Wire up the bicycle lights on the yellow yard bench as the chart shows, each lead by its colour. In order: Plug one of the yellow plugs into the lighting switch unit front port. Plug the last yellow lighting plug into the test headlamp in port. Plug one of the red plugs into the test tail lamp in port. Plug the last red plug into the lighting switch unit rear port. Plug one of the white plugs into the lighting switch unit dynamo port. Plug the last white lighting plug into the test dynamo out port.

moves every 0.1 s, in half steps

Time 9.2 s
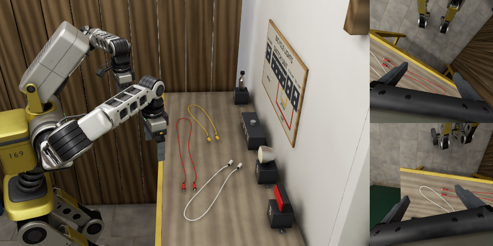C532 R476677496500600500461500592110e431629440 L442676572500600500461500592110e400633630

hold
B504500499
B516500495
B531500490
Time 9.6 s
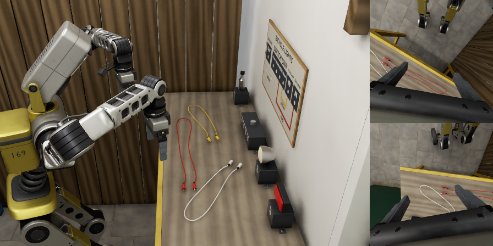C532 R479677496501600500462500592110e433629440 L446675573500600500462500592110e403633631

B544499487
B552499484
B556499483
B555499483
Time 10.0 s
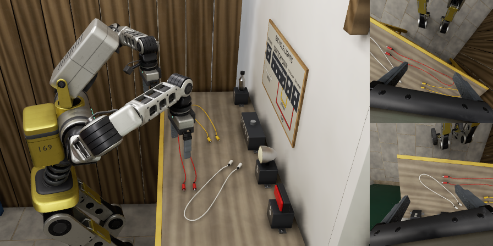C532 R499677499500600500466500594110e449629445 L470676578500600500466500594110e428633637

B549499485
B539500488
B526500492
B511500496
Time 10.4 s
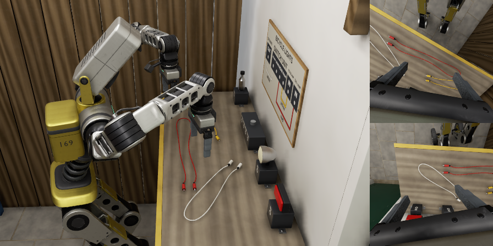C532 R513677501500600500470500595110e462629449 L486676580500600500469500595110e449633641

B501500492
B498500480
B499500464
R501502497 B500500450
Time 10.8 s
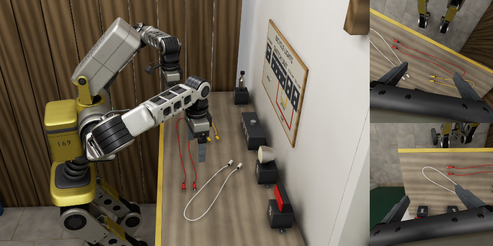C532 R508677493500600500477500597110e456629446 L487676574500600500477500597110e454633639

L501500497 B501500440
B501500434
B500500431
B500500432
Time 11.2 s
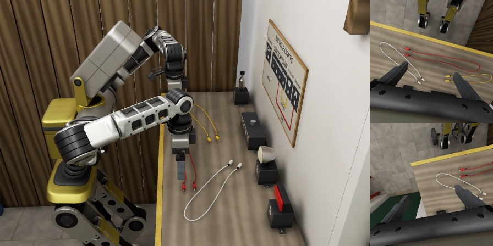C532 R494677473500600500497500600110e435630438 L491676556500600500497500600110e471633627

B500500437
B500500445
B500500456
B500500470
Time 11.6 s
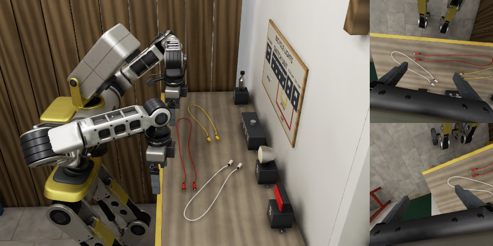C532 R481677460500600500513500599110e415630434 L491676543500600500513500599110e484633615

B500500486
R503500501 L501500502
hold
L501500502
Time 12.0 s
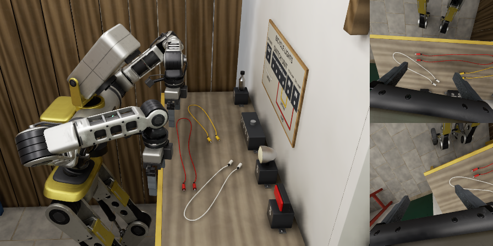C532 R480677459500600500514500599110e413629434 L491676542500600500514500599110e485633613

hold
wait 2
L504500499499500498500
L510502494496502495500
L520506490491506493500
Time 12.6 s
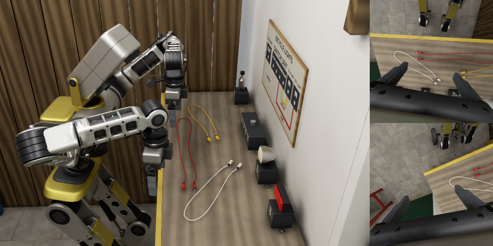C532 R480677459500600500514500599110e413629434 L492676541502600498515502599110e485633613

L531508486489508489500e501504508
L541508480485512484500e499502509
L551506476483516479500e500504511
L559504475482518475500e503508514
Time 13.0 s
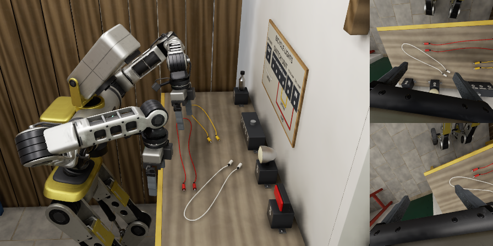C532 R480677459500600500514500599110e413630434 L502678537515598486526510596110e486634615

L569502473480520469500e504510516
L576498470479526463500e503510518
L581492471482530458500e503512518
L585486471483534451500e502512523
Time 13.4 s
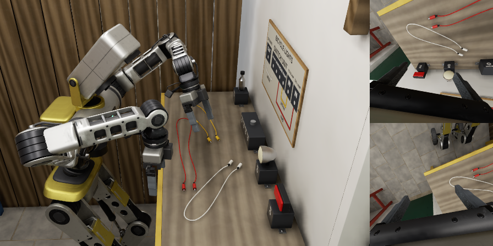C532 R480677459500600500514500599110e413629434 L520677530537587467549512586110e487637619

L586478473485538446500e501514525
L582470475489542438500e502516527
L575464478493546432500e500518528
L565460479498550428500e499518530
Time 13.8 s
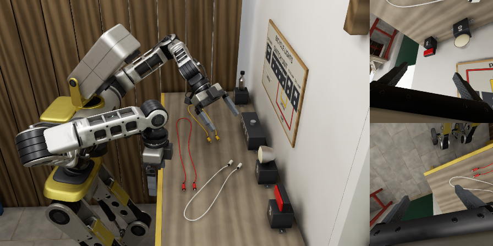C532 R480677459500600500514500599110e413629434 L537670525557561445575487565110e487640624

L550458479504552421500e499518530
L531458481509554417500e499518530
L513464484514556413500e498522533
L496472489517556410500e497522531
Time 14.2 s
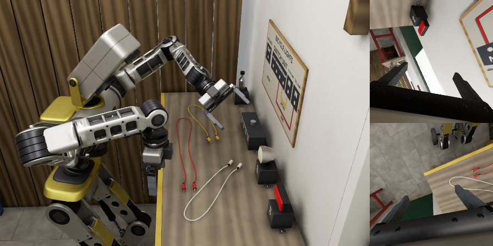C532 R480677459500600500514500599110e413629434 L543662521558528424570434529110e487644630

L481480495520556409500
L475486507520552409500
L477492524521544410500
L484498543523536414500
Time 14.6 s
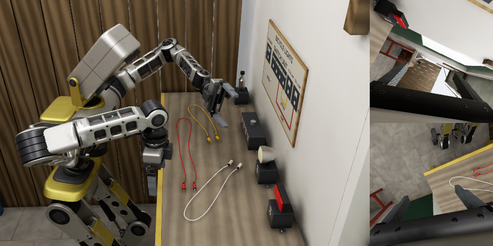C532 R480677459500600500514500599110e413629434 L538659524539509408514401497110e485650638

L491506555527530419500
L497518563529526425500e477518541
L501532568533524429500e479526540
L503550574537522434500
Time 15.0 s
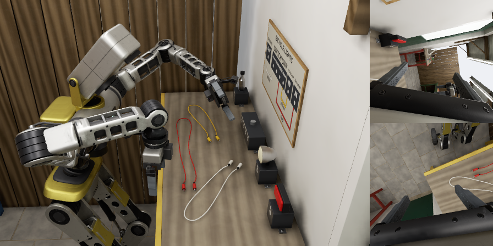C532 R480677459500600500514500599110e413629434 L537665539525513404457413477110e480654648

L502560577541522439500
L502570583543522445500e474520533
L503578587543522451500e474524533
L505584590546520459500e475518529
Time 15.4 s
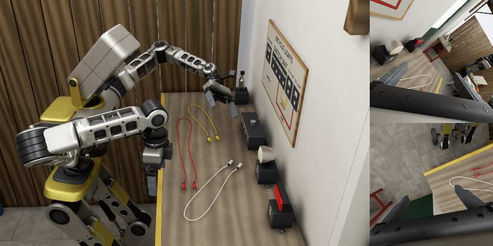C532 R480677459500600500514500599110e413630434 L538681558519535408422448464110e474659656

L504584593546518465500e474516527
L504580595544516470500e475516525
L504576595543516477500e476516522
L501570592542514482500e479514519
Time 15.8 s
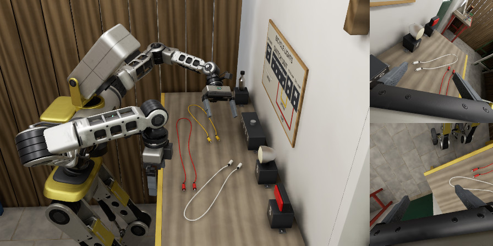C532 R480677459500600500514500599110e413629434 L538698579518560422410479463110e469662661

L499564586539512485500
L497556581534510489500
L496548572529510493500
L497538563526508494500
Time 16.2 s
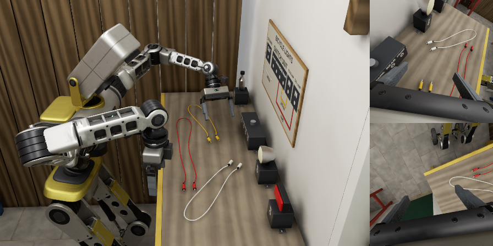C532 R480677459500600500514500599110e413629434 L537710596518576437406495467110e464665664

L496530551520506497500
L496522540516504498500
L497516527511502500500
L499508513504502500500
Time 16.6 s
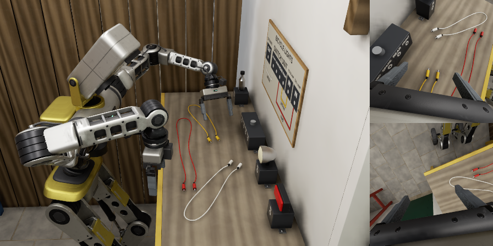C532 R480677459500600500514500599110e413629434 L537714604517582445405500470110e462666666

hold
hold
L501520497502498499477
L502544499502498499460
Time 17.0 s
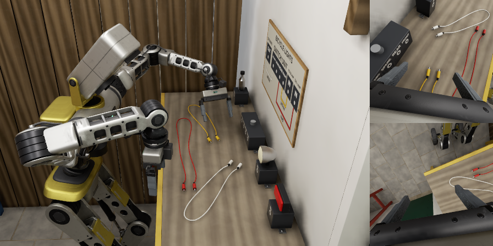C532 R480677459500600500514500599110e413629434 L537718604518582446405500469110e463666666

L500562500500498500460
L500570500500498500460
L500562500
L500544500
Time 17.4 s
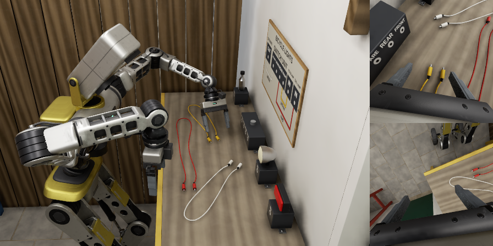C532 R480677459500600500514500599110e413629434 L537731604518582446405500469074e464670665

L500522500500498500460
L500506500500498500462
L500500500
hold
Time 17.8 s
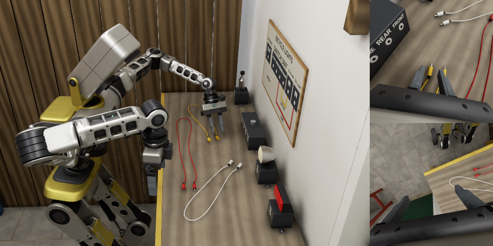C532 R480677459500600500514500599110e413629434 L537733604519582446405500468032e464670665

hold
hold
L501516497500502500500
L502530493500504500500
L502530493
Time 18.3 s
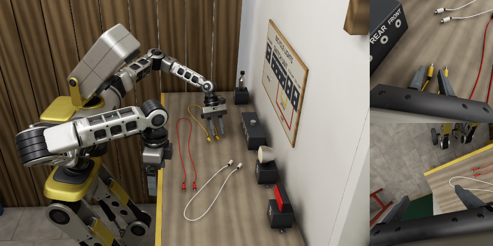C532 R480677459500600500514500599110e413629434 L537737603517582446405500469032e466671665

L501524497
L500520500
L500518500
L500510500
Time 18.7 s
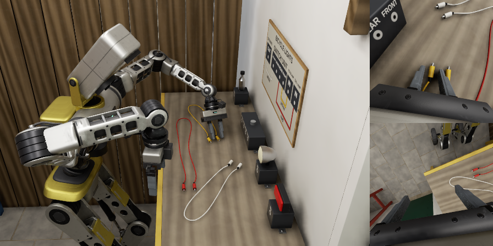C532 R480677459500600500514500599110e413629434 L537741603518582446405500469032e467673664

hold
hold
L500502500500500500468
L500500500
hold
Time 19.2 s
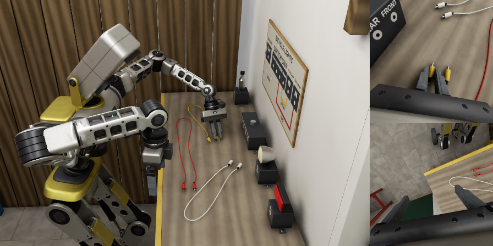C532 R480677459500600500514500599110e413629434 L537741603518582445405500469012e467673664

hold
hold
L500470504500498500500
L500442506500490500500
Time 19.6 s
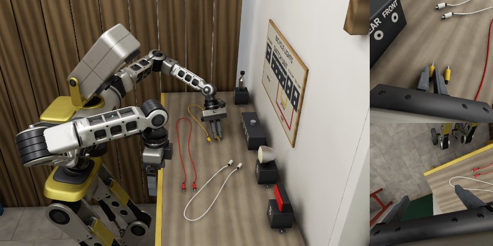C532 R481677459500600500514500599110e413629434 L537739603518582446405500469012e466672665

L504436494500468500500
L512446480500444500500
L516462475500436500500e497468497
L515484473501438502500e511472489
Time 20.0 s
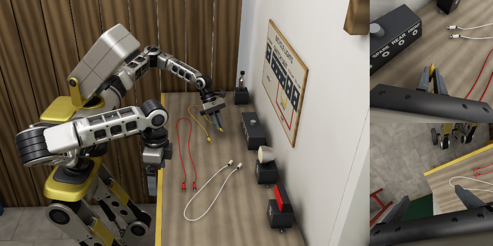C532 R480677459500600500514500599110e413629434 L539727600536582456422501438012e462667666

L514498471500440500500e522490485
L514502471500438500500e534502478
L517502472498436501500e543510473
L519502471497434499500e555514459
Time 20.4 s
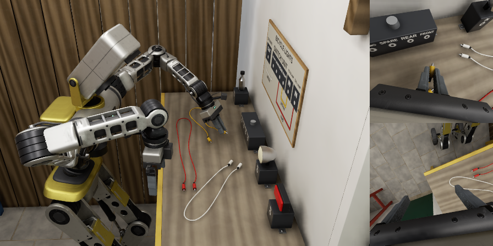C532 R480677459500600500514500599110e413629434 L543727594551582476458500409012e470667661

L534508472499432498500e568510444
L549516472499434498500e576502426
L554524484500456500500
L549524494500480500500
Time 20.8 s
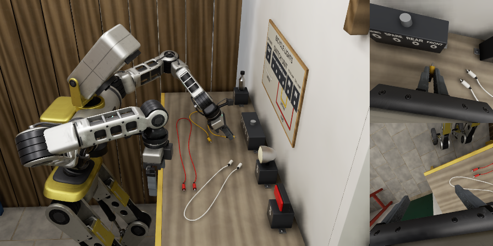C532 R481678459500600500514500599110e413630434 L552730588557582501500501400012e484668648

L532514500
hold
hold
hold
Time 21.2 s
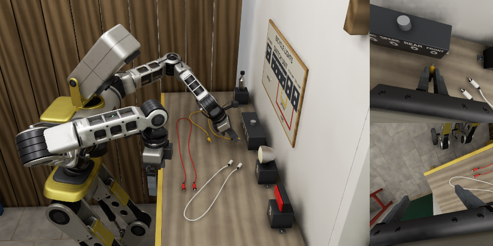C532 R480677459500600500514500599110e413630434 L556732588557582502503500400012e486669645

hold
L509500501
L519500504500498500500
L520502503
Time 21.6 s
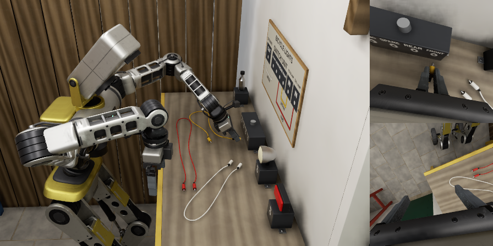C532 R480677459500600500514500599110e413630434 L558732589557582502504500400012e486669645

L522500502
L520498503
L515500501
L513500499
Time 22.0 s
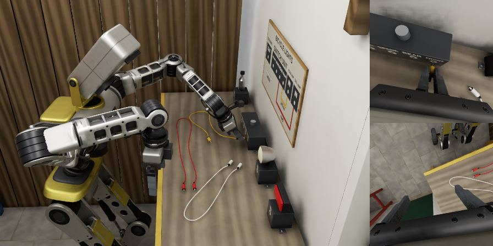C532 R480677459500600500514500599110e413630434 L562732589557582502504500400012e488670643

L511500500
L513500501500500500500
L518500502500500500500
L522500500500500500500
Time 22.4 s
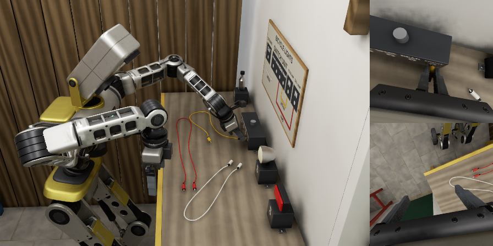C532 R480677459500600500514500599110e413630434 L564732589556583502504500400012e488670642

L524500501500500500500
L524500501
hold
hold
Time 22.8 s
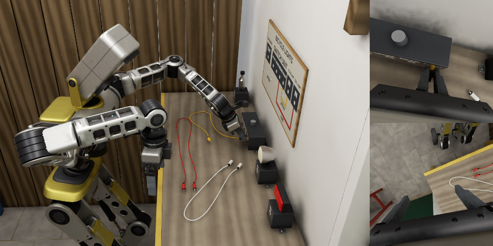C532 R480677459500600500514500599110e413630434 L565732589554584502504501400012e489670640

hold
L509498501
L503498501
L500498500
L497498499
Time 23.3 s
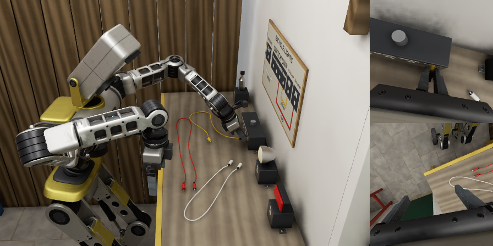C532 R481677459500600500514500599110e413630434 L565732589556583502504500400012e489670641

hold
hold
L500498500500500500520
hold
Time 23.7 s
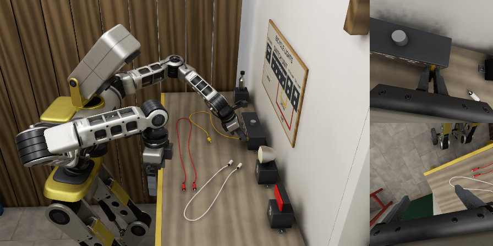C532 R481677459500600500514500599110e413630434 L565732589556583502504500400012e489670641

L500500500
hold
hold
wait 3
L489476500500502500500
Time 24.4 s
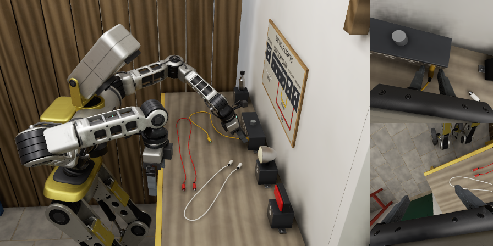C532 R480677459500600500514500599110e413630434 L565732589556583502504501400032e489670641

L473454502500508500500
L449450511500530500500
L430462518500556500500
L427484526498572501500
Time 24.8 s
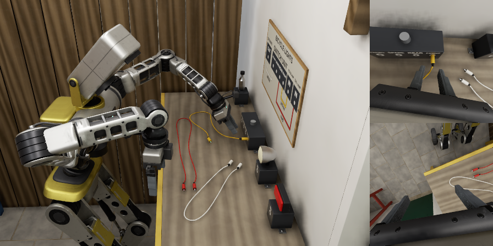C532 R480677459500600500514500599110e413630434 L553722592554583486474500403032e480667653

L427506528498578501500e417516575
L431516527498580501500
L431518527498578501500
L432520529498576501500
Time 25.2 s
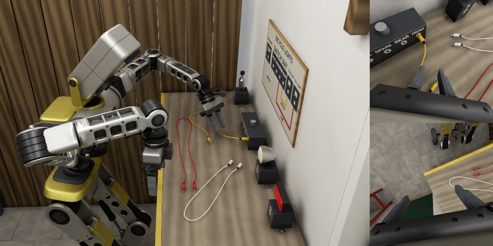C532 R480677459500600500514500599110e413629434 L537725598537583457425500434032e463672666

L431524527498576501500
L444532517498562501500
L467538504498540501500
L484530498500520500500
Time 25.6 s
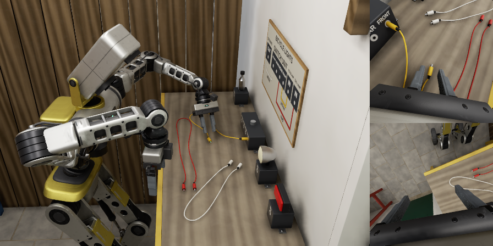C532 R480677459500600500514500599110e413629434 L527732601518582446405499468032e457676669

hold
hold
L500500500500500500500
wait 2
L502514499500502500500
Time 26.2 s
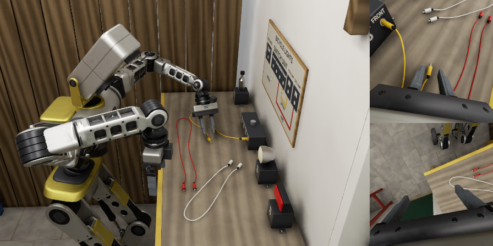C532 R480677459500600500514500599110e413629434 L527733601517582445405499469032e458676669

L504532494
L504538494500502500500
L501532497
L500520500
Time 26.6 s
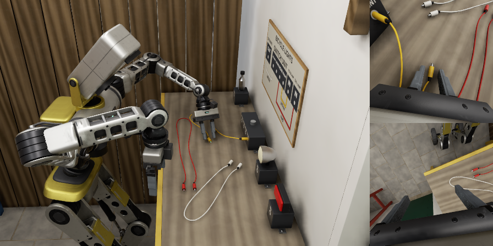C532 R480677459500600500514500599110e413629434 L527740600516582445404499471032e460677668

hold
hold
L500500500500500500468
hold
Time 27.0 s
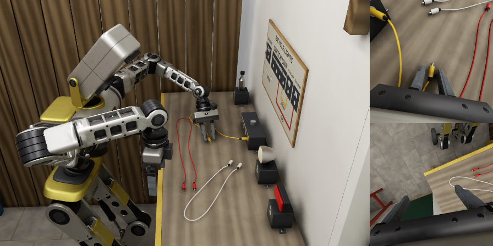C532 R480677459500600500514500599110e413629434 L527741600516582445404499471014e460678668

hold
hold
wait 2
L501472502500498500500
L501444497500494500500
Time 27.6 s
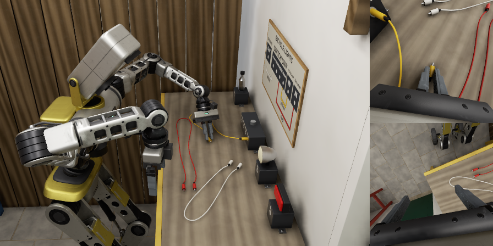C532 R480677459500600500514500599110e413629434 L527741600516582445404499470011e460677668

L510434466500476500500e505476496
L523440431500458500500
L531462413502450499500
L531488409500448500500
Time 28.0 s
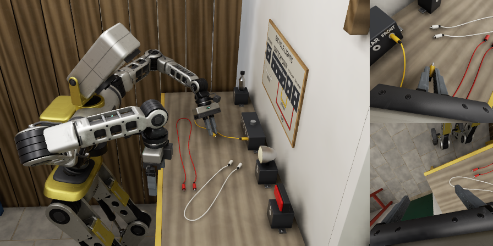C532 R480677459500600500514500599110e413629434 L532727587530583452416500446011e465672665

L531498409500448500500
L530500407500446500500
L530500405500444500500
L534500399500440500500
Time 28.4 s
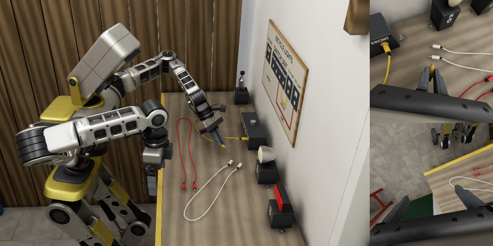C532 R480677459500600500514500599110e413629434 L539727567546583469444500417011e483668648

L536500394499438498500
L536502394499440498500
L539506401498442501500
L548514419498452501500
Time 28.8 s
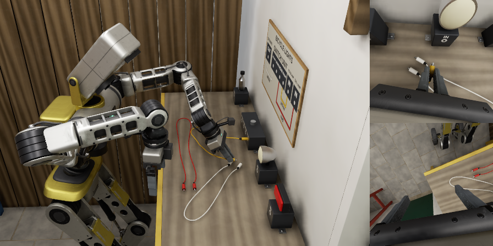C532 R480677459500600500514500599110e413629434 L547727544556583492485500401011e499669617

L556520440500464500500
L556522468500478500500
L545522489
L527514503499498498500
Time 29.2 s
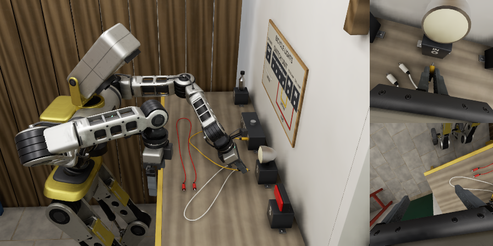C532 R480677459500600500514500599110e413629434 L558732535556583502503500400011e500673599

hold
hold
hold
hold
hold
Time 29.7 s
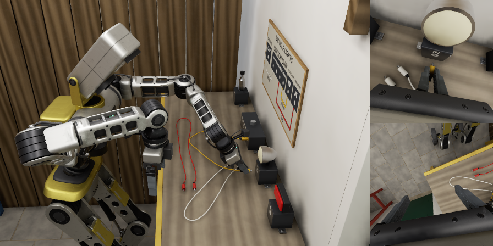C532 R480677459500600500514500599110e413629434 L559732535557582502504500400011e500674599

L508500499
L522498500
L524500501
L517500500
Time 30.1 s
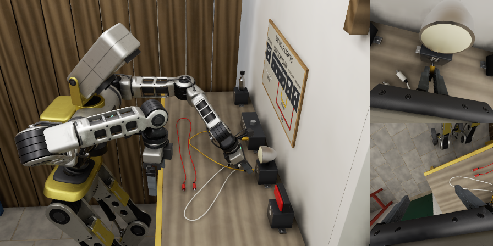C532 R480677459500600500514500599110e413629434 L563732536557582502504500400011e500674598

L513500499
L513500499
L516500502
L518500502500500500500
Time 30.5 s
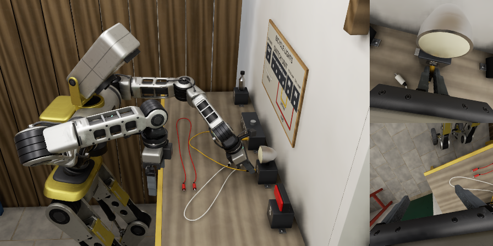C532 R480677459500600500514500599110e413629434 L565732535556583502503500400011e500675597

L522500502
L527500503
L527500503
hold
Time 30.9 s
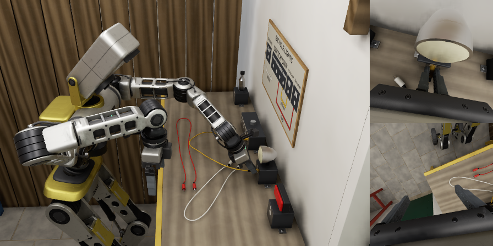C532 R480677459500600500514500599110e413629434 L567732535555584502503501400011e500675595

L520500503499500496500
hold
hold
L518500502
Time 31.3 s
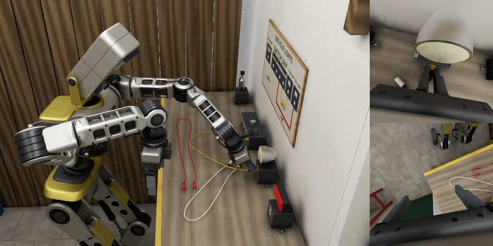C532 R480677459500600500514500599110e413629434 L567732535554584502503500400011e500675595

L511500502
L504500500
L500500500
L498500501
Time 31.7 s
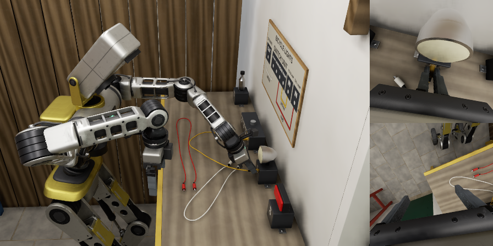C532 R481677459500600500514500599110e413629434 L567732535556583502503500400011e500675596

hold
hold
L500500500500500500521
L503500501
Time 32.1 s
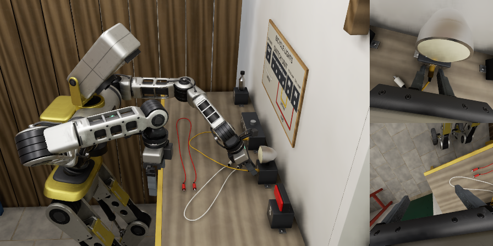C532 R480677459500600500514500599110e413629434 L567732535556583502503500400032e500675596

hold
hold
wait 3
L489474498
L478446498501504502500
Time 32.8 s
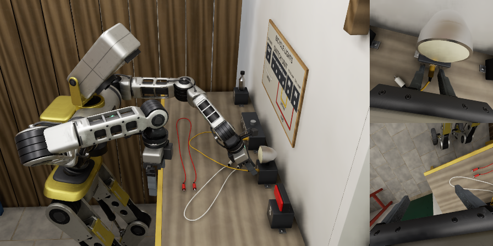C532 R481677459500600500514500599110e413629434 L566730535556583502503500400032e500674597

L468416501500514506500
L464398501500524511500
L465388503502536516500
L467386502503548520500
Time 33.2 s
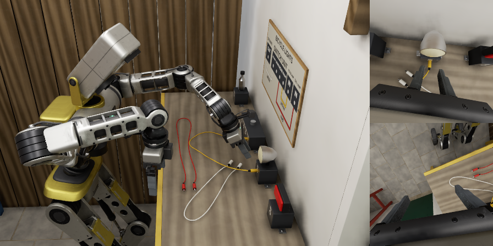C532 R480677459500600500514500599110e413629434 L559709536549587493486500401032e499663604

L467384504506552521500
L470390505508550521500
L475412503506542517500
L482440503504530511500
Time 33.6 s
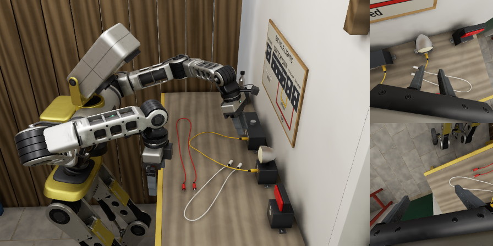C532 R480677459500600500514500599110e413629434 L553688536533593483454500411032e497654605

L490470502502514506500
L498492501501504502500
hold
L500502500
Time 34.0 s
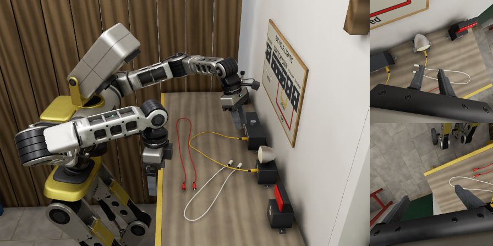C532 R480677459500600500514500599110e413629434 L551682537528594481445499416032e497652604

hold
hold
R499500496500504500500
R497502493502510499500
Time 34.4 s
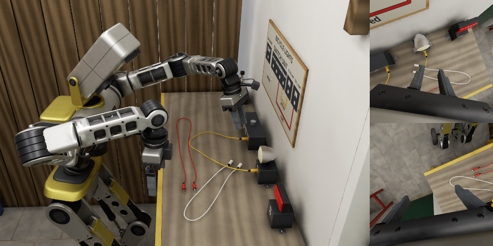C532 R480677458500600500517500599110e413629434 L551682537528594481445499416032e497652604

R496502489501514497500
R494502485501518497500
R493504481503524497500
R491506478503528497500
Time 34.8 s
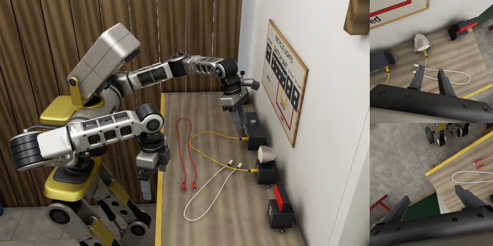C532 R479678455503600502532498595110e410631432 L551682537528594481445499416032e497652604

R491506476504530499500e482524486
R488508475506534498500
R487512473506540498500
R487514473507542497500
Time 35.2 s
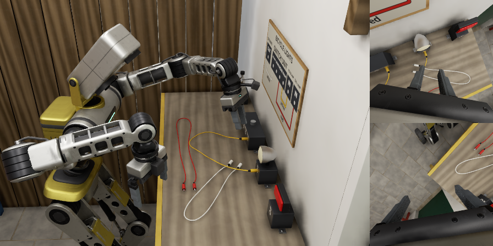C532 R476680449506600505557493582110e405637429 L551682537528594481445499416032e497653604

R488516475508546499500e478536481
R488520475511548500500e481542479
R489524476511550500500e480542482
R490528480511552500500e482548481
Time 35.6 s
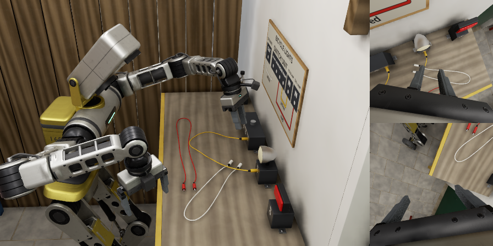C532 R474685444509599510583487554110e400646425 L551682537528594481445499416032e497653604

R492530486513552501500e486552482
R496534491516552502500e489552483
R500536496517554506500e498552484
R505536502516554509500e504558483
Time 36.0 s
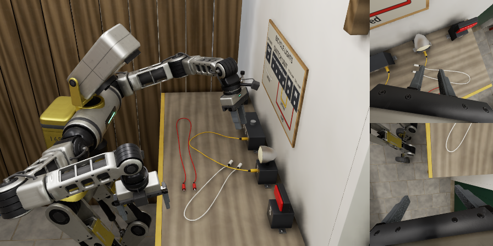C532 R473693442512598518598485515110e398657421 L551682537528594481445499416032e496653603

R507538508516554509500e509560486
R513540516516552509500e512562487
R518538523517552511500e525560488
R522536528517552515500
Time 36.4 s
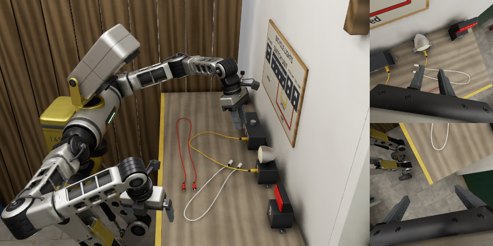C532 R476700445514596525597492478110e402671418 L551682537528594481445499416032e496653603

R521534533517552517500e530548495
R517532534516554520500e527530498 Le500500500
R516528537515554522500e532526499
R520524540514552525500e540524499
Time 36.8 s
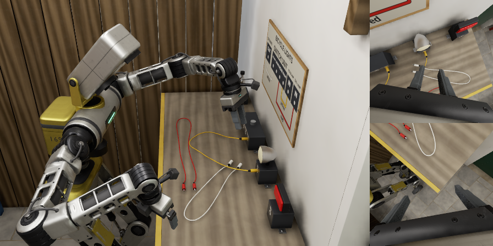C532 R481708454510594532577513438110e409680417 L551682537528594481446499416032e497653604

R519524544512552525500e539526502
R520520546507552525500e542522503
R519520549506550526500e547514505
R519516549502550527500e550508507
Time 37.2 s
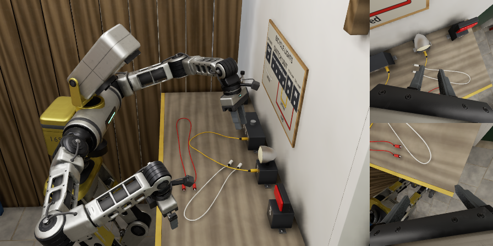C532 R484712463505594535549528417110e419684418 L551682537528594481446499416032e496653603

R518514547499548526500e550504508
R516512547497548525500e549498509
R514512546494548524500e547494510
R513510544491548521500e545490511
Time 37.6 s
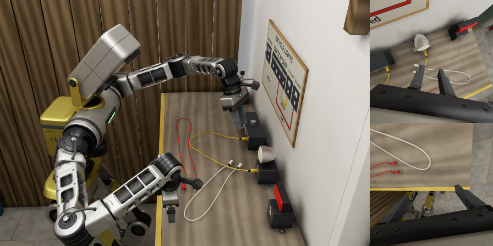C532 R488715475499595531505531405110e430684420 L551682537528594481446499416032e496653603

R511508541488546520500e546486512
R510506537486546518500e550482517
R509506533483546517500e548478518
R507506529482546514500e543474518
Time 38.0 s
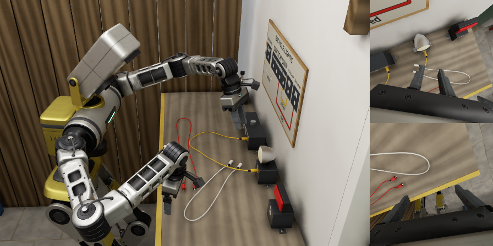C532 R490717482495597522472520406110e441680424 L551682537528594481445499416032e497653604

R507506523480546510500e539474517
R507504519479546508500e535470519 Le500500500
R506502515478544504500e530466516
R504502511479544502500e529466521
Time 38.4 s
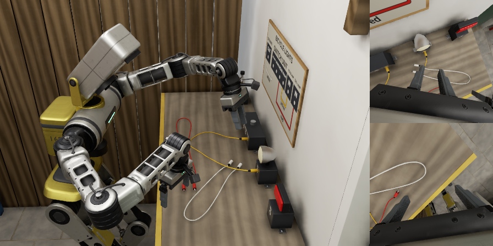C532 R492718486495600506437501422110e449674428 L551682537528594481445499416032e497653603

R505502509478542500500e527468520
R506500504478540498500e526462522
R504500500479540495500e521464520
R506500498480538493500e515468516
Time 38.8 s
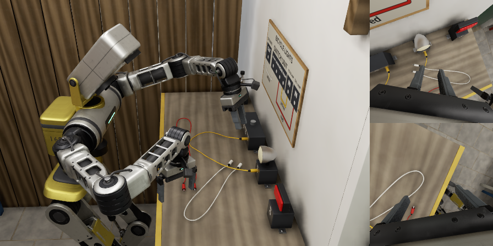C532 R493718487497600491416492446110e454666432 L551682537528594481445499416032e497653603

R505498496482534492500e513468516
R504496494482532492500e510466515
R505496492484532491500
R505496492486528491500e508474516
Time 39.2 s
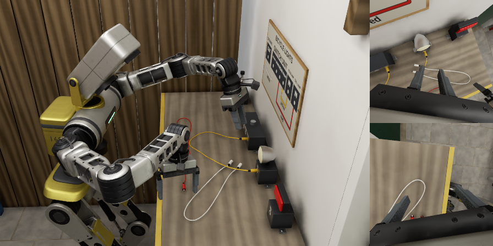C532 R494717486499598479405493469110e457660436 L551682537528594481445499416032e497653603

R505496490486524491500e506472515
R503494490488522492500e506478515
R503496492491520493500e504482511
R503496492491516493500
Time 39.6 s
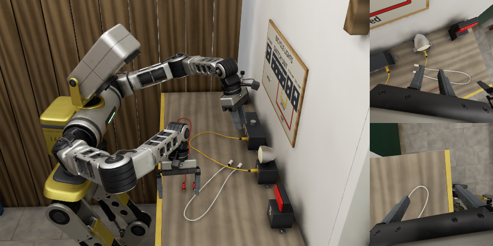C532 R495716484501595470401497486110e458654439 L551682537528594481445499416032e497653603

R502498493491514493500e504486509
R502498495494510496500
R503498497497506497500
R501498497
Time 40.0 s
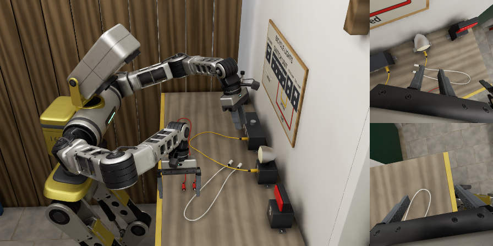C532 R495716483502594466400500493110e458652440 L551682537528594481445499416032e497653603

R500498500499502498500
R500500500
hold
hold
R507506523496500501489
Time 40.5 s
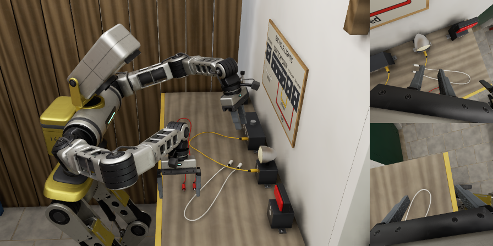C532 R495716483503594466400500493110e458652440 L551682537528594481445499416032e497653603

R516514552492500501468e548488557
R525524581487500499500
R529528596482500498479
R530530604482498498500
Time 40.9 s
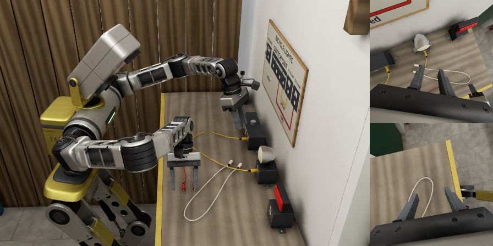C532 R500720498503590457400500493057e472651458 L551682537528594481446499416032e497653603

R530532606482498498481e556512635
R531536602483500500500e542518636
R528540590485500499494
R520542559490500497500
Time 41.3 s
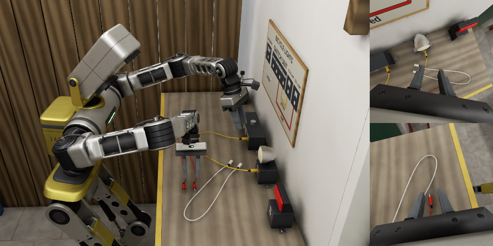C532 R507728520503583445400499493032e482656488 L551682537528594481446499416032e497653603

R515540527495498498500
R507526506
R503508501500500500500
hold
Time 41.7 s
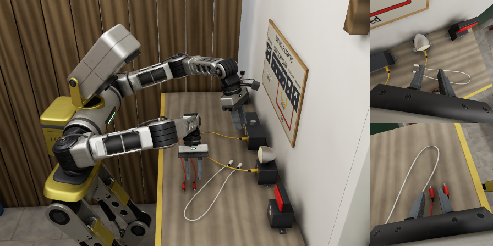C532 R509734524504582443400499493032e483661493 L551682537528594481445499416032e497653603

hold
R502518493
R504534488500502500500
R503536490
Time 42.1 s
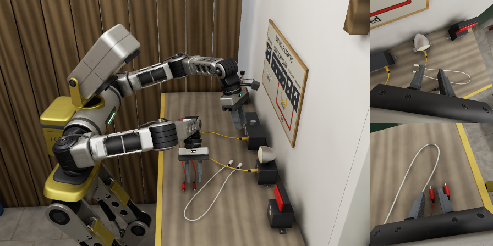C532 R509737523503582443400499494032e483663493 L551682537528594481445499416032e497653603

R501528497
R500514500
R500504500
hold
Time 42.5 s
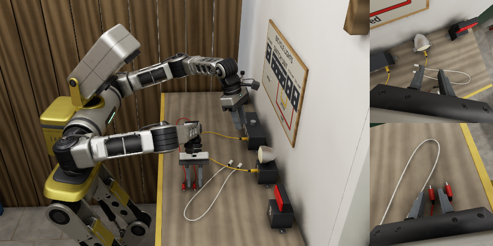C532 R509741522503582443400499494032e484665493 L551682537528594481445499416032e497653603

R500500500500500500468
hold
hold
hold
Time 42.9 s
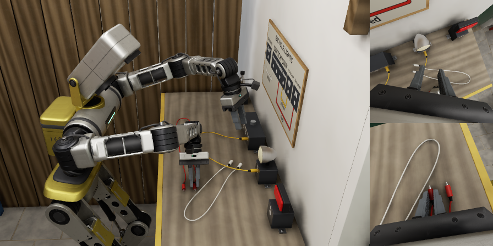C532 R509741522503582443400499494011e484665493 L551682537528594481445499416032e497653603

hold
hold
R503470503500498500500
R511440500500490500500
R536432471500462500500
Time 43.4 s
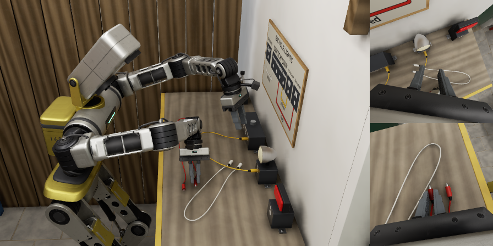C532 R510735522505582443400499491011e483661492 L551682537528594481445499416032e497653603

R564442439500434500500
R580466418502418499500
R585490409500412500500
R586500407500410500500
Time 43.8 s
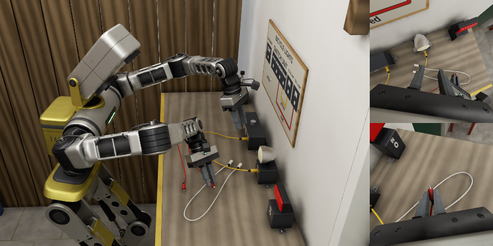C532 R526727506535582455422499438011e478653471 L551682537528594481445499416032e497653603

R583500410500410500500e447498379
R580502418501414497500e444506395
R576504426502422499500e452522414
R578510436500434500500e469532443
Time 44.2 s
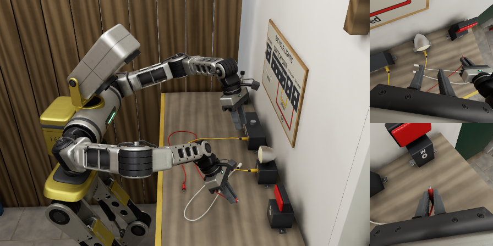C532 R544727488555582486475500403011e467655448 L551682537528594481445499416032e497653604

R581518449499446498500e492538473
R574522469499466498500e513538501
R561522487502484499500e524534518
R536516499e520522518
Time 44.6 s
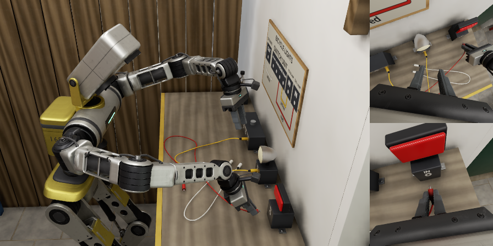C532 R558731480557582501502500400011e468662447 L551682537528594481445499416032e497653604

R513508501e508504510
R503502501500500500500e504500505
R501500502
hold
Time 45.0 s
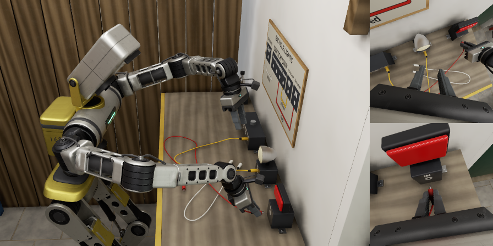C532 R561732480557582502504500400011e469663448 L551682537528594481445499416032e496653603

hold
R502500499
R513500499
R522500500
R520500503
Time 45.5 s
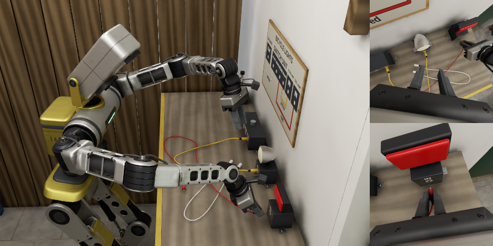C532 R564732480557582502504500400011e471664450 L551682537528594481445499416032e496653603

R515498501
R511500500
R513500499
R516500502500500500500
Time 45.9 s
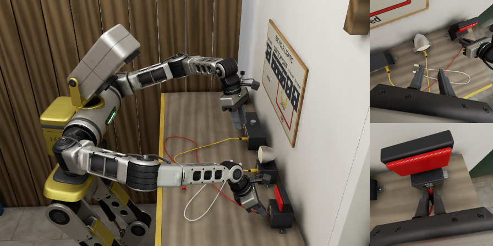C532 R566732480557582502503500400011e472666452 L551682537528594481445499416032e496653603

R518500502
R522500502
R524500501
R520500503
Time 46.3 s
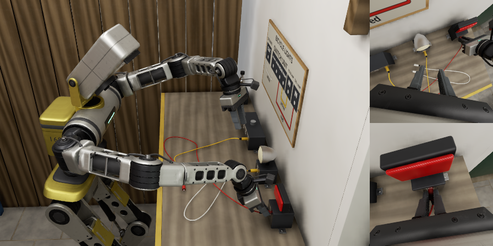C532 R568732480555583501503500400011e474667454 L550682537528594481445499416032e496653603

R518500502
R518500502500500496500
hold
R516500502
R509500501
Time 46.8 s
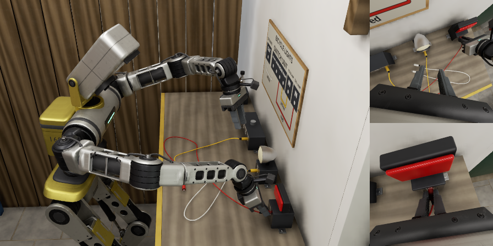C532 R568732480555584501503499400011e474667454 L550682537528594481445499416032e496653603

R503500501
R498500501
R496500501
hold
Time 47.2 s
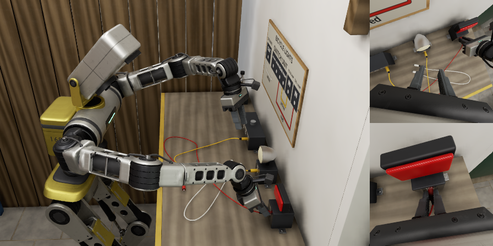C532 R568732480557582501503500400011e473666453 L551682537528594481446499416032e497653603

hold
R499500503500500500520
R501500502
hold
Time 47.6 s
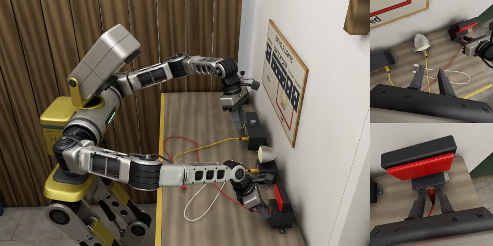C532 R568732480557582501503499400031e473666453 L551682537528594481445499416032e497653603

hold
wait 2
R491480499 L481516496499510498500
R478458500 L460536492498520494500
R463434499 L440554489493530492500
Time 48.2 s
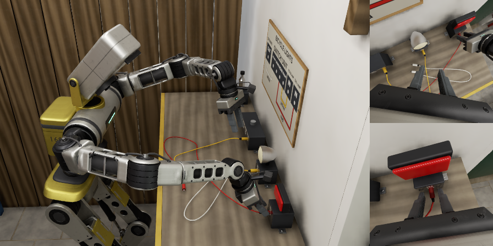C532 R566728480557582501503500400031e471663451 L547686536528594479439500420032e497655608

R452424497 L425568484491538493500
R443422496 L416576481491542493500
R439428498 L413576480491544493500
R448444499e460464475 L411576481489546494500e496544545
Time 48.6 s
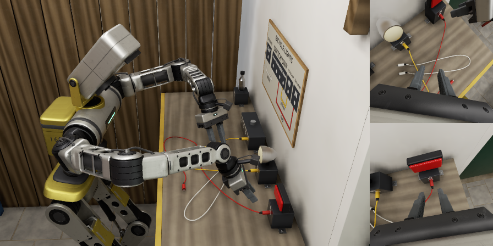C532 R554711480557582501503500400031e462654443 L529702532525590464418500443032e497666620

R463464499e473474485 L411576481489544494500
R482484498 L414576482488542496500
L416576481489542498500
L422576481489540498500
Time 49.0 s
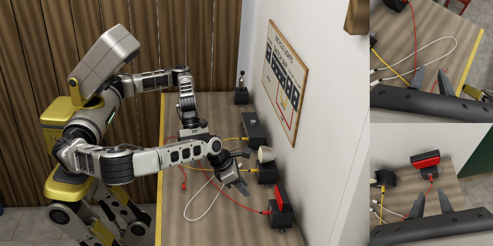C532 R549707479557582501503500400031e458650441 L510719528514585449404500473032e496676627

L430572480491534499500
L452562480494524500500
R500500500 L474548482496512500500
L490526491498504501500
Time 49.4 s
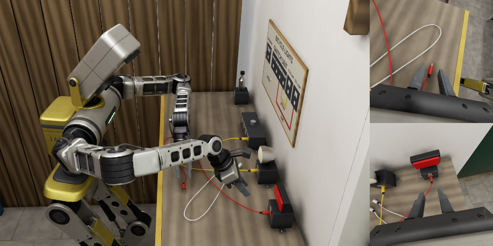C532 R549707479557582501503500400031e458650441 L499732523505582443400500491032e496686627

hold
hold
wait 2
L502500499
L503500501
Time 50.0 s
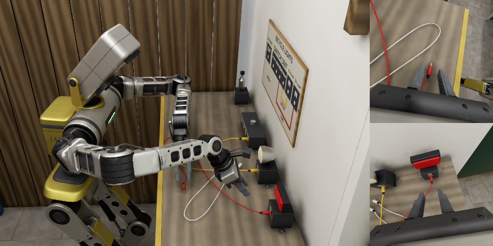C532 R549707480557582501503500400031e458650441 L498733523504582443400499491032e496686627

hold
hold
hold
L500518496500506500500
L501536491500508500500
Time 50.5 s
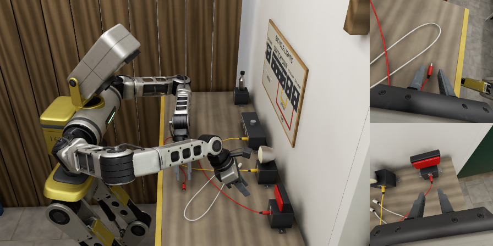C532 R549706480557582501503500400031e458650441 L499733523504582443400499492032e496687626

L501538491500506500500
L500528496
L500516500
hold
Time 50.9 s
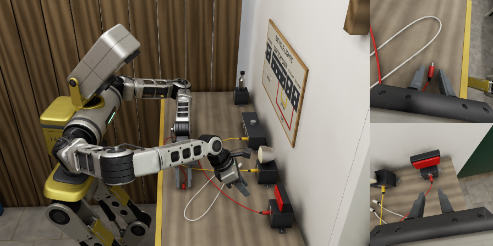C532 R549707480557582501503500400031e458650441 L499741522502582443400499496032e495691625

hold
L500500500500500500468
hold
hold
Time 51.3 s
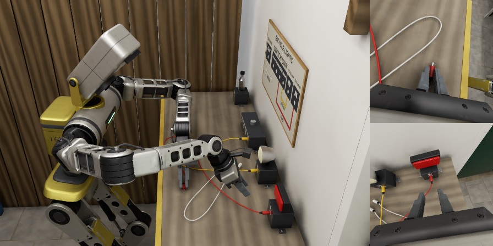C532 R549706480557582501503500400031e458650441 L499741522502582443400499496011e495691625

hold
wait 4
L498502501
hold
hold
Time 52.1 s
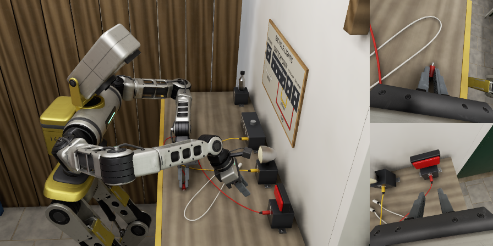C532 R549707480557582501503500400031e458650441 L499741522502582443400500496011e495691625

L501476508500498500500
L506448521500494500500
L525434548500478500500e489456543
L544438575500462500500
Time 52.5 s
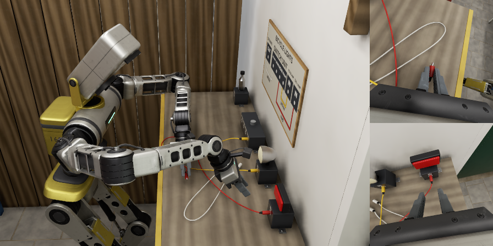C532 R549707479557582501503500400031e458650441 L501732527507582443401499488011e494685631

L558460595500448500500
L568486604500438500500
L572498607500434500500
L572500609502434499500
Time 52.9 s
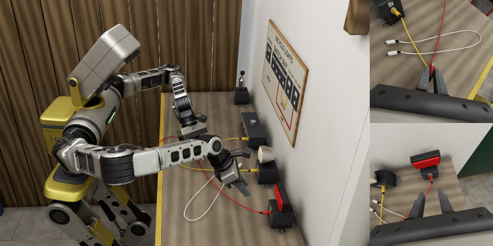C532 R549707480557582501503500400031e458650441 L517727553534582453419499441011e485682647

L571500612502434499500e459492548
L572502614502432499500e464490540
L570502614500432500500e467496532
L569500613500434500500e473498525
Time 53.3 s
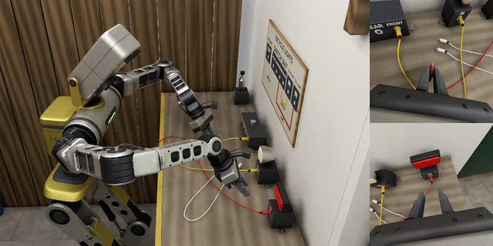C532 R549707480557582501503500400031e458650441 L533727578552582476459499409011e476681657

L570502608502438499500e484498515
L568508598503444501500e494500507
L570514580503454501500e508504493
L571516561502466499500e516508485
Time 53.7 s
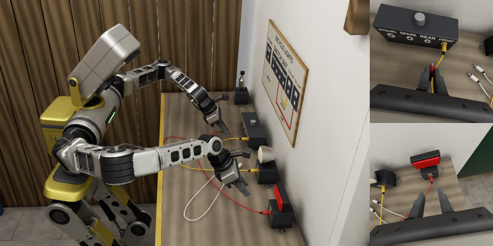C532 R549706480557582501503500400031e458650441 L548729598557582499497500400011e475681658

L562522534499480498500e519510482
L550522513499492498500e519506482
L527512503
L508502499
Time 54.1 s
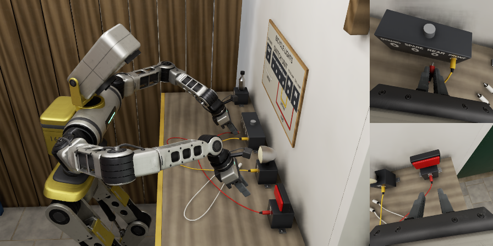C532 R549707480557582501503500400031e458650441 L557732601557582502504500400011e478682655

hold
hold
L502502499
L513500501
L526498501
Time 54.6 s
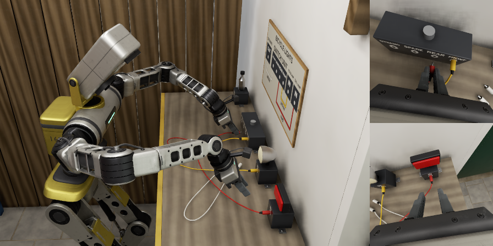C532 R549706480557582501503500400031e458650441 L559732602557582502503500400011e479682654

L525498499
L517500500
L513500501
L513500499501500502500
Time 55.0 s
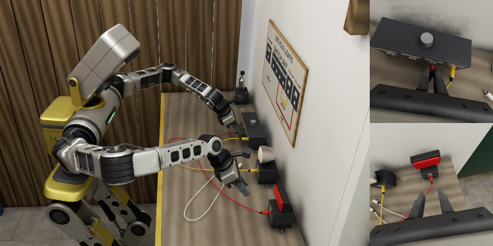C532 R549706480557582501503500400031e458650441 L562732602557582502503500400011e481683652

L515498501
L520500501
L522498502499500498500
L526498501
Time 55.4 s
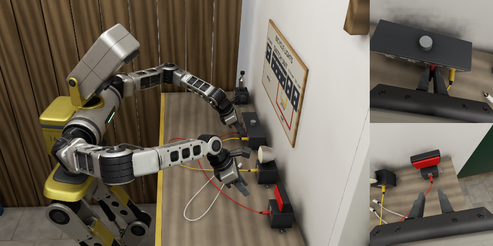C532 R549706480557582501503500400031e458650441 L564732602555583502503500400011e482683650

hold
L520498501
hold
hold
L509498501
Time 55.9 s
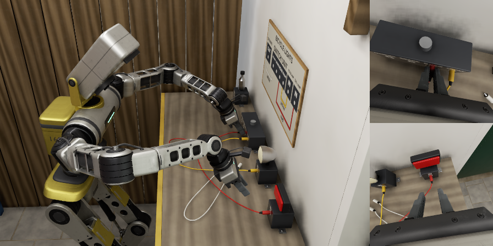C532 R549706480557582501503500400031e458650441 L564732602554584502503501400011e483682650

L503498501
L498500501
L496498500499500498500
hold
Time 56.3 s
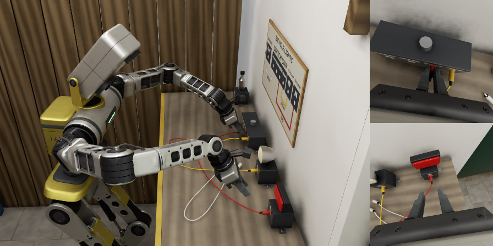C532 R550707479557582501503500400031e458650441 L564732602556583502503500400011e482683651

hold
hold
L497500499500500500521
L500500500
hold
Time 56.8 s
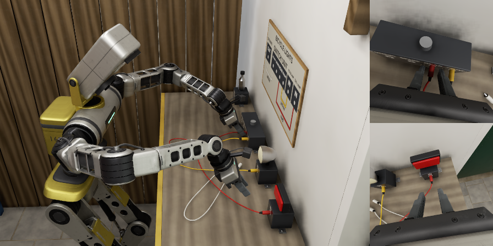C532 R549706480557582501503500400031e458650441 L564732602556583502503500400032e482683651

hold
hold
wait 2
L489478498
L477456492500494500500
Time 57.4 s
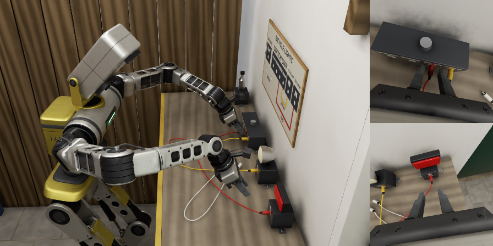C532 R549707480557582501503500400031e458650441 L563729601556583502504500400032e481682651

L467450464500476500500
L460460434501458502500
L462484412501442502500
L468506401502434499500
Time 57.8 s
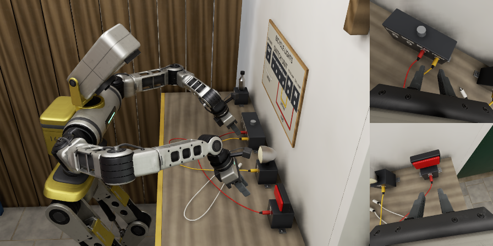C532 R549706480557582501503500400031e458650441 L555723586552583521538500407032e489680641

L469518398502432499500e563506362
L467520399502432499500e547504355
L469524403502434499500e530496356
L472530410500440500500e516486359
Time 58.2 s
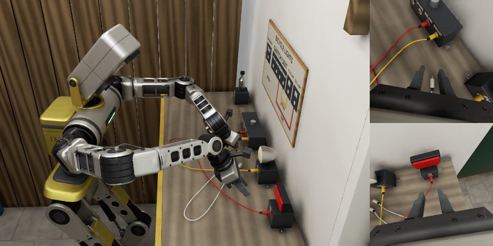C532 R549706480557582501503500400031e458650441 L548728564535582545578501437032e500680610

L481534441500456500500e502488405
L492534473500474500500e498498445
L499522492499488498500e497500482
hold
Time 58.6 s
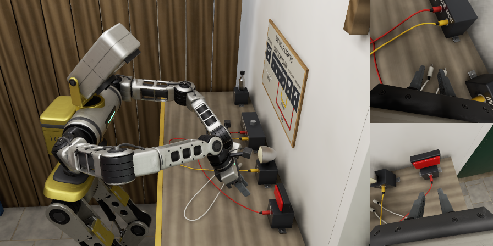C532 R549707480557582501503500400031e458650441 L546734559527582551588501453032e500679595

hold
hold
L503518503499504503500
L504536505499506503500
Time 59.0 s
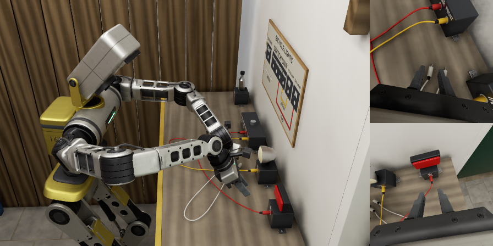C532 R549706480557582501503500400031e458650441 L547736559527582550587501451032e500680595

L502538506500504500500
L501528502
L500516500
hold
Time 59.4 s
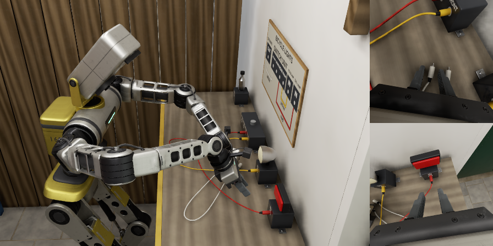C532 R549707480557582501503500400031e458650441 L547741559528582550586501450032e500683596

hold
L499500498500500500468
hold
L500500500
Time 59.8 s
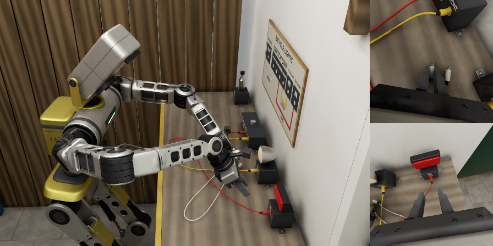C532 R549707480557582501503500400031e458650441 L547741559528582550586501450012e500683596

hold
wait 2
L497472499
L495446504500504500500
L495434532500518500500
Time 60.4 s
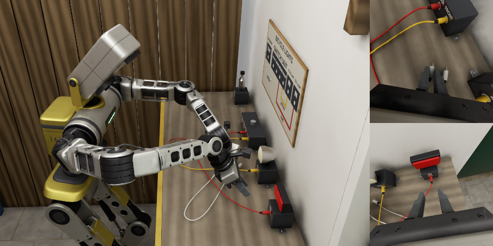C532 R549707479557582501503500400031e458650441 L546733560530582548585501447012e500680597

L496438568500534500500
L499460597500542500500
L500486611500546500500
L500500616501548502500
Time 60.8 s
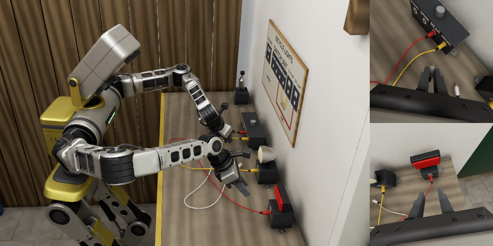C532 R549707480557582501503500400031e458650441 L546726582544582536563500422012e497673625

L500502616499548503500
L499502614498548501500
L499500614500548500500
L503502613500546500500
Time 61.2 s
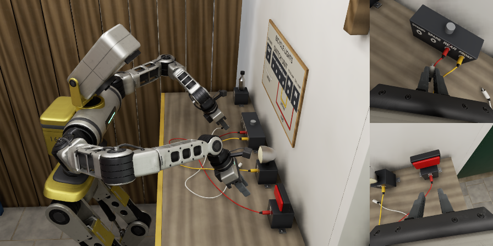C532 R549707480557582501503500400031e458650441 L546727607554583517531500405012e479674654

L509504606500544500500e401502581
L522512590500538500500
L536520572500530500500
L543524545500518500500
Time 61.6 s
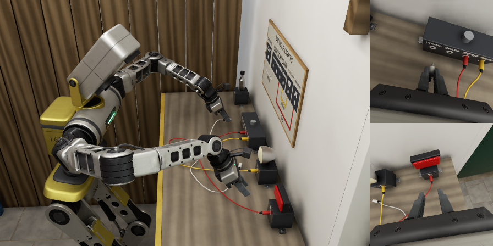C532 R549707480557582501503500400031e458650441 L552730625556583503505499400012e463675666

L542520520502508499500
L527512504
hold
hold
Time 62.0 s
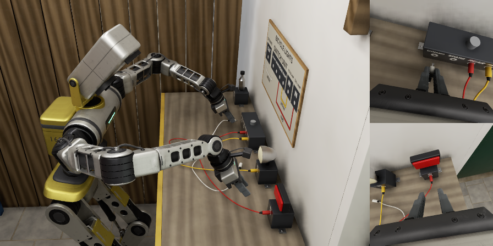C532 R549707480557582501503500400031e458650441 L556732626556583502503500400012e466676665

hold
L502500499
L513500499
L523500500
L523500500
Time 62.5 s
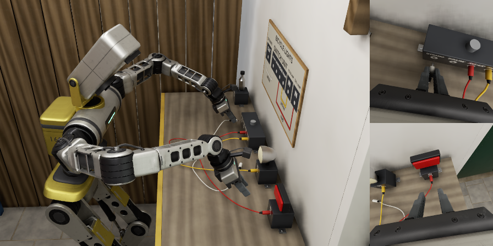C532 R549706480557582501503500400031e458650441 L558732626556583502503500400012e468676663

L517500500
L513500501
L513500501
L513500501
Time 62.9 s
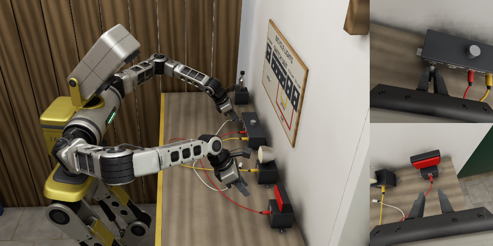C532 R549706480557582501503500400031e458650441 L562732627556583502503500400012e470676662

L517500500498502501500
L522500500
L526502501
hold
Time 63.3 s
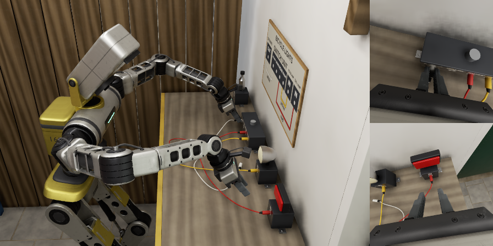C532 R549706480557582501503500400031e458650441 L564732627554584501503499400012e472676660

hold
hold
L509500501
L503500501
L498500501
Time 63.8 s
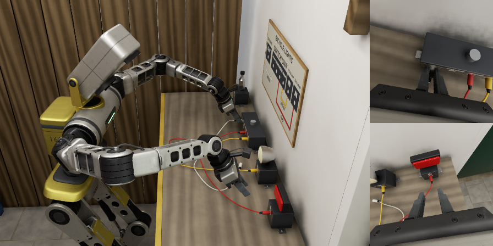C532 R549707480557582501503500400031e458650441 L564732627555584501503500400012e471676661

L497500499
L497500499
hold
R501500502 L496500501
R500500500 L496500500
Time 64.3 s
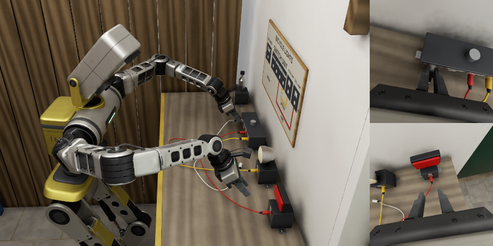C532 R550707480557582501503500400031e458650441 L564732627556583501502499400012e471676661

L497500499500500500520
hold
L502500499
hold
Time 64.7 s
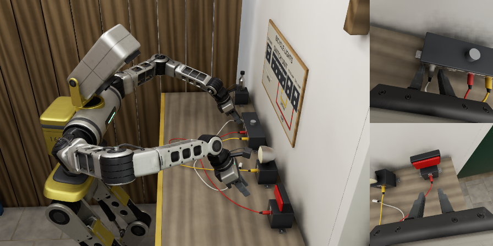C532 R549707480557582501503500400031e458650441 L564732627556583501503499400032e471676661

hold
hold
L489476498
L479454491500496500500
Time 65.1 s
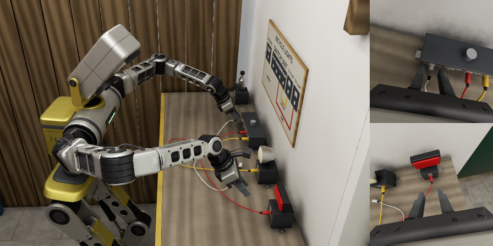C532 R549707480557582501503500400031e458650441 L562729626556583501503499400032e470676662

L474448461500484500500
L474458427501470502500
L483480401501462502500e561478447
R500500500 L491500392502458499500
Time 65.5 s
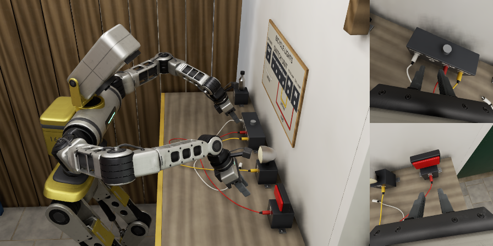C532 R549707480557582501503500400031e458650441 L558722609554583514526500403032e477672656

L494510389502456499500
L493512387500454500500
L493512387500454500500
L493512387500456500500
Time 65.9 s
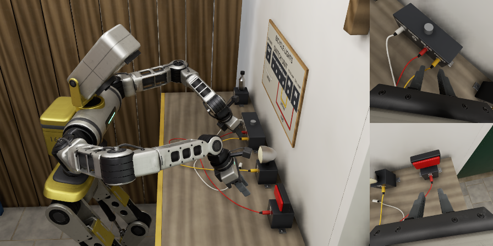C532 R549706480557582501503500400031e458650441 L556724584546583532557500418032e494672632

L491514388500456500500
L491514388500458500500
L492516391500458500500
L495522403502462499500
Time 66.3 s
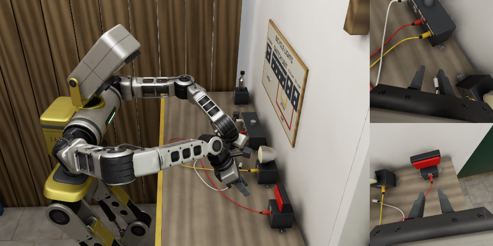C532 R549706480557582501503500400031e458650441 L555728560533583546581501441032e501675601

L496530433502472499500
L500532468499484498500
L505522490499494498500
hold
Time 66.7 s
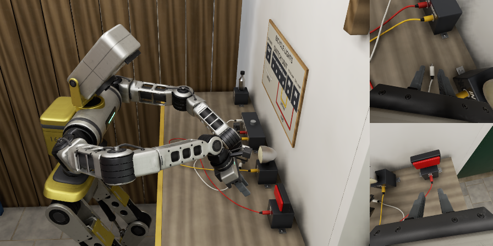C532 R549706480557582501503500400031e458650441 L555733554528582550587501450032e499680585

hold
L501500502
hold
hold
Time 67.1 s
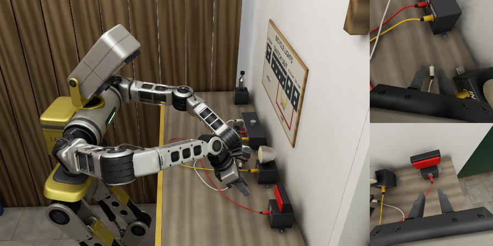C532 R549706480557582501503500400031e458650441 L555733554528582550586501450032e499680585

L507516502507490497500
L513532506514482492500
L508536503512486493500
L503530501
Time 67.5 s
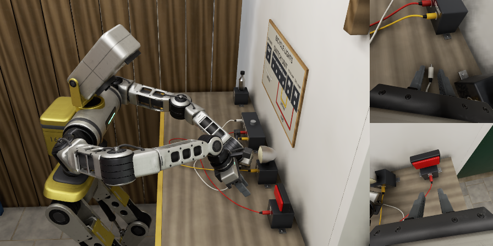C532 R549707480557582501503500400031e458650441 L556740554526577558591501458032e496684577

L500516500
hold
hold
L502500499500500500468
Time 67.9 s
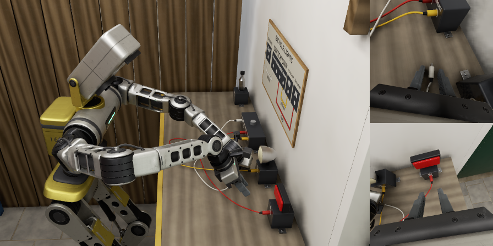C532 R549706480557582501503500400031e458650441 L556741554526577558591501458031e496685576

hold
hold
hold
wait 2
L497472499
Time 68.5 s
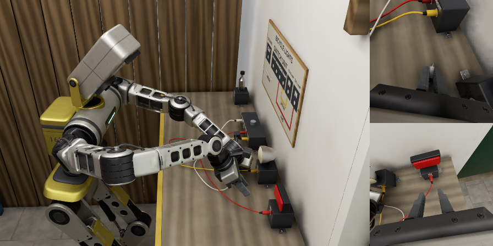C532 R549707480557582501503500400031e458650441 L556740554526577558591501458011e495686576

L494446502500502500500
L494440528500508500500
L491446555500516500500
L490458581498520501500
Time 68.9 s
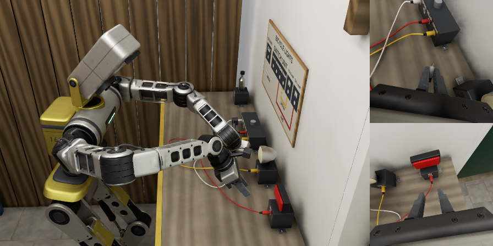C532 R549707480557582501503500400031e458650441 L555729560531577556588500452011e499678589

L491480604499522503500e505468642
L492496619501526502500
L491502621501528502500
L490502619501526502500
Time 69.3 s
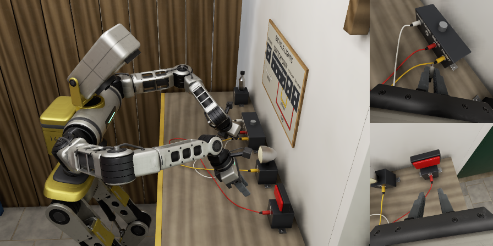C532 R549707480557582501503500400031e458650441 L553726588542577548575500434011e498672621

L490502619500526500500
L490500619500526500500
L490500619500526500500
L492500619500528500500
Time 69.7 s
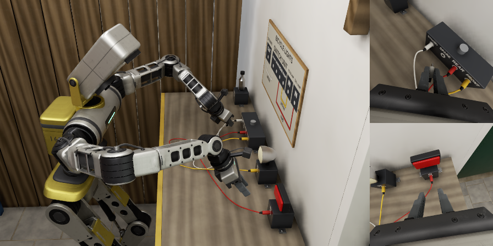C532 R549707480557582501503500400031e458650441 L551727614551577538560500420011e484672648

L492500619500528500500e406502594
L490500618500526500500e402506581
L490500618500526500500e398512569
L490502618500528500500e399514556
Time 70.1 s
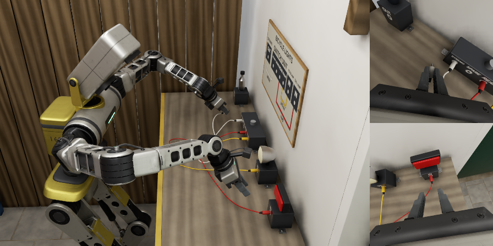C532 R549707480557582501503500400031e458650441 L549727640557577526542500409011e462674667

L490500618500528500500
L490500618500526500500
L490500618500528500500
L492502617500528500500
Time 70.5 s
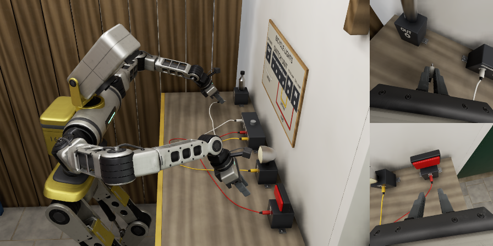C532 R549706480557582501503500400031e458650441 L546727666562578513522499402011e444677674

L493502614502526499500
L506506605502524499500
L522516590500522500500
L537522563502516499500
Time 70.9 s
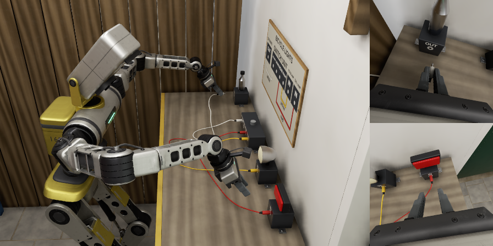C532 R549706480557582501503500400031e458650441 L549729688563577502505499400011e442677674

L544524530502508499500
L537518507
L519508499
L504502500
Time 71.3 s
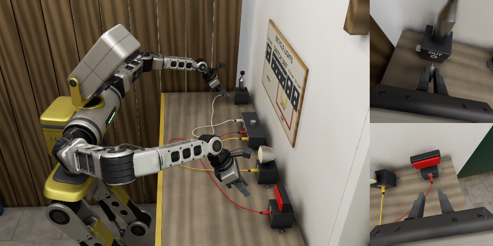C532 R549707480557582501503500400031e458650441 L555732690564577502503500400011e451677672

hold
hold
L499500498
L506500498
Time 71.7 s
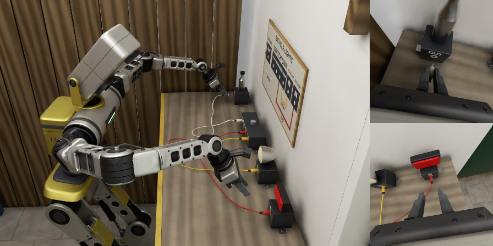C532 R549706480557582501503500400031e458650441 L555732690564577502503500400011e451677672

L516498498
L521498498
L519500499
L515500501
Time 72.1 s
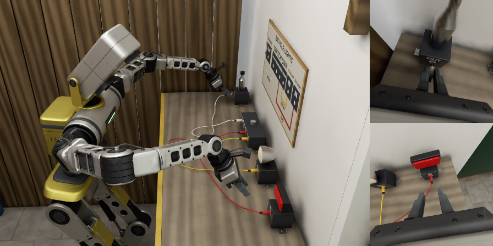C532 R549706480557582501503500400031e458650441 L559732690563577501503499400011e455677670

L513500499500502500500
L511500500
L516500498
L521500498
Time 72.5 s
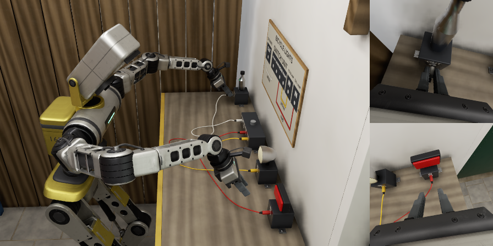C532 R549706480557582501503500400031e458650441 L561732690563578501502499400011e459677669

L525500499
L525500499501500497500
hold
hold
hold
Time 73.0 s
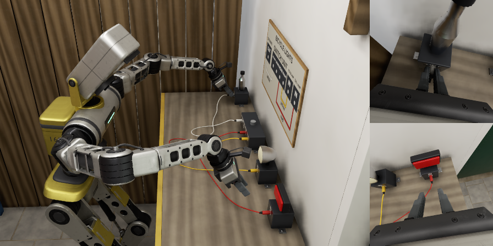C532 R549706480557582501503500400031e458650441 L562732690562579501502500400011e461678667

L508500499
L502500499
L499500498
L497500497
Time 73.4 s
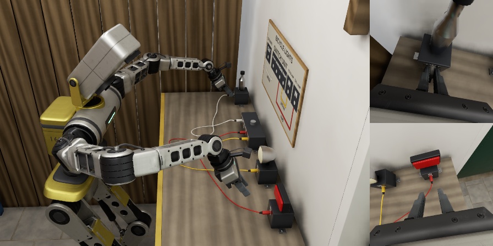C532 R549706480557582501503500400031e458650441 L562732690563577502502500400011e460678668

hold
R500500500 L496500500
hold
hold
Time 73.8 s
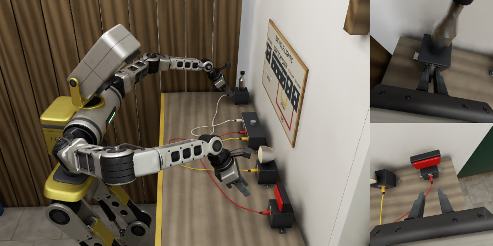C532 R549707480557582501503500400031e458650441 L562732690564577501502500400011e459678668

L497500499501500502521
L499502498
L501500497
L502500499
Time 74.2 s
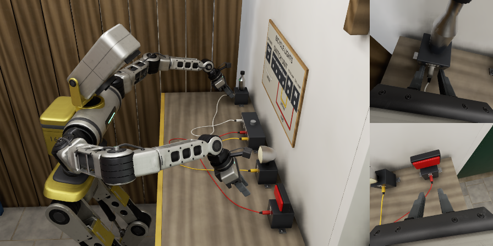C532 R549707480557582501503500400031e458650441 L562732690563578502502500400032e460678668

hold
hold
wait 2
L485472501
L470438501
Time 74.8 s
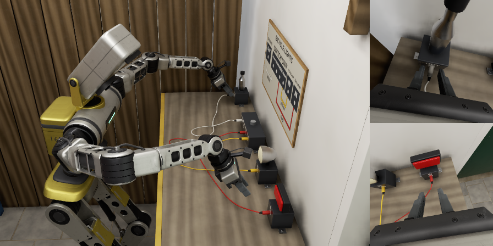C532 R550707480557582501503500400031e458650441 L560728690563578502502500400032e458677669

L454408498
L445396497
L451410500
L463434499498500501500
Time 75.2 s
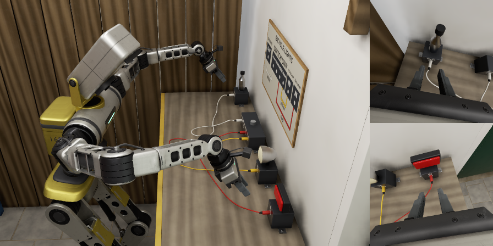C532 R549706480557582501503500400031e458650441 L550708690563577502503500400032e446675674

L480466499
hold
hold
hold
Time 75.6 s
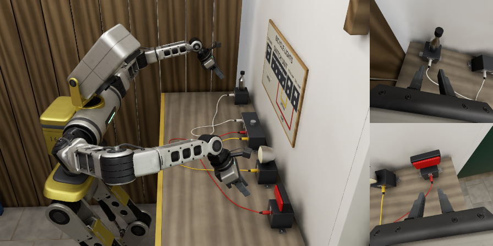C532 R549707480557582501503500400031e458650441 L548705690563578501502500400032e444675674

hold
hold
hold
hold
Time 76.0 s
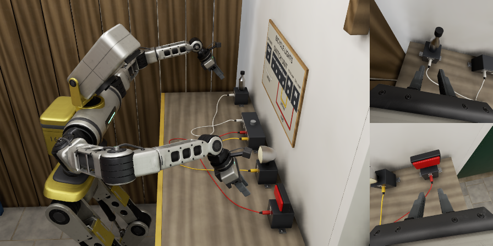C532 R549706480557582501503500400031e458650441 L548705690563578501502500400032e444675674

hold
hold
hold
hold
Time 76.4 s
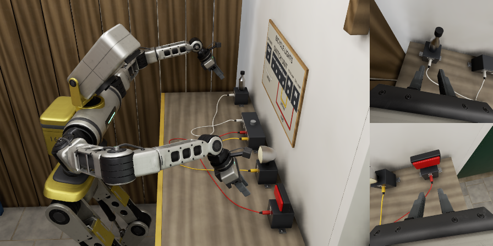C532 R549706480557582501503500400031e458650441 L548705690563578501502500400032e444675674

done
